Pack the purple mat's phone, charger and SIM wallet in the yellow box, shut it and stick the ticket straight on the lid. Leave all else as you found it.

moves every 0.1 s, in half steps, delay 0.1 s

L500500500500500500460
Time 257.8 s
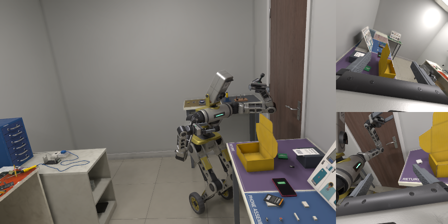C516 R556647640595507531530509405110e498706659 L649594657474507404405481525110e698651728

R505506493501506506500 L499512492501506496460
R514516484504514514500 L496532482507514491463
R519522477505518522500 L494552475510522486500
R520526473506522525500 L494562469512526482500
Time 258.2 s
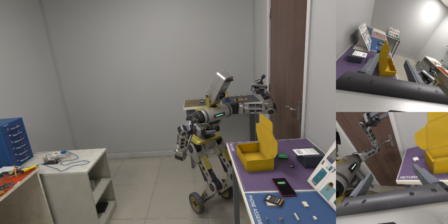C516 R558650637596516523521514403110e495704659 L648601653465513407407486533070e698654727

R522528471506524525500 L495566464511528480500
R520528473506522525500 L493566465511530478500
R520526473507522523500 L493566467513530480500
R518526471507524523500 L494566469513528480500
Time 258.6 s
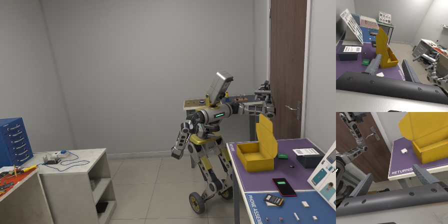C516 R563656631594532509503520402110e491700658 L646613646450526417414495550058e697659725

R518528471506524525500 L496568468511528480500
R518526473506522525500 L496566468511528480500
R518526473506522525500 L498566468513528478500
R518526473506524525500 L498566468513530478500
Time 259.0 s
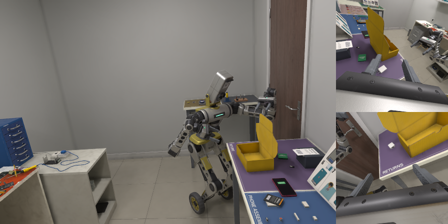C516 R567662625587549495481524405110e485693655 L645628639439541433427502568058e694663719

R518526473506524525500 L498566470513528480500
R517526475507522523500 L498566470511528480500
R515526476507522523500e501454467 L498566470511528480500
R514526474506524525500e513458462 L500566468513528480500
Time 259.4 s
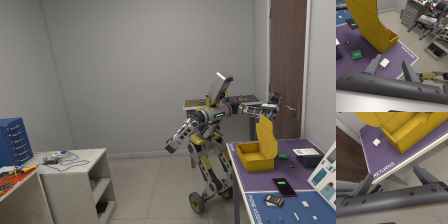C516 R571668618572567483458523412110e482680648 L644645632433559455447505585058e689662709

R514526474506524525500 L500564468511528480500
R515526476506522525500 L500566470511528478500
R515522478505520523500 L502566471511528478500
R513520480505518522500 L502564469511528480500
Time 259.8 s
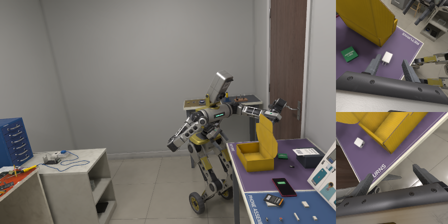C516 R574673613556579476441517421110e486675641 L644658626435571473465504594058e684660702

R508514487504512514500 L502558471512526482500
R503506494501506506500 L501548476510522484500
L500530486505512489500
L501512494501504496500
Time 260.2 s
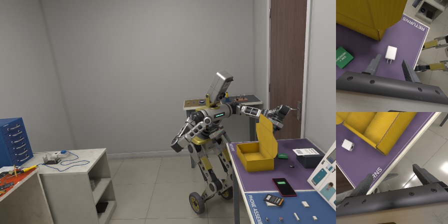C516 R575676611547584473433514427110e494674635 L644670620441580491484500599058e674654691

hold
L500500500
L500500500500500498493
L492514499
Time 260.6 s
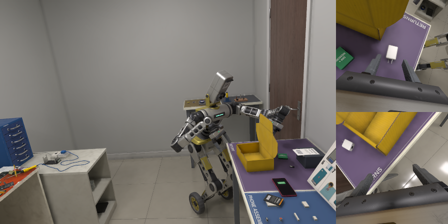C516 R575676611547584473434514427110e494674636 L645671620442581491485500599051e674654691

L475532497500502500500
L467548495500504502500
L465552493
L469544494500502500500
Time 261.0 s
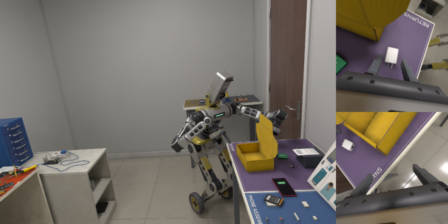C516 R575676611547584473434514426110e494674636 L638680619442581492487500599051e672660691

L477532497
L486518498
hold
hold
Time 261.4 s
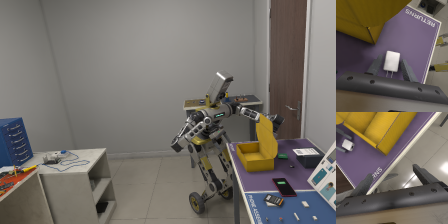C516 R575676611547584473434514426110e494674636 L635685618442581493487500599051e671663691

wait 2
L500500500500500500497
L500500500500500500496
L500500500500500500497
hold
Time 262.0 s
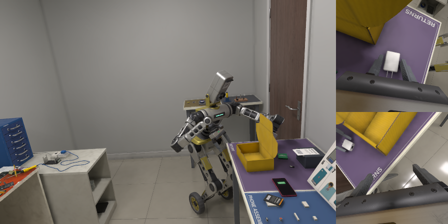C516 R575676611547584473434514426110e494674636 L635685618442581493487500599045e671663691

L500500500500500500497
hold
L500500500500500500497
hold
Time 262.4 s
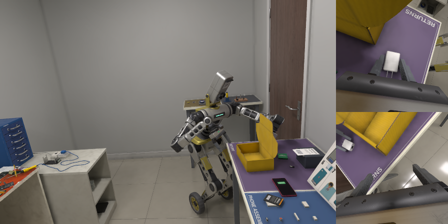C516 R575676611547584473434514426110e494674636 L635685618442581493487500599039e671663691

L500500500500500500497
hold
L500494500
L502472500
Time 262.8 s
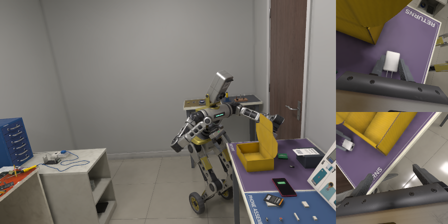C516 R575676611547584473434514426110e494674636 L635685618442581493487500599037e671663691

L501446504500498500500
L503426520500494500500
L507416537502488498500
L511418553504482497500e541474535
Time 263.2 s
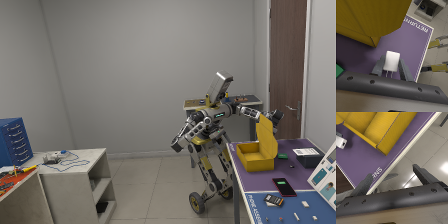C516 R575676611547584473434514426110e494674636 L635672621442581491484500599037e675656692

L513422563504478497500e546474542
L513424567504476497500e549462550
L513426567504478497500e543452548
L513426565506478497500e535452548
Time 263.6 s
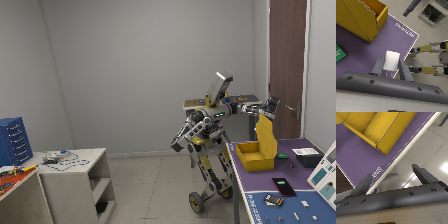C516 R575676611547584473434514426110e494674635 L638656633446583484469498595037e683651700

L513426565506478497500e529446546
L513426567504478497500e525450547
L513426567504478497500e521448552
L513424565504478497500e515440552
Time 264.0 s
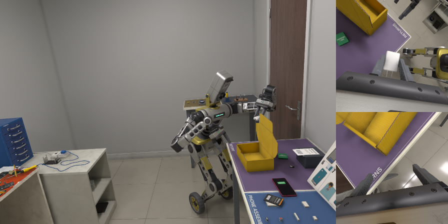C516 R575676611547584473434514426110e494674636 L642637650452585477451497587037e691637713

L513426565506478497500e509438553
L513426567506478497500e506442554
L513426567504478497500e500440555
L513426565504478497500e494440555
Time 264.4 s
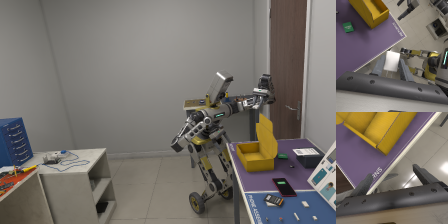C516 R575676611547584473434514426110e494674636 L645623662458586472438495578037e693626722

L515426565504478497500e489440554
L515426565504478497500e483440555
L513430563504478497500e479444555
L509444549504482497500e478454545
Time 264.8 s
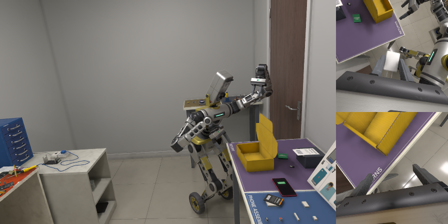C516 R575676611547584473434514426110e493674636 L649604679466588467424495565037e690610738

L507462533502488498500e482468531
L504482516e490484518
Le497496505
hold
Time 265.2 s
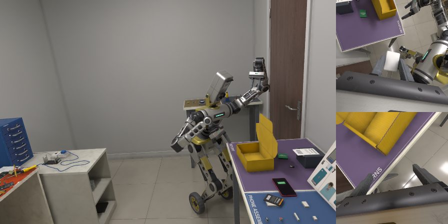C516 R575676611547584473434514426110e494674636 L650597685470589466419495558037e687606743

hold
R500498500 L500498500
R500488500e498488500 L500488500e502488500
R500472500e498470502 L500472500e502470500
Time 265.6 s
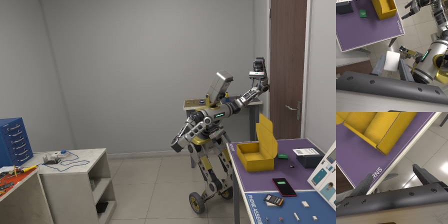C516 R575675611547584473434514426110e494673635 L650597685469589466419495559037e687605742

R500458500e498458500 L500460500e500458500
R500454500e500456498 L500456500e498456498
R500458500e502460500 L500456500e498458498
R500466500e498464502 L500466500e502462502
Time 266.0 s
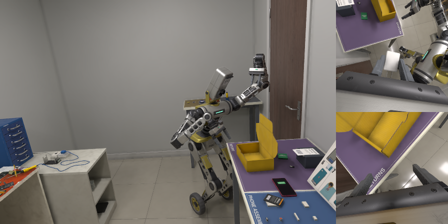C516 R575667611547584473434514426110e494666635 L650589685469589466419495559037e687598742

R500482500e496478503 L500482500e502478502
hold
hold
hold
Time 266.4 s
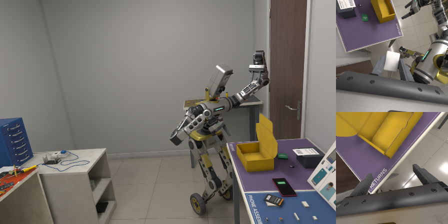C516 R575663611547584473434514426110e493661636 L650584685470589466419495559037e687593742

hold
hold
B500500498
B500500492
B499500485
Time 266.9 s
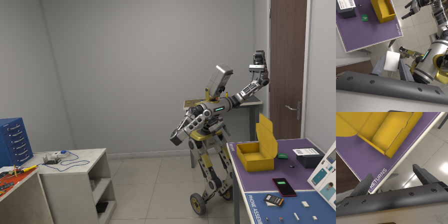C516 R575662611547584473433514427110e492661636 L650584685469589466419495559037e688593741

B499500478
B499500471
R498500500 B498500464
B498500458
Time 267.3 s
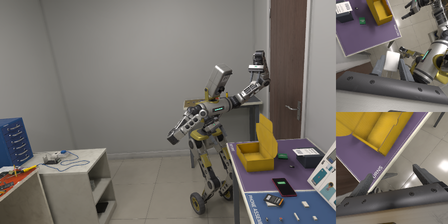C516 R565662611545584469428514432110e484661644 L646584679467589468424495565037e687593732

L498500500 B498500453
B498500447
B497500441
B497500437
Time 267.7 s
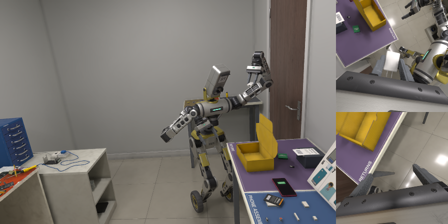C516 R546662615539584463418514444110e470661661 L636584669462589474435495576037e685593714

R498500500 B497500433
B497501429
B497501425
B497500423
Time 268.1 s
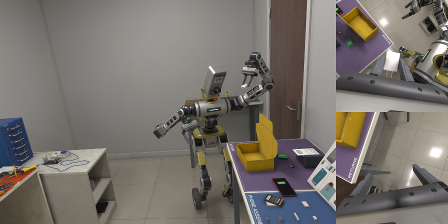C516 R520662625531584455408514463110e456661686 L620584659458589483453495588037e678593691

B497500421
L498498500 B496500419
B496500418
B497500418
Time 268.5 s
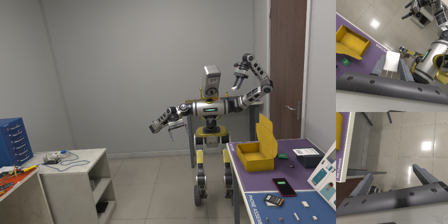C516 R494662642519584449402514487110e447661718 L600584650455589494476495597037e663593668

B497501418
B496501419
B496500421
B497500423
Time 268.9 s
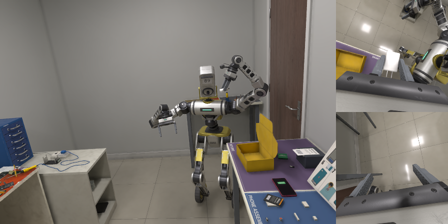C516 R476662663507584446401514509110e446661743 L580584648454589504498495600037e648593652

B497500426
B497500429
B497500433
L500500500 B497500437
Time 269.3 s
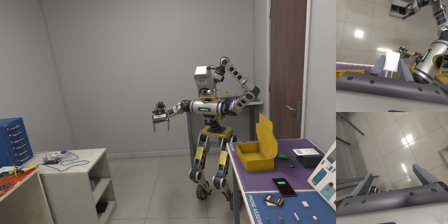C516 R460662692493584446407514534110e454661780 L557584650457589515524495597037e622593636

B498500442
B498500447
B498500453
B498500459
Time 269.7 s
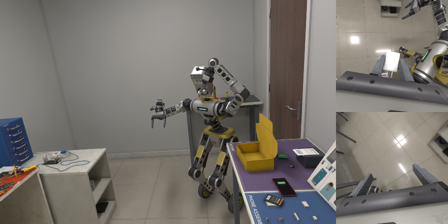C516 R454663713484584448414514550110e462661800 L542584655460589523540495591037e604593630

R502500498 L502500500 B498500465
B499500471
B499500478
B499500486
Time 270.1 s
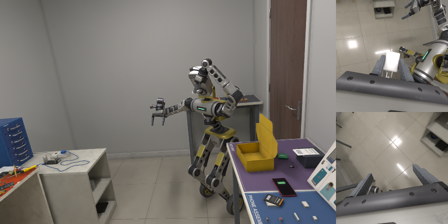C516 R452662726478584450420514558110e469661810 L534584659463589527550495587037e595593628

R500500498 L502500500 B500500493
B502500499
L500500498 B507501505
R500500500 B514501512
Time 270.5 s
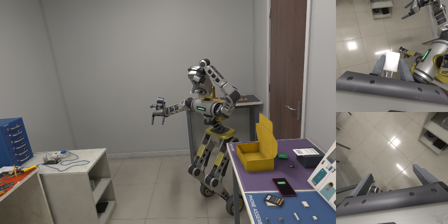C516 R452663727478584451421514559110e468661810 L533584660463589527551495586037e593593627

B522500518
B530500523
B537501528
B542501533
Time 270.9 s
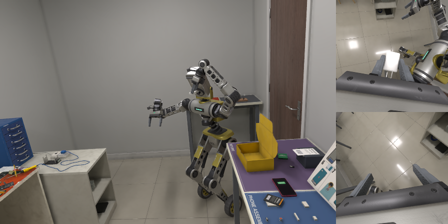C516 R444662714481584449417514555110e453661795 L529584651461589525546495589037e591593621

R500500498 B548502538
R500500498 L500500500 B553502542
B558502546
B562503549
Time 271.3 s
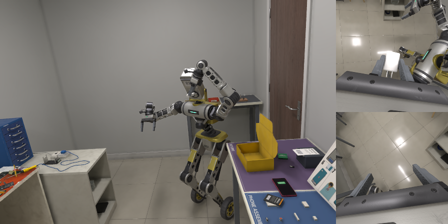C516 R431662684487584448411514544110e429661765 L523584633459589520535495594037e588593610

B565503551
L502500498 B567503553
B569504555
B570504555
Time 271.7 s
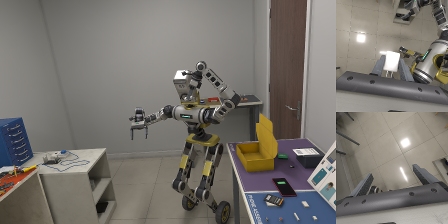C516 R419663644496584446405514529110e404661722 L518584608456589513519495598037e586593596

B569504554
B568503554
B566503553
B564503551
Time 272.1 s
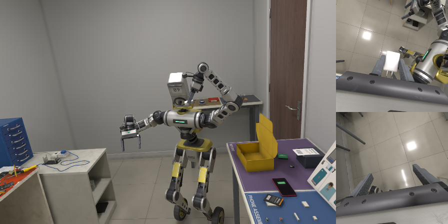C516 R413662599505584446402514513110e385661674 L517584581455589505502495600037e586593581

B561503548
B557503545
B552502541
B546501536
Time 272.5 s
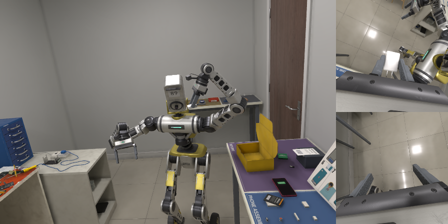C516 R415663561513584448401514498110e376661633 L520584557454589499487495599037e588593568

B540501532
B534501527
B527501521
B520500516
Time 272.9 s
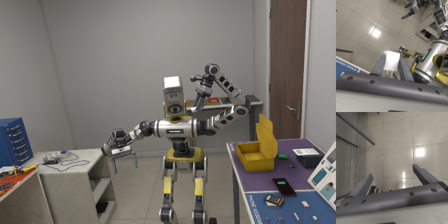C516 R419663536517584449402514489110e374661607 L524584543454589495478495597037e590593561

R499498504 L498500502 B513500510
B505500504
B501500504
B502500509
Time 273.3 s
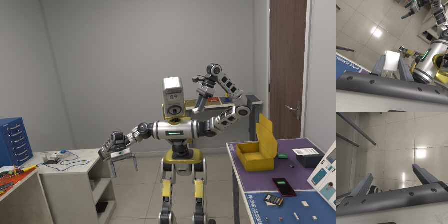C516 R420662530519584449402514486110e374661601 L525584539455589493476495597037e591593559

B505500515
B508500522
R502502498 B510500529
B511500536
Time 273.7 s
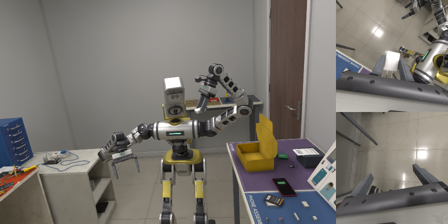C516 R425662524522584450403514481110e375661590 L530584539455589491470495595037e595593563

L502500500 B512500542
B514501547
B517501553
B518501558
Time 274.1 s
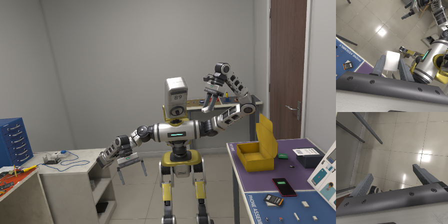C516 R439663509528584454406514468110e381661566 L540584538457589485458495590037e602593572

B519501562
B520501566
R502498500 B521501571
B522502574
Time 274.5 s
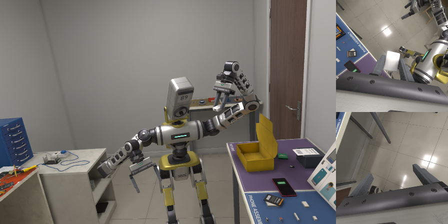C516 R463663491537584460415514450110e395661535 L556584540461589477441495580037e610593585

B524502576
B524502578
L500500500 B524502581
B525502582
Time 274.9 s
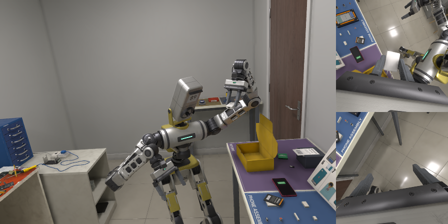C516 R495663477545584470429514431110e419661502 L574584546467589468423495564037e616593604

B525502582
B525502582
B525502582
B525501580
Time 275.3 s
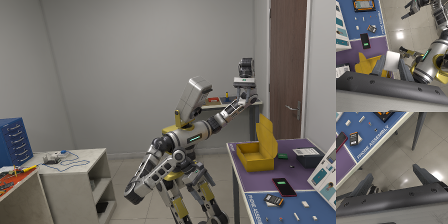C516 R533662470551584483449514415110e453661475 L591584557477589461409495542037e617593623

B524501578
B523502576
B522502574
B521502571
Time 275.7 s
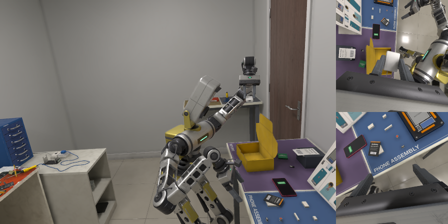C516 R568662473554584496471514405110e489661459 L604584572487589456402495519037e614593642

B520501567
B519501562
B518501558
B516501553
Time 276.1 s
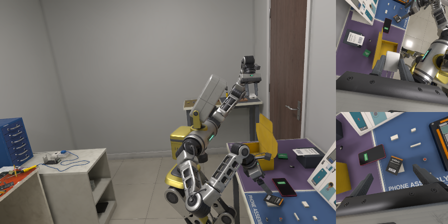C516 R597662482553584507491514401110e521661452 L612584586496589454400495499037e607593656

B514500547
R498500498 B513500541
B511500536
B509501530
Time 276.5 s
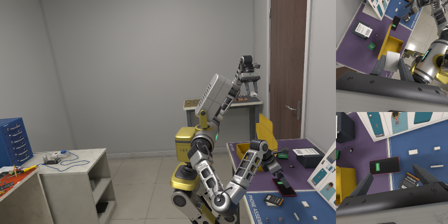C516 R616662491552584514505514401110e543661451 L616584596503589454401495485037e602593664

B507500523
L500500498 B505500516
R498500498 B503500509
hold
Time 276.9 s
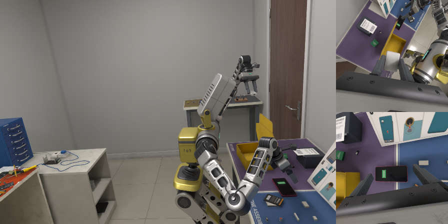C516 R624663496551584517511514402110e552661451 L617584601505589455403495478037e599593667

R500500500
hold
hold
R500502502498486500480
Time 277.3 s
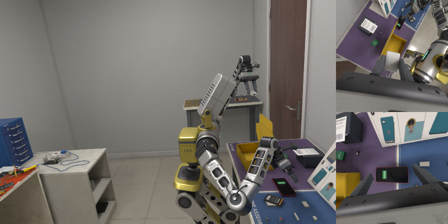C516 R624662496551584517511514402110e551661451 L617584601506589455403495478037e599593667

R498504502494470501500
R498506502492464501500
R498506502492464501500
R498506502494464501500
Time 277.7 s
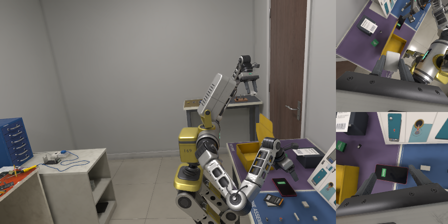C516 R624663497546585524532509406090e551661451 L617584601506589455403495478037e599593667

R498506502494464501500
R498506502492464501500
R498506502492464501500
R496506503494464501500
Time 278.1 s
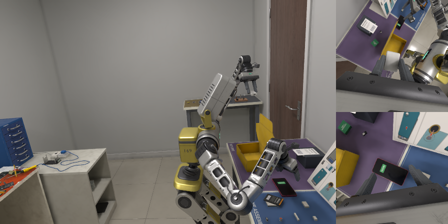C516 R623665497538587531554506416090e553660451 L617584601506589455403495478037e599593667

R496506503494464501500e508492501
R498506500492464501500e508482497
R498506498492464501500
R496506501494464501500e508482497
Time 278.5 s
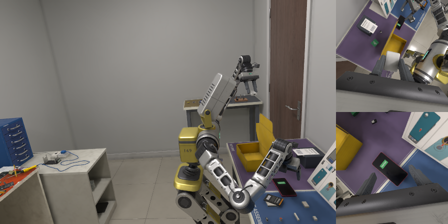C516 R623666498528589535575502434090e555659452 L617584601506589455403495478037e599593668

R496506501494464501500e510476497
R498506498492466501500e510476497
R498506500492464501500e514478500
R498506500494464501500e512478500
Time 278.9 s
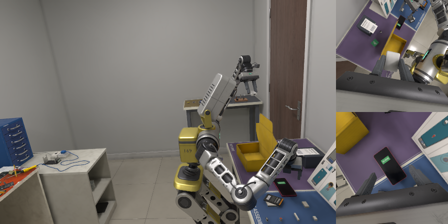C516 R622668497515592537592500461090e558653451 L618584601506589455403495478037e599593667

R498506498494464501500
R496506499492466501500e514480502
R498506500494470501500
R498502498496484501500e504488499
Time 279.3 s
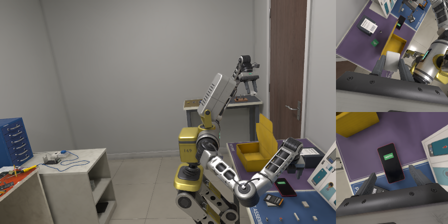C516 R621669497506593535599500484090e560650451 L618584601506589455403495478037e599593667

hold
R500500500500500500500
hold
R500504502500500500493
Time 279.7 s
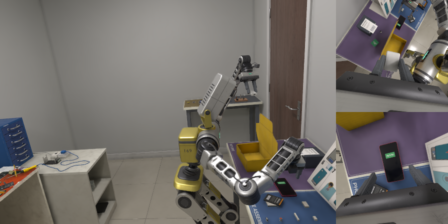C516 R621669497503594534600500492090e560648451 L617584601506589455403495478037e599593667

R501524508
R502548518
R501558522500498500500
R501558522
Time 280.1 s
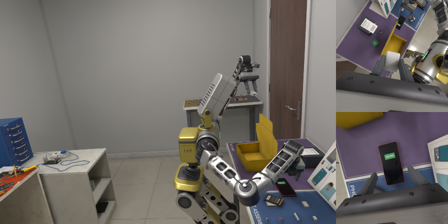C516 R622676500503594534600500492083e560652452 L618584601506589455403495478037e599593667

R501546518
R500532512
R501516504
hold
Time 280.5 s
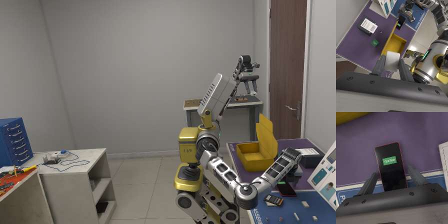C516 R622685503502594534600500493083e559655452 L617584601506589455403495478037e599593667

hold
hold
R500498500500500500497
hold
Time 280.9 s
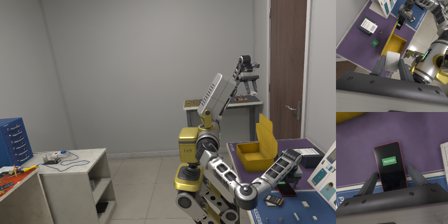C516 R622685503502594534600500493080e559655452 L617584601506589455403495478037e599593667

R500500500500500500497
hold
R500500500500500500497
hold
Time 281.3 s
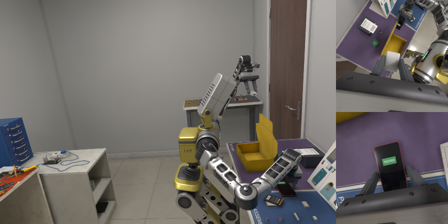C516 R622685503502594534600500493074e559655452 L617584601506589455403495478037e599593667

R500500500500500500497
hold
R500500500500500500497
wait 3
R500488500
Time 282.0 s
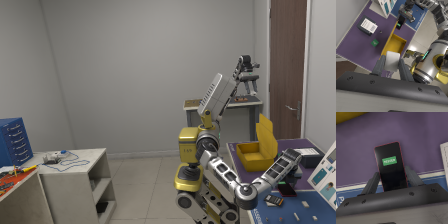C516 R622685503502594534600500493070e560655452 L617584601506589455403495478037e599593667

R500464500
R491440511500502498500
R474428530499504496500
R460432546499506494500
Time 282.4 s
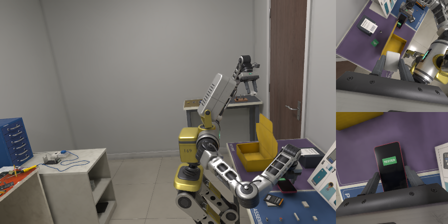C516 R621678504503594534600500492070e561653452 L618584601505589455403495478037e599593667

R450444560501508494500
R447454570501508494500
R452462577499506496500
R464470586500502498500
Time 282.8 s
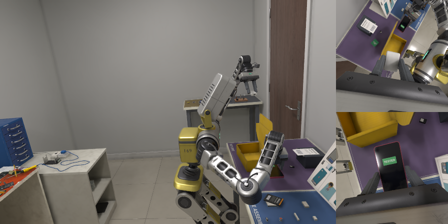C516 R610664519510594533599494486070e565648454 L617584601505589455403495478037e599593667

R477480594500498500500
R488490599500496502500
R496498600503494504500
R504502598503492504500
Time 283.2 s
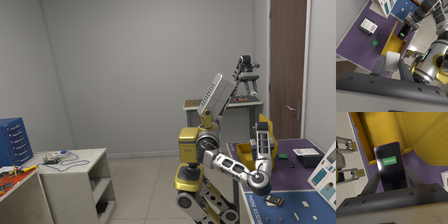C516 R606661540509594532599494487070e582646466 L618584601506589455403495478037e599593667

R508504600501490504500
R506506600501490504500
R506506598503490504500
R506504586503492504500
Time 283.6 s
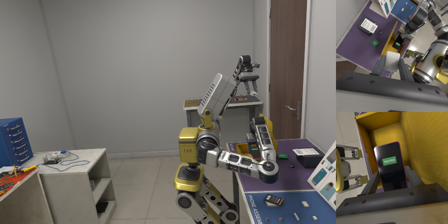C516 R607662563504594533600498495070e595644484 L618584601506589455403495478037e599593667

R505502566501494504500
R504500540
hold
R500500502502500500500
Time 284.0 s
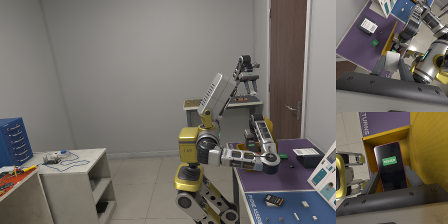C516 R609663575501594533600500498070e599643493 L618584601506589455403495478037e599593667

hold
hold
R500518500
R500542500
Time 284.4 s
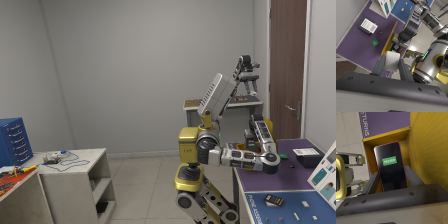C516 R609663575501594534600500498070e599644492 L617584601506589455403495478037e599593667

R500564498
R500572498
R500562500
R500544500
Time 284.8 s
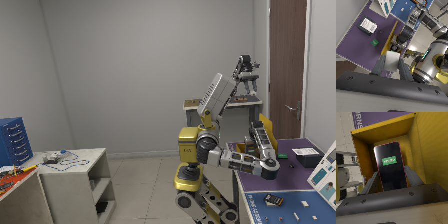C516 R609676575501594534600500498070e597651490 L618584601506589455403495478037e599593667

R500532500
R500524500
R500512500
R500504500500500500512
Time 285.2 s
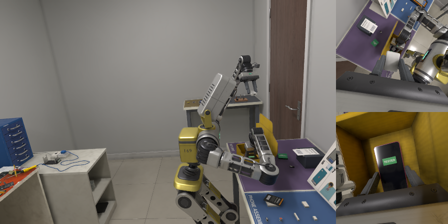C516 R609685575501594534600500498070e596655489 L618584601506589455403495478037e599593667

R500500500
hold
hold
hold
hold
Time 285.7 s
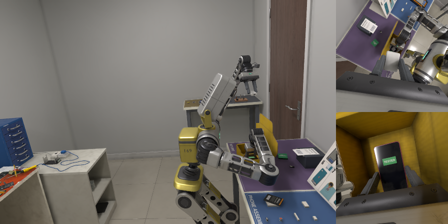C516 R609685575501594534600500498082e596655489 L617584601506589455403495478037e599593667

hold
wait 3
R500474500
R500444498 L498504498
R499420496 L489520491500504498500
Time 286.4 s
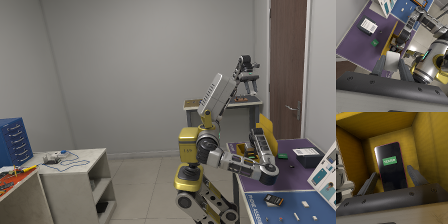C516 R609682575501594534600500498082e596654489 L618584601506589455403495478037e599593667

R500408488500504500500 L480542485502506498500
R500408468500510498500 L470564476502510498500
R500416445500516498500 L463578469501512496500
R501422433500520498500 L461584467501512496500
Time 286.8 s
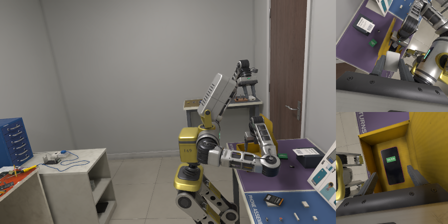C516 R608661570504594534600499493082e597641486 L612596597505589455401497484037e600599672

R500426429500522498500e469442440 L463586467501512496500e499526520
R500426429500522498500e463434437 L469586464499512496500
R502424429500524498500e455432440 L476586461499512496500
R511424432500526498500e457440452 L486588458498510498500
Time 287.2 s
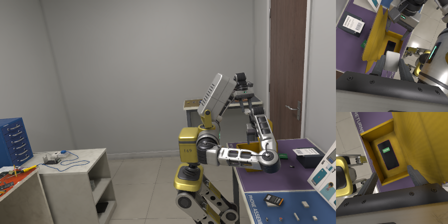C516 R608644554511594533597497476082e589627473 L604615589504589455400501493037e601604675

R519424437500526500500e459442463 L496588454494506499500
R532422443500528500500e462440475 L505586453490504501500
R545424447500532500500e464434487 L512584454490504501500
R556426454500534502500e474438502 L515584451490504501500
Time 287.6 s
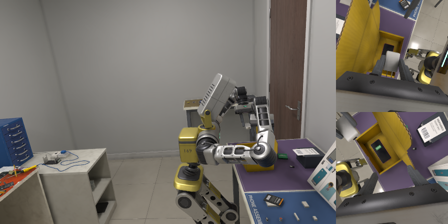C516 R612629542517593531591497459082e582617468 L603632580502587451400501497037e604609675

R565428459500536502500e482438515 L517584449490504501500
R568430464500536502500e483436525 L517584451490504499500
R568430464500536502500e486438532 L516580453490502499500
R566430465500536500500e494440541 L513564462492502501500
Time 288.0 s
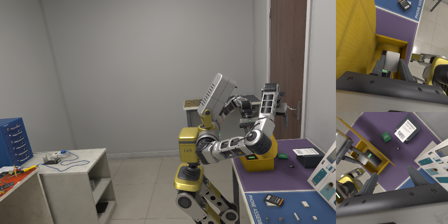C516 R627610531524594525574499433082e577599473 L607654568500583444400500501037e612617669

R564434465500534500500e497446549 L513546474494500501500
R551448473500526500500e503460548 L508524487496500499500
R536464483500518500500
R519484491500510500500
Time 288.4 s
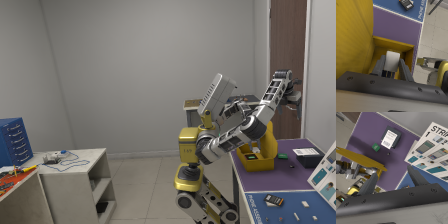C516 R638598524528594520559500419082e577591481 L608662563499581441400500502037e615620667

hold
R502502500 L500500500
hold
L500504500
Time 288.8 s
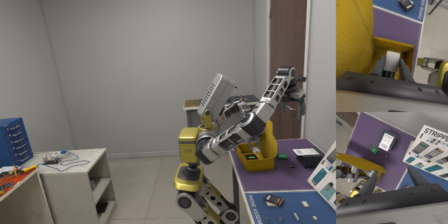C516 R641596523529594519555501416082e577590484 L608662563499581441400500502037e614620667

L502518500
L500538500
L500556500
L500564500
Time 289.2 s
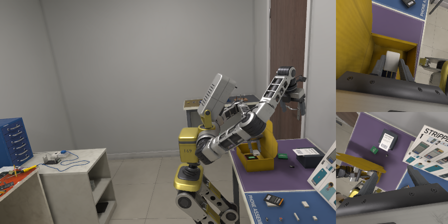C516 R641596523529594519555500416082e577590484 L608670563499581441400500502037e615624667

L500556500
L500542500
L500530500
L500522500
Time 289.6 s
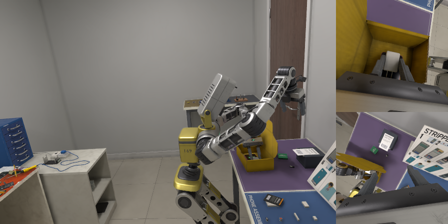C516 R641596523529594519555500416082e577590484 L608680563499581441400500502037e617629667

L500512500
L498504502500500500513
hold
L500500500
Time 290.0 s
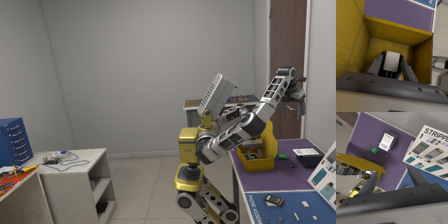C516 R641596523529594519555500416082e577590484 L608682563499581441400500502050e617630667

hold
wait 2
L500472500e498480498
L501444504500500500522e491464505
L497434523502500500500
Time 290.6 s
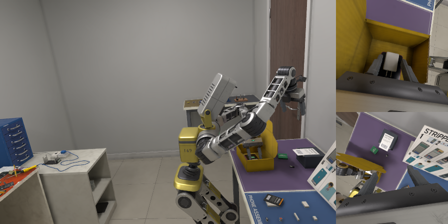C516 R641596523529594519555500416082e577590483 L608675563499581441400500502056e616626667

L492436546504502499500
L490452574504506499500
L491472594504506499500
L494480604504506499500
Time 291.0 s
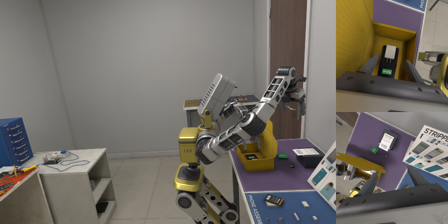C516 R641596523529594519555500416082e577590483 L607665579498582443400501505072e603625682

L496478604504506501500
L496476604506504501500
L498476603506504499500
L499476605504506499500
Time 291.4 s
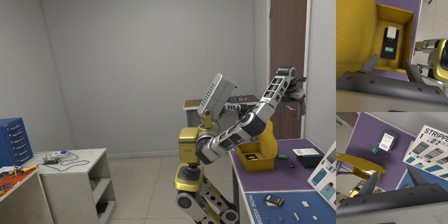C516 R641596523529594519555501416082e577590483 L606660599497584446400501508072e587630693

L501476605504506499500
L512476601506506501500
L529480595508508501500
L562494566510512501500
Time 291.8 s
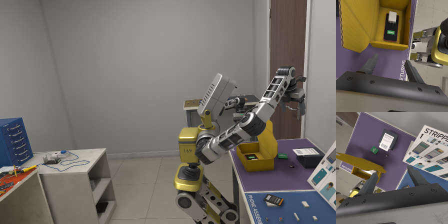C516 R641596523529594519555500416082e577590483 L610654624494586449401501513072e568636700

L587506532512516502500
L601514502512518502500
L602520482512516502500e601466460
L598524466512514500500
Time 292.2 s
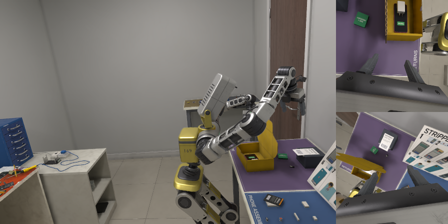C516 R641596523529594519555500416082e577590483 L627655626487589456403498525072e580633696

L592524453510512499500
L582528438508508499500
L572528425508504497500
L557530413507502495500
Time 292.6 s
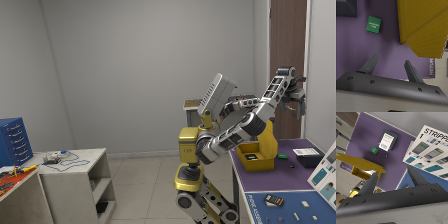C516 R641596523529594519555500416082e577590483 L647661612484592464406496533072e605626681

L547530405505502493500e563490433
L543530403505500493500e557488429
R500500500 L537528406e551492428
L530524423503498495500
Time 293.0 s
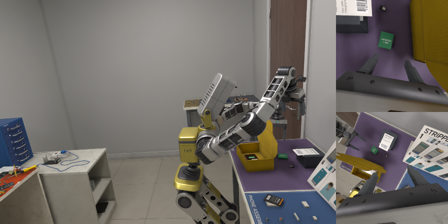C516 R641596523529594519555500416082e577590483 L656667592486593467406498534072e617624665

L522518444
L512510470
L505504489500500498500
hold
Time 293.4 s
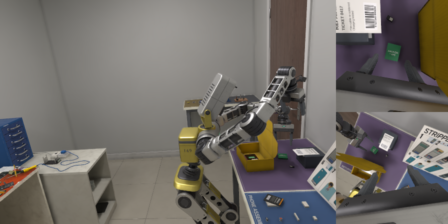C516 R641596523529594519555500416082e577590483 L659669584488594468406500533072e621624658

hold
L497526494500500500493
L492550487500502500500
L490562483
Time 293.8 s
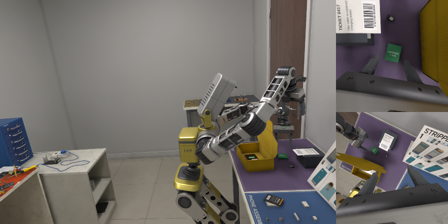C516 R641596523529594519555500416082e577590483 L658673583488594468406500533065e621625658

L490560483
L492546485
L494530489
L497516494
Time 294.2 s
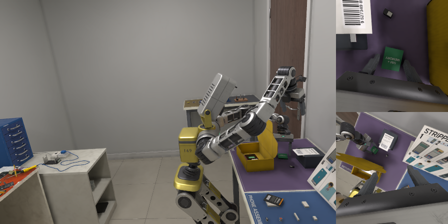C516 R641596523529594519555500416082e577590483 L656685579488594468406500534065e622631657

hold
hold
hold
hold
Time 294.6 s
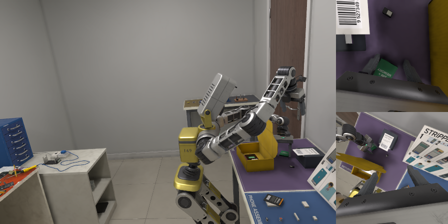C516 R641596523529594519555500416082e577590483 L656686579488594468406500534065e622631657

hold
L500474500
L503450504500502500507
L513436520500506500500
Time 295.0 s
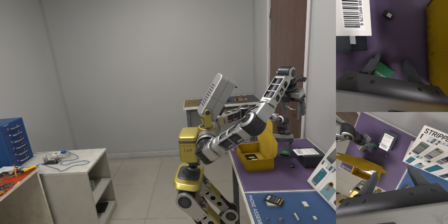C516 R641596523529594519555500416082e577590483 L656680579488594468406500535072e622629657

L523436537500510500500
L524452541500512500500
L521472535500510500500
L511488521500506500500
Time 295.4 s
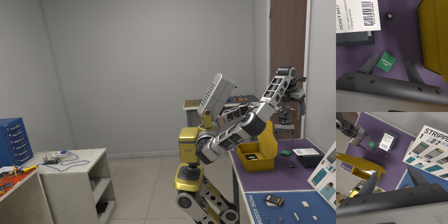C516 R641596523529594519555500416082e577590483 L661669587486594469409500542072e621626658

hold
hold
hold
L502500502500486500510e495492507
L500500502500472500500
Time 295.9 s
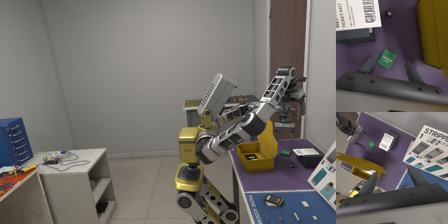C516 R641596523529594519555500416082e577590484 L662669588486594469409500541074e621625659

L499500504500464500500
L501502506500464500500
L501500506500464500500
R500500500 L501500504500464500500
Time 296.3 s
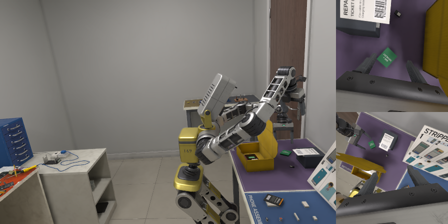C516 R641596523529594519555500416082e577590484 L662669589494594466402500519082e619625662

L499500504500464500500
L499500504500464500500
L501500506500464500500
L501500506500464500500
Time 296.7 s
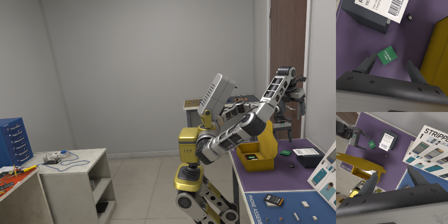C516 R641596523529594519555500416082e577590484 L662669590505594466401500488082e616624667

L499500506500464500500
L499500506500464500500e491488509
L501500506500464500500
L499500506500464500500
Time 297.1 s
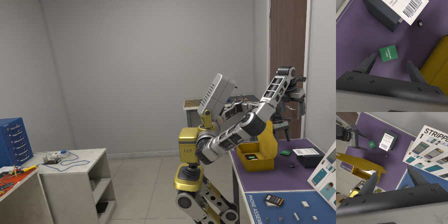C516 R641596523529594519555500416082e577590483 L662669592514594469408501461082e614622669

L499500506500464502500
L499500508500464500500
L499500506500466500500
L499500506500470500500
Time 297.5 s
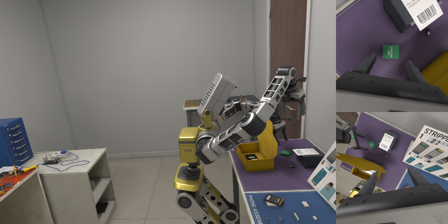C516 R641596523529594519555500416082e577590483 L661669593522594474422500437082e613620670

L500500502500482500500
hold
L500500500
hold
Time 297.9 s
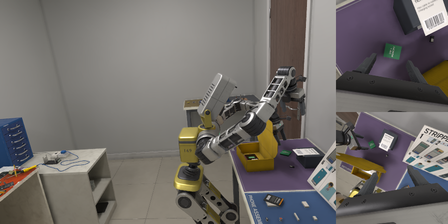C516 R641596523529594519555500416082e577590483 L661669594525594476430500429082e613620670

L500504500500500500493
L505524493
L512548486
L516560482500498500500
L516560482e517514479
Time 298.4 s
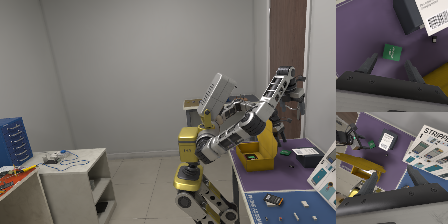C516 R641596523529594519555500416082e577590483 L663674592525594476430500428075e614622669

L512548486
L509530493
L504514497
hold
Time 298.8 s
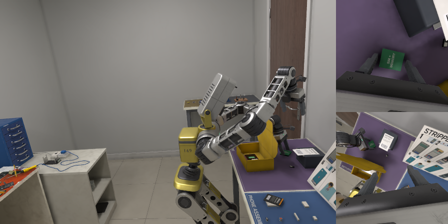C516 R641596523529594519555500416082e577590483 L665685589525594476431500428075e617625665

hold
hold
L502500500500500500497
L502500500500500500496
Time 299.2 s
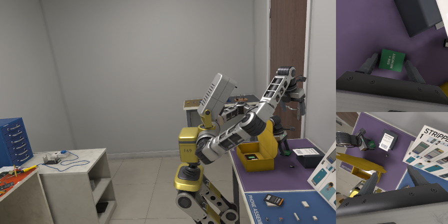C516 R641596523529594519555500416082e577590483 L666685589525594476431500428074e617625665

hold
L498500500500500500497
hold
L500500500500500500497
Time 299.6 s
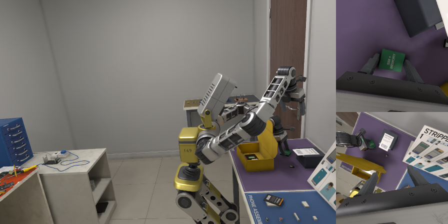C516 R641596523529594519555500416082e577590483 L665685589525594476431500428068e617625665

hold
L500500500500500500497
hold
L500500500500500500497
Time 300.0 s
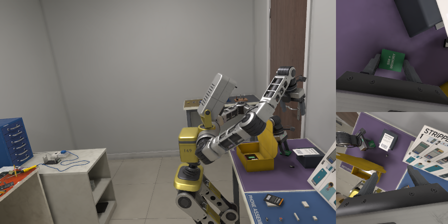C516 R641596523529594519555500416082e577590483 L665685589525594476431500428061e617625665

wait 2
L500494500
L500472500
L500446502
L495420511500498500500
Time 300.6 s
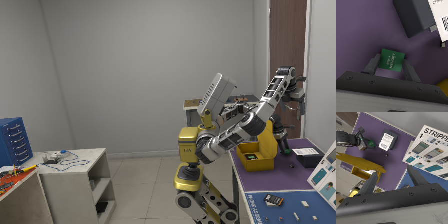C516 R641596523529594519555500416082e577590483 L666681589525594476431500428061e617624665

L491404519500496500500
L486400528500494500500
L483402535500494502500e474462518
L483402537500494502500
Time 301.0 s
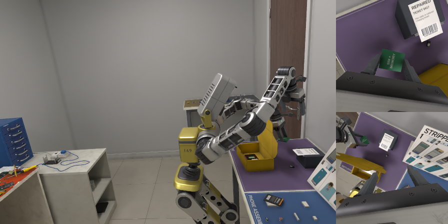C516 R641596523529594519555501416082e577590483 L663657595526594477434500425061e612616669

L483404537500494500500
L483404537500494500500
L483402537502494500500
L483402535502494500500
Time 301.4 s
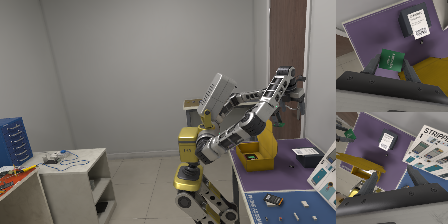C516 R641596523529594519555500416082e577590484 L659638603527594478437500423061e608611672

L483404535500494500500e482464499
L483404537500494500500e481462495
L485408534500494500500e484464490
L487424526500494502500
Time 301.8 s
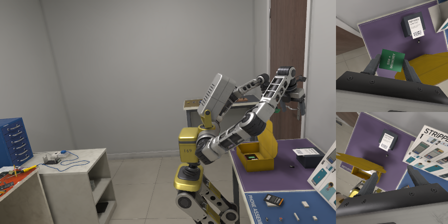C516 R641596523529594519555500416082e577590484 L655614612528594480441500419061e603602671

L491446519
L495472511500498500500
hold
hold
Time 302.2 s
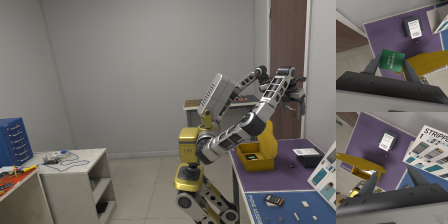C516 R641596523529594519555500416082e577590484 L654606614528594480443500418061e602599670

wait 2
B500500501
B500500508
B500500521
R500500502 L498500502 B499500535
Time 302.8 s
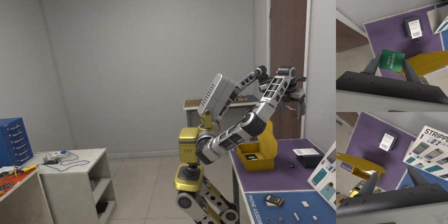C516 R642596525528594520556501417082e580590485 L653607616528594481444500417061e599599672

R501500504 B499500548
L498500502 B499500558
L500500502 B499500566
L500500502 B499500570
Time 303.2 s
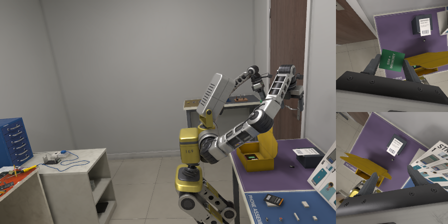C516 R648596543525594524569501427082e594590495 L645607636531594485458500409061e581599683

B500500570
B500500567
B499500562
B499500553
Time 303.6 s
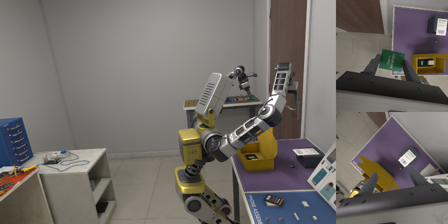C516 R652596569519594529583500444082e609590511 L629607659533594492478500402061e557599691

B499500541
B500500528
L502500498 B500500513
R502500498 L502500498 B496500497
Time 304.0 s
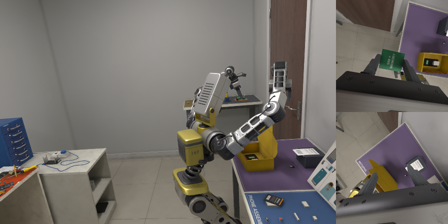C516 R651596583516594530588500453082e614590518 L619607669534594496489500401061e547599693

B486500481
B474501466
R495496495 L497498496502500500500 B464501453
L499498496 B456502442
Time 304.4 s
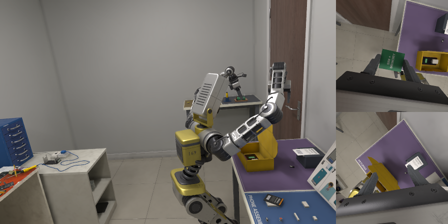C516 R646596575517594530586501449082e606590512 L618607663534594494484500401061e547599690

B450503435
R498500498 B448503432
B450503434
B455503440
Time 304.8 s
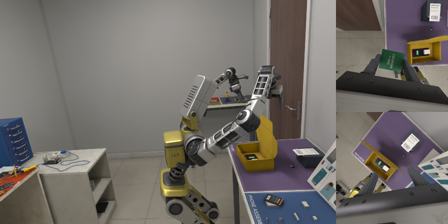C516 R619596544524594525572500431082e561590490 L611607637532594488463500407061e549598678

B462502449
B471501461
R502502502 B482501476
R505502503 L502502502
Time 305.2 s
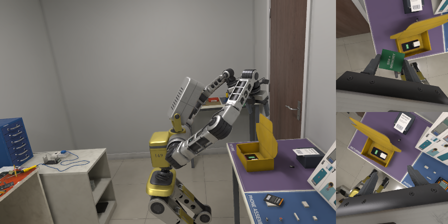C516 R598596528527594522562500421082e537590484 L604606621530594483450501414061e548598672

R505502505 L503502506
hold
hold
hold
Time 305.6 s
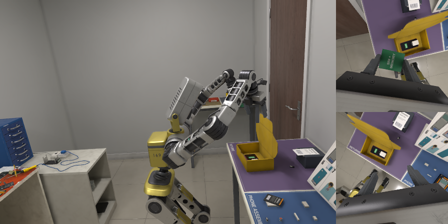C516 R598596529527594521561500421082e538590485 L604607621529594483449500414061e548599672

hold
R502502500500498500497 L500504498500502500500
R511516494504488499500 L498516486500512500500
R525534490506478497497 L498532472500524502500
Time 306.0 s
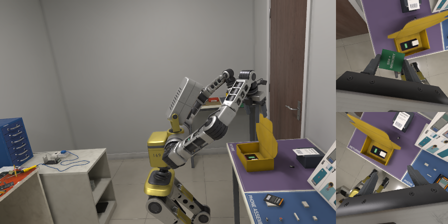C516 R598596529527594522563501422079e538591484 L604607620529594482448500415061e548599672

R535548487508470497500 L497544462500532502500
R537556489508466497497 L496550458500536502500
R539562490510464497500 L494552458500538502500
R541568492510464497497 L496552458500540502500
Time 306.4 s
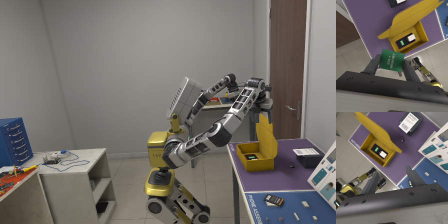C516 R606608526522592533579503439073e543601479 L603617612523595476428500431061e552604672

R542574494508464497500 L498554458500538502500
R542578496507464495497 L500560456500538502500
R542582496507464495500 L504566455498538502500
R542582498507464495497 L510570454498538500500e522522487
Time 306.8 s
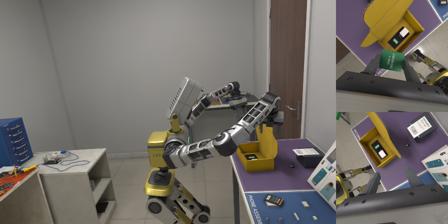C516 R614622525515589543592504461067e547609479 L602628604515595472412499452061e555608671

R540582498507464495500 L516578453498538498500
R538578497507466495497 L518586453498538498500
R534564495505472495500 L522592453498536498500
R526546498503478495497 L524588454498534498500
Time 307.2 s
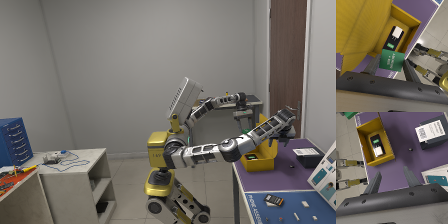C516 R624642524504585552599502490061e555620487 L606649592504594467401499483061e563617665

R512524500 L517570463498528498500
R502508500500496498497 L513550474498520498500
L506524487500510498500
L501506496
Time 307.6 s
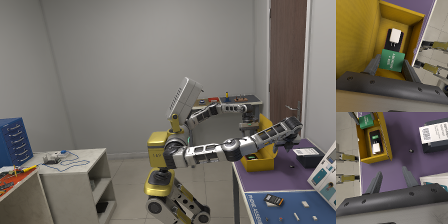C516 R626647523501585553600500498055e556621491 L609662585499594466400500501061e567622661

hold
hold
L500500500
hold
L500510500
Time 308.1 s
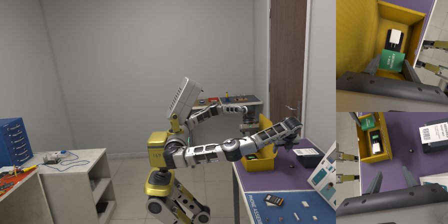C516 R626647523501585553600500498055e556621490 L609663584499594466400500502061e568622661

L500528502
L500548502
L500564500
L498562500e501518504
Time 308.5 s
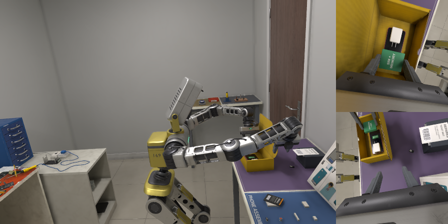C516 R626647523501585553600500498055e556621490 L609669584499594466400500502061e568625662

L498548500
L500534500
L500528502
L500518502
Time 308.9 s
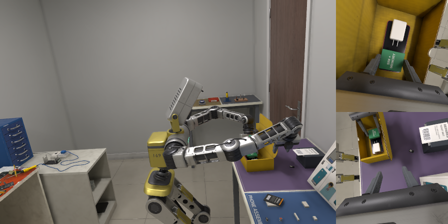C516 R626647523501585553600500498055e556621490 L609680584499594466400500502061e568628662

hold
L500500500500500500513
hold
hold
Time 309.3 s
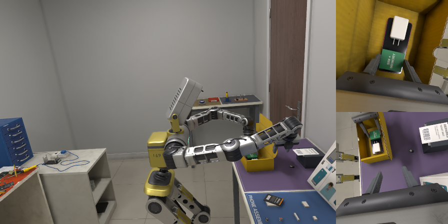C516 R626647523501585553600500498055e556621490 L609682585499594466400500502074e568629662

hold
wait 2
L500472500
L500442502500500500460
L498420516500500502460
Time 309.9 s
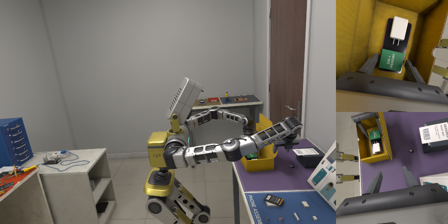C516 R626647523501585553600500498055e556621490 L609678585499594466400500502074e568627662

L495414535500500502465
L491426564503502504500
L488444588503502506500
L488454599503502506500
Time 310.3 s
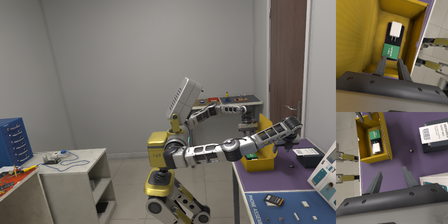C516 R626647523501585553600500498055e556621490 L608663593498594467400499503030e564623666

L494454598505502505500e467484535
L513450591511502505500
L536452582514502502500
L567458557520500495500
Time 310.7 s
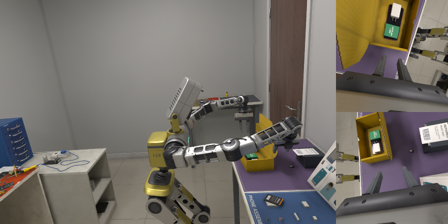C516 R626647523501585553600500498055e556621490 L609650616494596472400495504030e558618673

L589464530523498493500
L583474513519498493500
L561484506515498494500
L533492503
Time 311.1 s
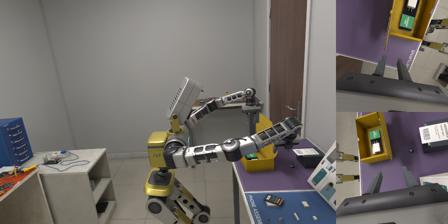C516 R626647523501585553600500498055e556621490 L626643623498599485400498503030e566613659

L512498498504500497500
hold
hold
hold
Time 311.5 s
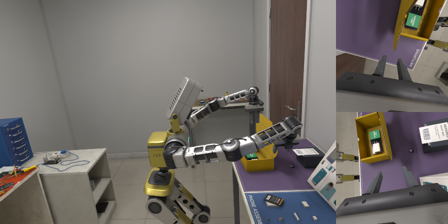C516 R626647523501585553600500498055e556621490 L628642623499599488400500502030e567612657

hold
R500506516500500500475 L500504486
R499514535 L500506470
R500518542 L500508460
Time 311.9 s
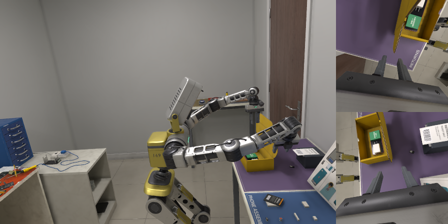C516 R626648526501585553600500498037e556621490 L628643621499599488400500502030e567612657

R500516542 L500508458
R500516540 L501508462
R501514534 L500508468
R501508518 L499504482
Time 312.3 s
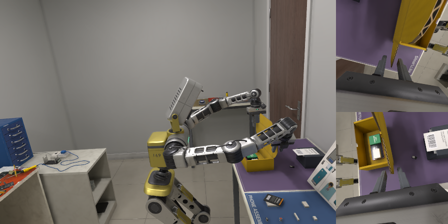C516 R626652536501585553600500498030e557624492 L628645611499599488400500502030e569613652

hold
hold
R500500500500500500470 L500500500500500500470
hold
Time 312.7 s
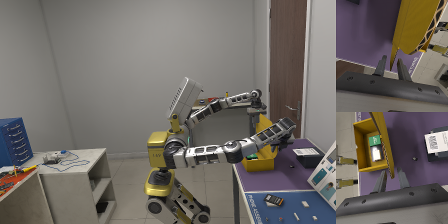C516 R626652536501585553600500498024e557625492 L628645611499599488400500502012e569613652

hold
hold
hold
hold
R498500500500510500500 L498500500500492500500
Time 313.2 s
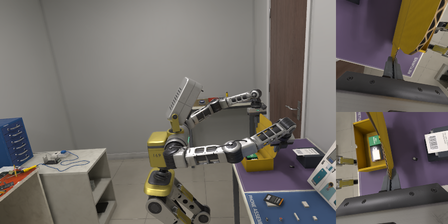C516 R626652536501585553600500498002e557625492 L628645611500599488400500502002e569613652

R492500501500520500500 L494500499500482500500
R488500500500526500500 L490500497500474500500
R486500502500530500500 L488500498500468500500e490490516
R486500504500534500500 L488500498500466500500
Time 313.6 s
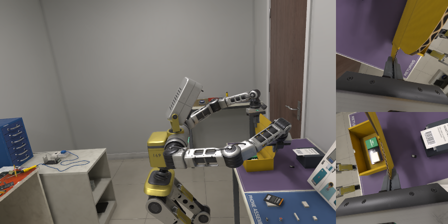C516 R624652537512585552598500479002e554626482 L626645610502599488401500484002e567612655

R486500504500536502500 L488500498500464500500
R487500506500534502500 L487500496500464502500
R487500506500534502500 L489500495500466500500
R487500508500534500500e483486476 L489500493500466500500
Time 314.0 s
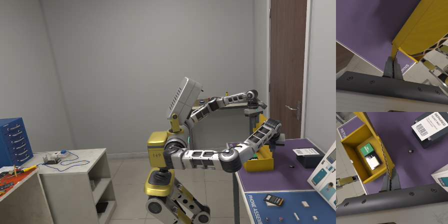C516 R621652538525585547589500454002e549626475 L623645610505599489409500458002e566611658

R489500508500532500500e485484482 L489500493500468500500
R489500508500532502500e488486488 L491498493500468500500
R489500510500534502500 L491498491500466502500
R489500510500534502500 L491498491500464502500
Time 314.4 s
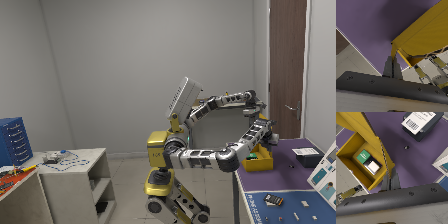C516 R619652539536585539574500432002e546622471 L621645608508599491423500437002e565610659

R491500511500534500500 L490500489500466500500
R491500511500534500500 L492500489500466500500
R492500513500534500500 L492500489500466500500
R494500513500534500500 L492500489500466500500
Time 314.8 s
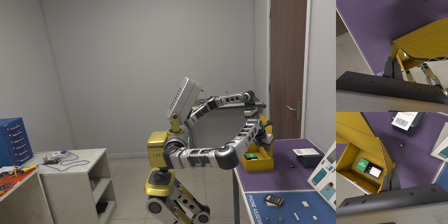C516 R617652542545585528553500415002e546619472 L619645606510599493442500418002e564609659

R494500513500534500500 L492500489500466500500
R492502513500534498500 L492500487499466496500
R492502513501534494500 L490502487499466494500
R492504513501532494500 L490502487499466492500
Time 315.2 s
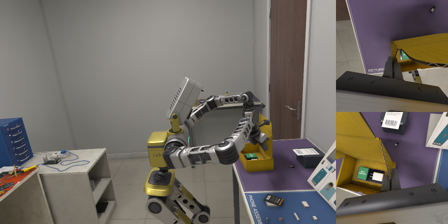C516 R615652544554583515529499404002e547615476 L617645604515599496466501406002e563608660

R492504513501530494500 L490502487499468492500
R492504513503530492500 L490504487497470490500
R492506513503530490500e508482527 L488504488496470488500e491488505
R492508515502530488500 L486506488496470486500
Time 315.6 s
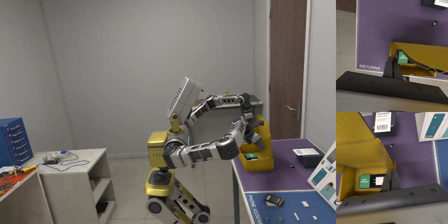C516 R613653547562579503505499400002e549612480 L615646601523597498490501400002e562606661

R490510514504528483500 L484508488496472482500
R487514510503522477500 L484512490497478476500
R487516508502516473500 L481516495496486472500
R486520504502508471500 L479518497498492470500
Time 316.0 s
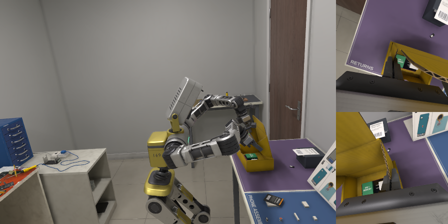C516 R611656549574566492487503401002e551611485 L611649600539592500507497400002e559605665

R486522502500502470500 L480522499500498468500
R486524500500500468500 L480524499499500466500
R488524502500498468500 L480526501501502465500
R490524499496496468500 L482526502503506467500
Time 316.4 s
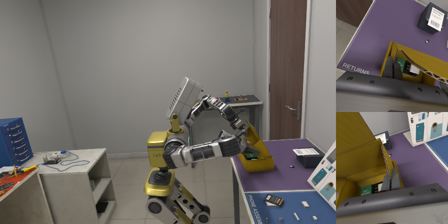C516 R608660550588547492488506401002e552614485 L607653600560580500507494400002e556607669

R492522497492492471500e509518505 L486526504506508469500
R493522495490488475500e503502506 L489524506510512472500
R495518495489486479500e499464524 L491520505511514476500e495508505
R497512496492492489500e498460527 L494512503508508487500e498502502
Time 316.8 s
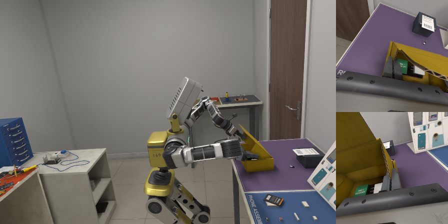C516 R606664548597523497497501400002e554615488 L604659601578563498498500400002e555611673

R500504500496496499500e498480512
R500502500
hold
L500500500500500500500
R500502500500500502500
hold
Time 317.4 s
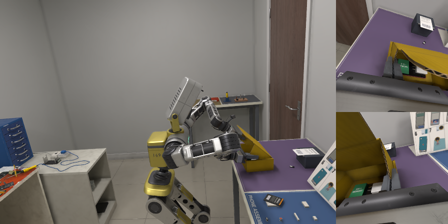C516 R606665548598522498498499400002e553612490 L603659601579561498497501400002e555610673

hold
L502500500500500500516
hold
hold
hold
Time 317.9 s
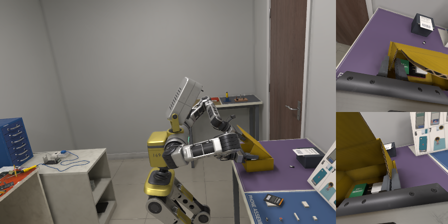C516 R606665548598522498499499400002e553612490 L603659601579561498497501400018e555611673

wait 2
L498500500
L482486501
L462468499500502500540
L447452481503508506540
L442442460508516513540
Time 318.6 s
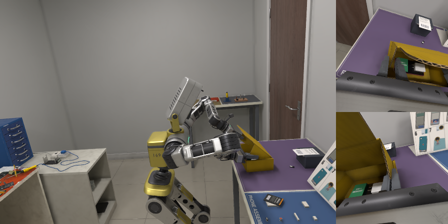C516 R606665548598522498499499400002e553612490 L597654601578562497496501400042e553607673

L443436441511524519515e491440467
L446436435513528520500
L450438434513530520500
L455442438513530520500
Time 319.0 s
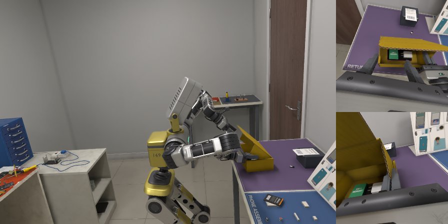C516 R606665548598522498499499400002e553612490 L586642590570571491480507402072e552597667

L466452446513530520500
L482462456513530518500
L497472466512530516500
L509480475514532516500
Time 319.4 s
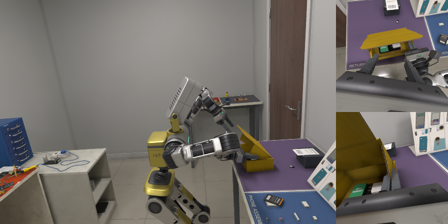C516 R606665548598522498499499400002e553612490 L578630577554583484453513412072e554591657

L518488481514532516500
L525490488514532514500
L529494492514534512500
L533498493514534512500
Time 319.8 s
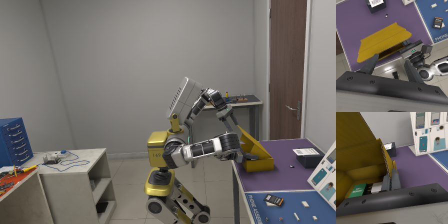C516 R606665548598522498499499400002e553612490 L582627573539590482432515428072e558593653

L536500495514532512500
L536498497514532512500
L536498497514534512500e516506471
L536498497514534512500e516504468
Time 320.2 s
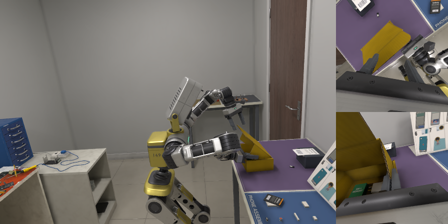C516 R606665548598522498499499400002e553612490 L590627572526595484415514450072e562596648

L534498497514532512500
L536498497514532512500
L536498497514532512500
L536498497514532512500
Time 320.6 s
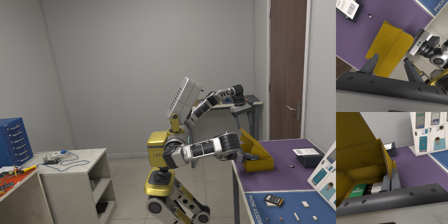C516 R606665548598522498499499400002e553612490 L598626571512599489404509474072e566597638

L536502495514534514500e506496443
L535506493514532512500e502492439
L526516486511524507500
L513534480506514503500
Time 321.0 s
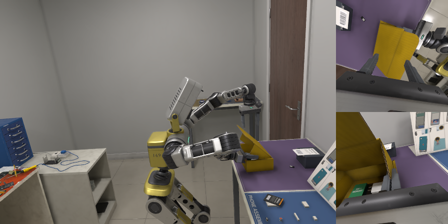C516 R606665548598522498499499400002e553612490 L605627570501600498400501499072e567597626

L506528485
L503512494
hold
L500500500
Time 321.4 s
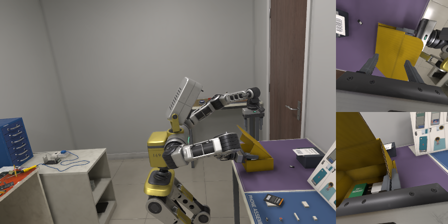C516 R606665548598522498499499400002e553612490 L607632567500600500400500503072e568599624

L498500500
L490508499
L478520499
L476524499
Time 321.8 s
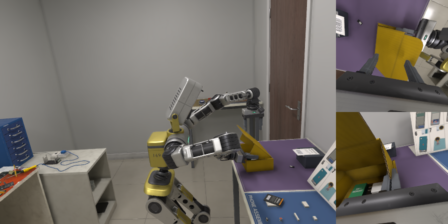C516 R606665548598522499499499400002e553612490 L605632567500600500400500503072e568599625

L478524499
L480526499
R502502500 L484528500
L488534500500500502500
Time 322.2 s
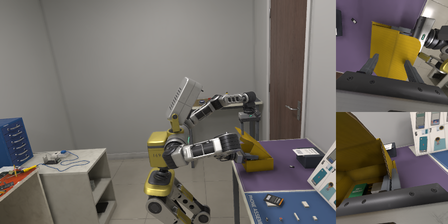C516 R606665548598521499499499400002e554613490 L600638567501600500400501502072e569601630

L492538501
L500538500
L506538501
L510536501501500492500
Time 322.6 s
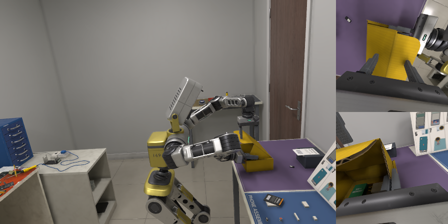C516 R606665549598521499499499400002e554613490 L599644567500600500400500502072e570603632

L514528500501500482497
L514522500501500480500
L514518500499500480490
L510516501499500480500
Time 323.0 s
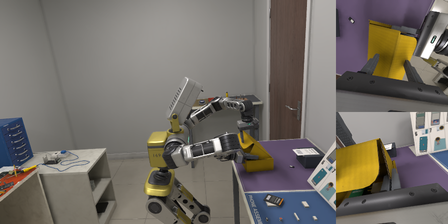C516 R606665548598521499499499400002e554613490 L601649567509600500400509502069e571604634

L508512501499500482488
L508510501501500478500
L512506500500500472490e490484512
L512502500500500472500
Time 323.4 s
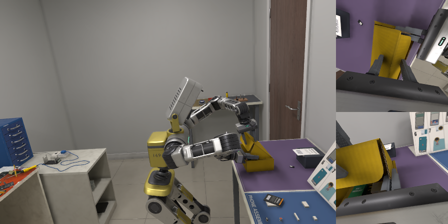C516 R606665548598521498498499400002e554613490 L603651567527596499404527502039e569602637

L510502501500500474490
L512502500501500476491
L508500499501500480500
L508500499500500486500
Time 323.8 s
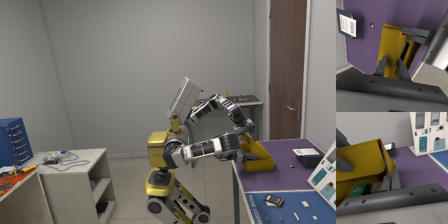C516 R606665548598522498498499400002e553612490 L604650567545590499411545502029e567599639

hold
hold
L504502499500498498494
hold
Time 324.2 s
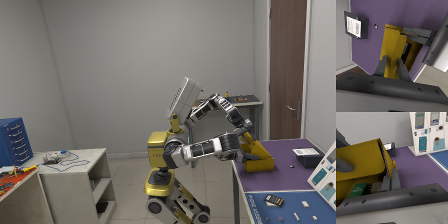C516 R606665548598522498498499400002e553612490 L604650567548588499412548502026e567599639

L502504500500500500500
L504502499500500502497
hold
L502504500
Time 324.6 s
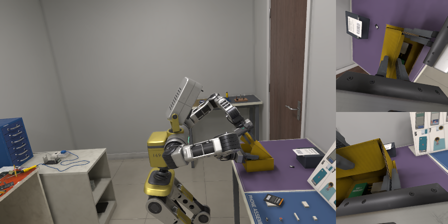C516 R606665548598522498498499400002e553612490 L605650567549587499413549502022e567599639

hold
hold
hold
hold
R500500500500500500500 L500500500500500500500
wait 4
R502500500500500500516
hold
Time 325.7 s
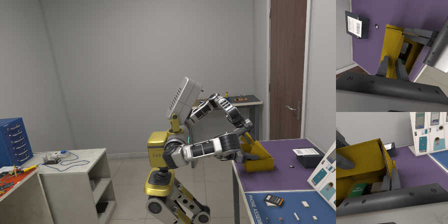C516 R606665548598522498498499400002e553612490 L605650567549587499413549502021e567599639

hold
hold
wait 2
R486498500501500506500
R464492499500500516500
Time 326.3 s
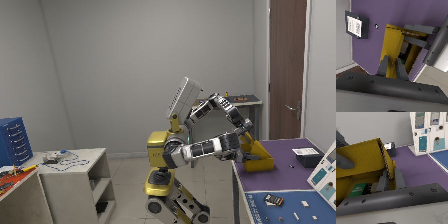C516 R606665548597522498498499400018e553612489 L605650567549587499413549502021e567599639

R443486500499500524500
R427484498499500533500e475460481
R440478474492496529500e458454459 L500504500500500498500
R473472435480490517500e435460422 L498512500499500492500
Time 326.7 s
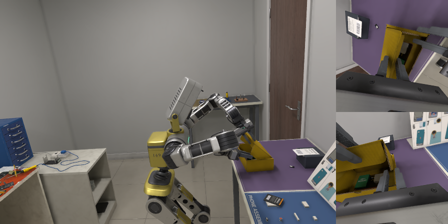C516 R593661548591541498499498400018e547604483 L605650567549587499413549502021e567599639

R504476413471486506538e423474410 L494518499500500486500
R520484414468484500500e426488421 L490524499501500480500
R537496430467484499500 L488528500500500474500
R551510448467484497500 L486530500500500470500
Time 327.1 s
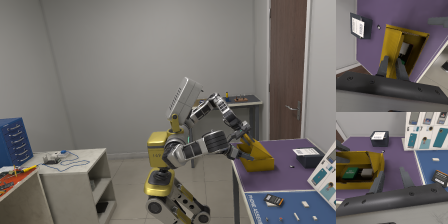C516 R594657530589545498510476403056e531601466 L603653567560580499420560502021e567598639

R561520461465486497500e499530478 L486532500500500470500
R562524465465486497500e507544477 L488530502500500474500
R562524467467484495500e507550477 L492526501501500476500
R564524467467484495500e505550477 L494524501501500478500
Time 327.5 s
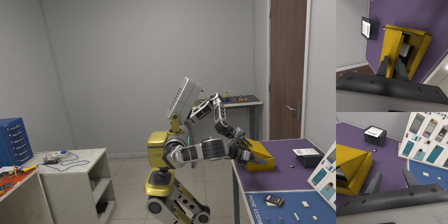C516 R607661521590543497520452415056e532609461 L600659567577564498436577501021e568599634

R564524467467484495500e506548485 L494520499
R562522469467484495500e506544487 L494510499501500508500
R559522472469484494500e507534493 L494504501501500520503
R553520472471486496500e508526499 L496502501500500526500
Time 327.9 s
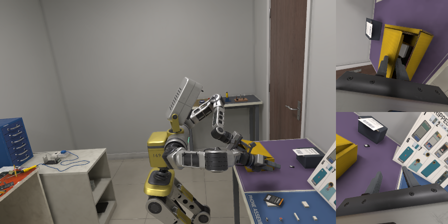C516 R621667513592539498528431433056e533619459 L599662567579562499438579501022e568599633

R549518477473486498500e502558488 L496502501500500530506
R554514484471486498500e509558495 L494502501500500532500
R561514487467486499500e525518519 L492502501501500534506
R564502513466486501500e540484541 L490502501499500536500
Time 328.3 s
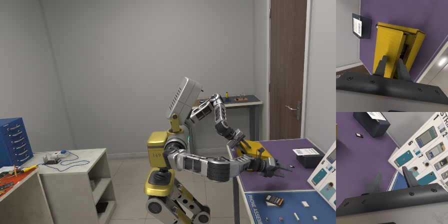C516 R633671508593538499533418453056e536627460 L597662567563578499422563502035e568600638

R562492536466488505500e551466562 L490502501499500538507
R557480561469492508500 L488502500501500538500
R551470578473494512500 L488502500501500536510
R544464585476496514500 L486508500500500530500
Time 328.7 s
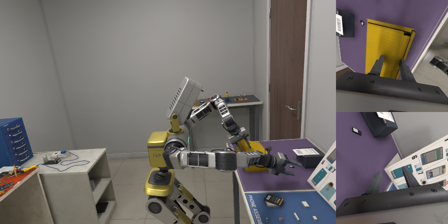C516 R645669516591541497539411475056e546621471 L595662567541591499409541502042e569602639

R542464583476496514500 L486514500499500524507
R534472570481496511500 L488518500501500518500
R523480551487498506500 L492520501500500512500
R512490527492500503500e508492539 L494520501499500510500
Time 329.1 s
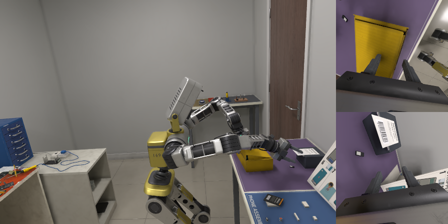C516 R655662533587549493549413492056e555614492 L593665567523597500403523502060e571606639

L496520501499500508500
L498518500501500506500
L500518500501500506500
R500500500 L500514500
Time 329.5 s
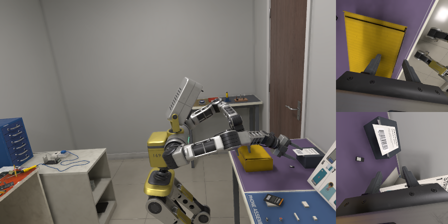C516 R656660536586550491550414494056e556613497 L592668567517599499402517502060e572609639

L500510500
hold
L500500500
L500480500
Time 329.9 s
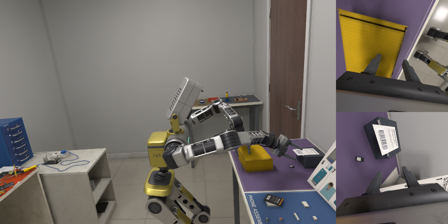C516 R656660536586550491550413494056e556613497 L592670567516599500401516502060e572610639

L503456504498498502460
L514448528490492501460e483482537
L528454557484488502460e477494570
L537464574478484505479e474510586
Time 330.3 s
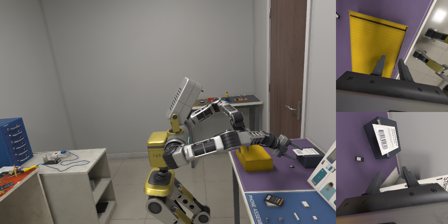C516 R656660536586550491550414494056e556613497 L593663570515599497401515499021e570607642

L539472579477482505500
L540476581477482505500
L539476579477480505500
L539476579477480505500
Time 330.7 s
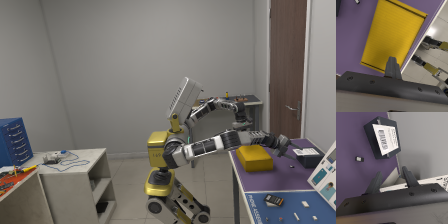C516 R656660536586550491550414494056e556612497 L603655589512597480402508482000e562613665

L537476576477482505500
L531482562482486504500
L522488543488490504500
L511492521494494501500
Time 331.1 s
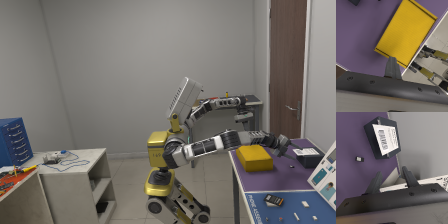C516 R656660536586550491550414494056e556612497 L610651603512594467405501470000e557617673

L503498506
hold
L500500500500500500500
R501500504
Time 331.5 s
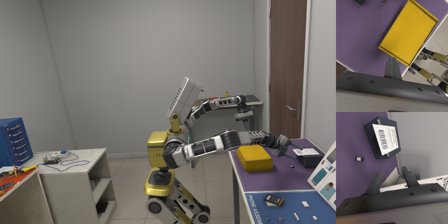C516 R656660536586550491550414494056e556612497 L611650605512593465405500468000e556617675

R503500522
R506500546
R508502572
R510504587
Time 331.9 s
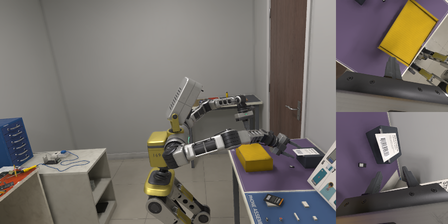C516 R658660546586550491550414494056e558614505 L611650606512593465405500468000e556617675

R528514569
R547524536
R546526510
R531518502
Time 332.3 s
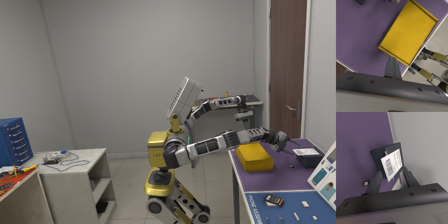C516 R666665556586551491550414494056e561624519 L611650606512593465405500468000e556617675

R516508498 L500500500
hold
hold
R502500500500500500460
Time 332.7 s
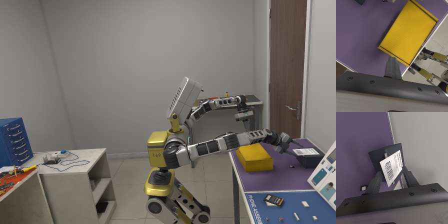C516 R668666555586550491550414494056e561626521 L611650606512593465405500468000e556617675

R502500500500500500460
R500500500500500500460
R500500498500500500484
hold
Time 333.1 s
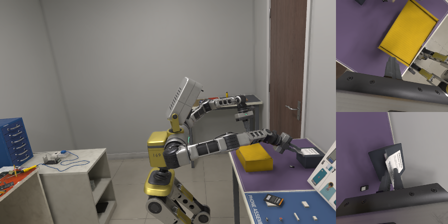C516 R668666555586550491550414495000e561626522 L611650606512593465405500468000e556617675

hold
R500498500
R502482500
R506462499
R506444499
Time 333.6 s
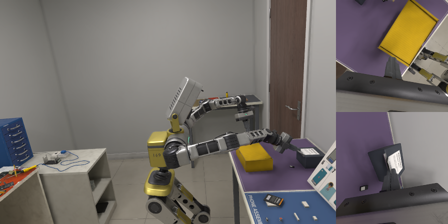C516 R669663555586550491550414495000e561625522 L611650606512593465405500468000e556617675

R500434502
R471440510497500506500
R436456521494500513500
R413476526492498515500
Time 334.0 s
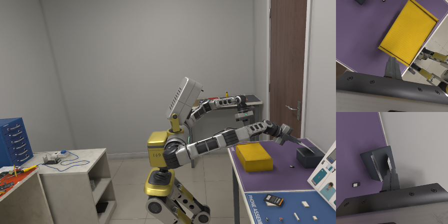C516 R665650557584553490553415496000e559615520 L612650606512593465405500468000e556617675

R399496530490498518500
R393502531492498517500e479446479
R391498531498496516500e477448479
R391494529502496514500
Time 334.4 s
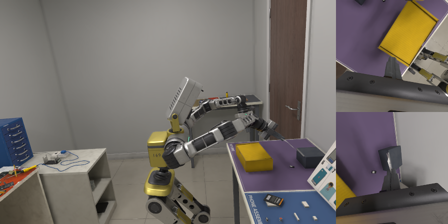C516 R643648564577562489563422501000e554603514 L611650606512593465405500468000e556618675

R391492529506496511500
R393490529508496511500
R397488527509496509500
R413490524509496507500
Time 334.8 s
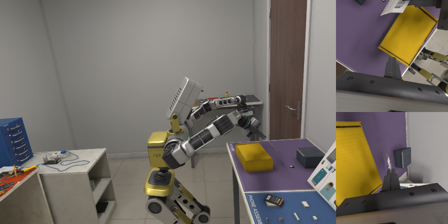C516 R619646571573569495569427500000e549595509 L611650606512593465405500468000e556618675

R436492517507498505500
R465496509
R488500504500500502500
hold
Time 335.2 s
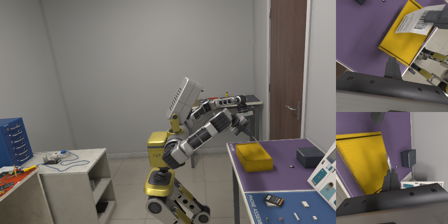C516 R607644574571570499570429498000e548593507 L611650606512593465405500468000e556618675

hold
R500520500
R496538501500502502500 L501500496
R484540500 L509506475e512490484
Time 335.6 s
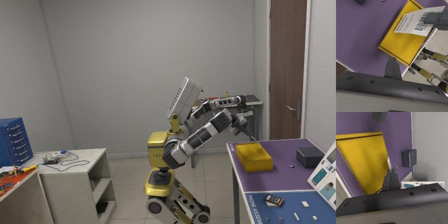C516 R607647575571571498571429499000e549594508 L611650605512593465405500468000e556618675

R472534500500502500500 L517512449500502500500
R469536498 L522518426
R474538500 L524528412
R482538501e503504508 L520542410
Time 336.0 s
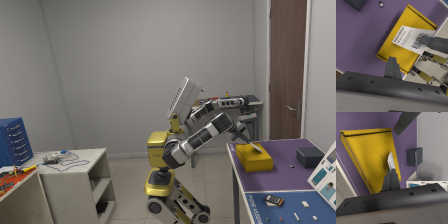C516 R602655575570571497571430497000e550595509 L615653593511593465405500469000e564616664

R488536500 L510554416
R492530501 L503554435
R494524501 L500544454
R496514501 L501536476
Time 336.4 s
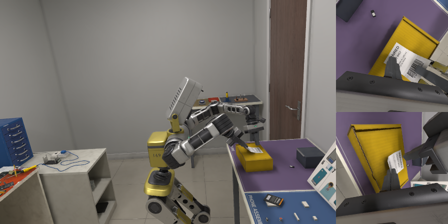C516 R599663575570571498571430497000e551597510 L617664576511593465405500469000e570619654

L499530494
R500500500 L500516500
hold
hold
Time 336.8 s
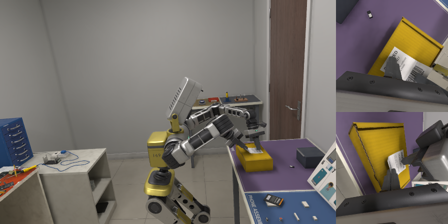C516 R599664575571571497571429497000e551597510 L617667574512592464405500468000e571620654

R502498502500500500514
R504496501
R506496501
R502496500500500502500
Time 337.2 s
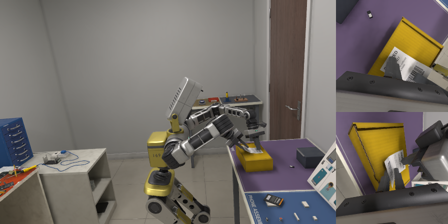C516 R599663575571571497571429497014e551597510 L617667574512592464405500468000e571620654

R486498500502500514500
R471500498501500524540
R471496484503504524540
R479490465507508521526
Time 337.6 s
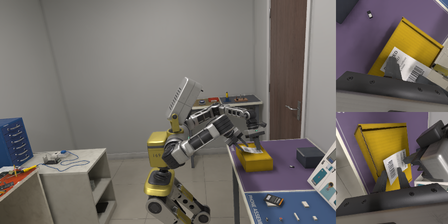C516 R595663575562579498578438496054e550597507 L617667574512592464405500468000e571620654

R489480437514516516500
R498474413520524511500 L498512502
R503472403521526509500e464498400 L490500501
R502470401519526509500 L476488501
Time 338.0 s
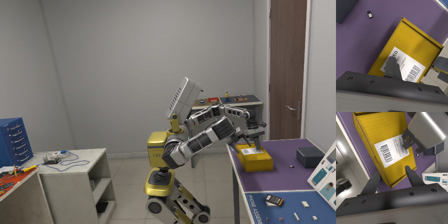C516 R592658559553585501583448478070e545597487 L617667574512593464405500468000e570620654

R501468403519526509500 L460488502
R499470407519526509500 L450498503e485488522
R500478425515520508500 L466514501
R501484447511514507500 L488522500
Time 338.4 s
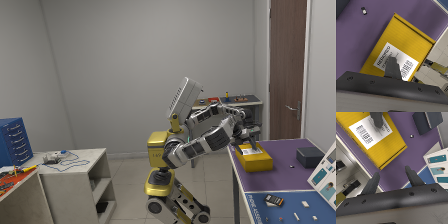C516 R592651538548588504579459455070e534600469 L608667575512593465405500468000e568618658

R502492473505508503500 L498518500
L498510502
L488498502
L476486501
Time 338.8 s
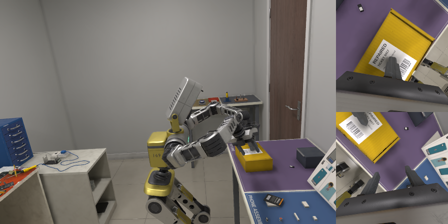C516 R592650533546589505578462450070e532601467 L607668574512593464405500468000e568618659

L462486501
L450500501
L466516501
L490526501
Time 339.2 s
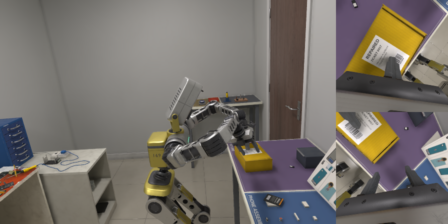C516 R592650533546589505578462450070e532601467 L598667575512593464405500469000e566617662

L500520500
L500512500
L500492500
L498468502500500502540
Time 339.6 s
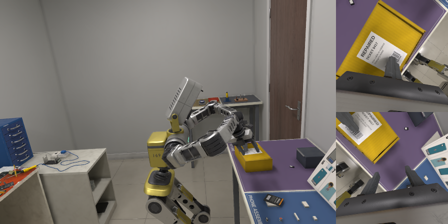C516 R592650533546589505578462450070e532601467 L598668575512592464405500468000e566618662

L496438515500496500540
L491426534500492500540e474466520
L481436555500484500540
L476450572500478500530
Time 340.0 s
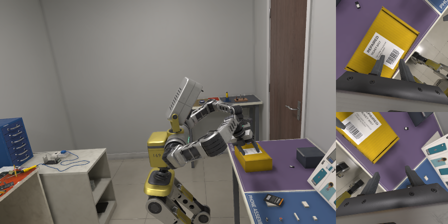C516 R592650533546589505578462450070e532601467 L596655580513593465407500464055e560612667

L474458576500478500500
L476462572500480502500
L480470557502482502500
L485480540502488500500
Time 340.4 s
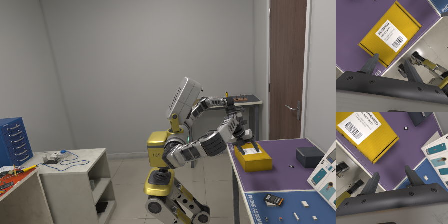C516 R592650533546589505578462450070e532601467 L591646596519593467414500449070e550612678

L493490521500494500500
hold
hold
hold
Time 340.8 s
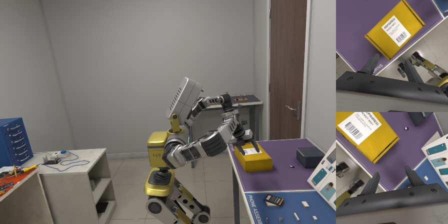C516 R592650533546589505578462450070e532601467 L590644600520593468416500445070e548613680

hold
hold
hold
hold
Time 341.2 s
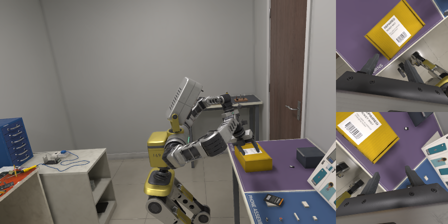C516 R592650533546589505578462450070e532601467 L590644600520593468416500445070e548613680

hold
hold
hold
hold
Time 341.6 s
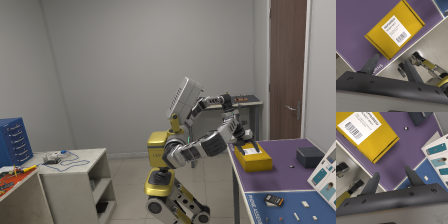C516 R592650533546589505578462450070e532601467 L590644600520593468416500445070e548613680

done
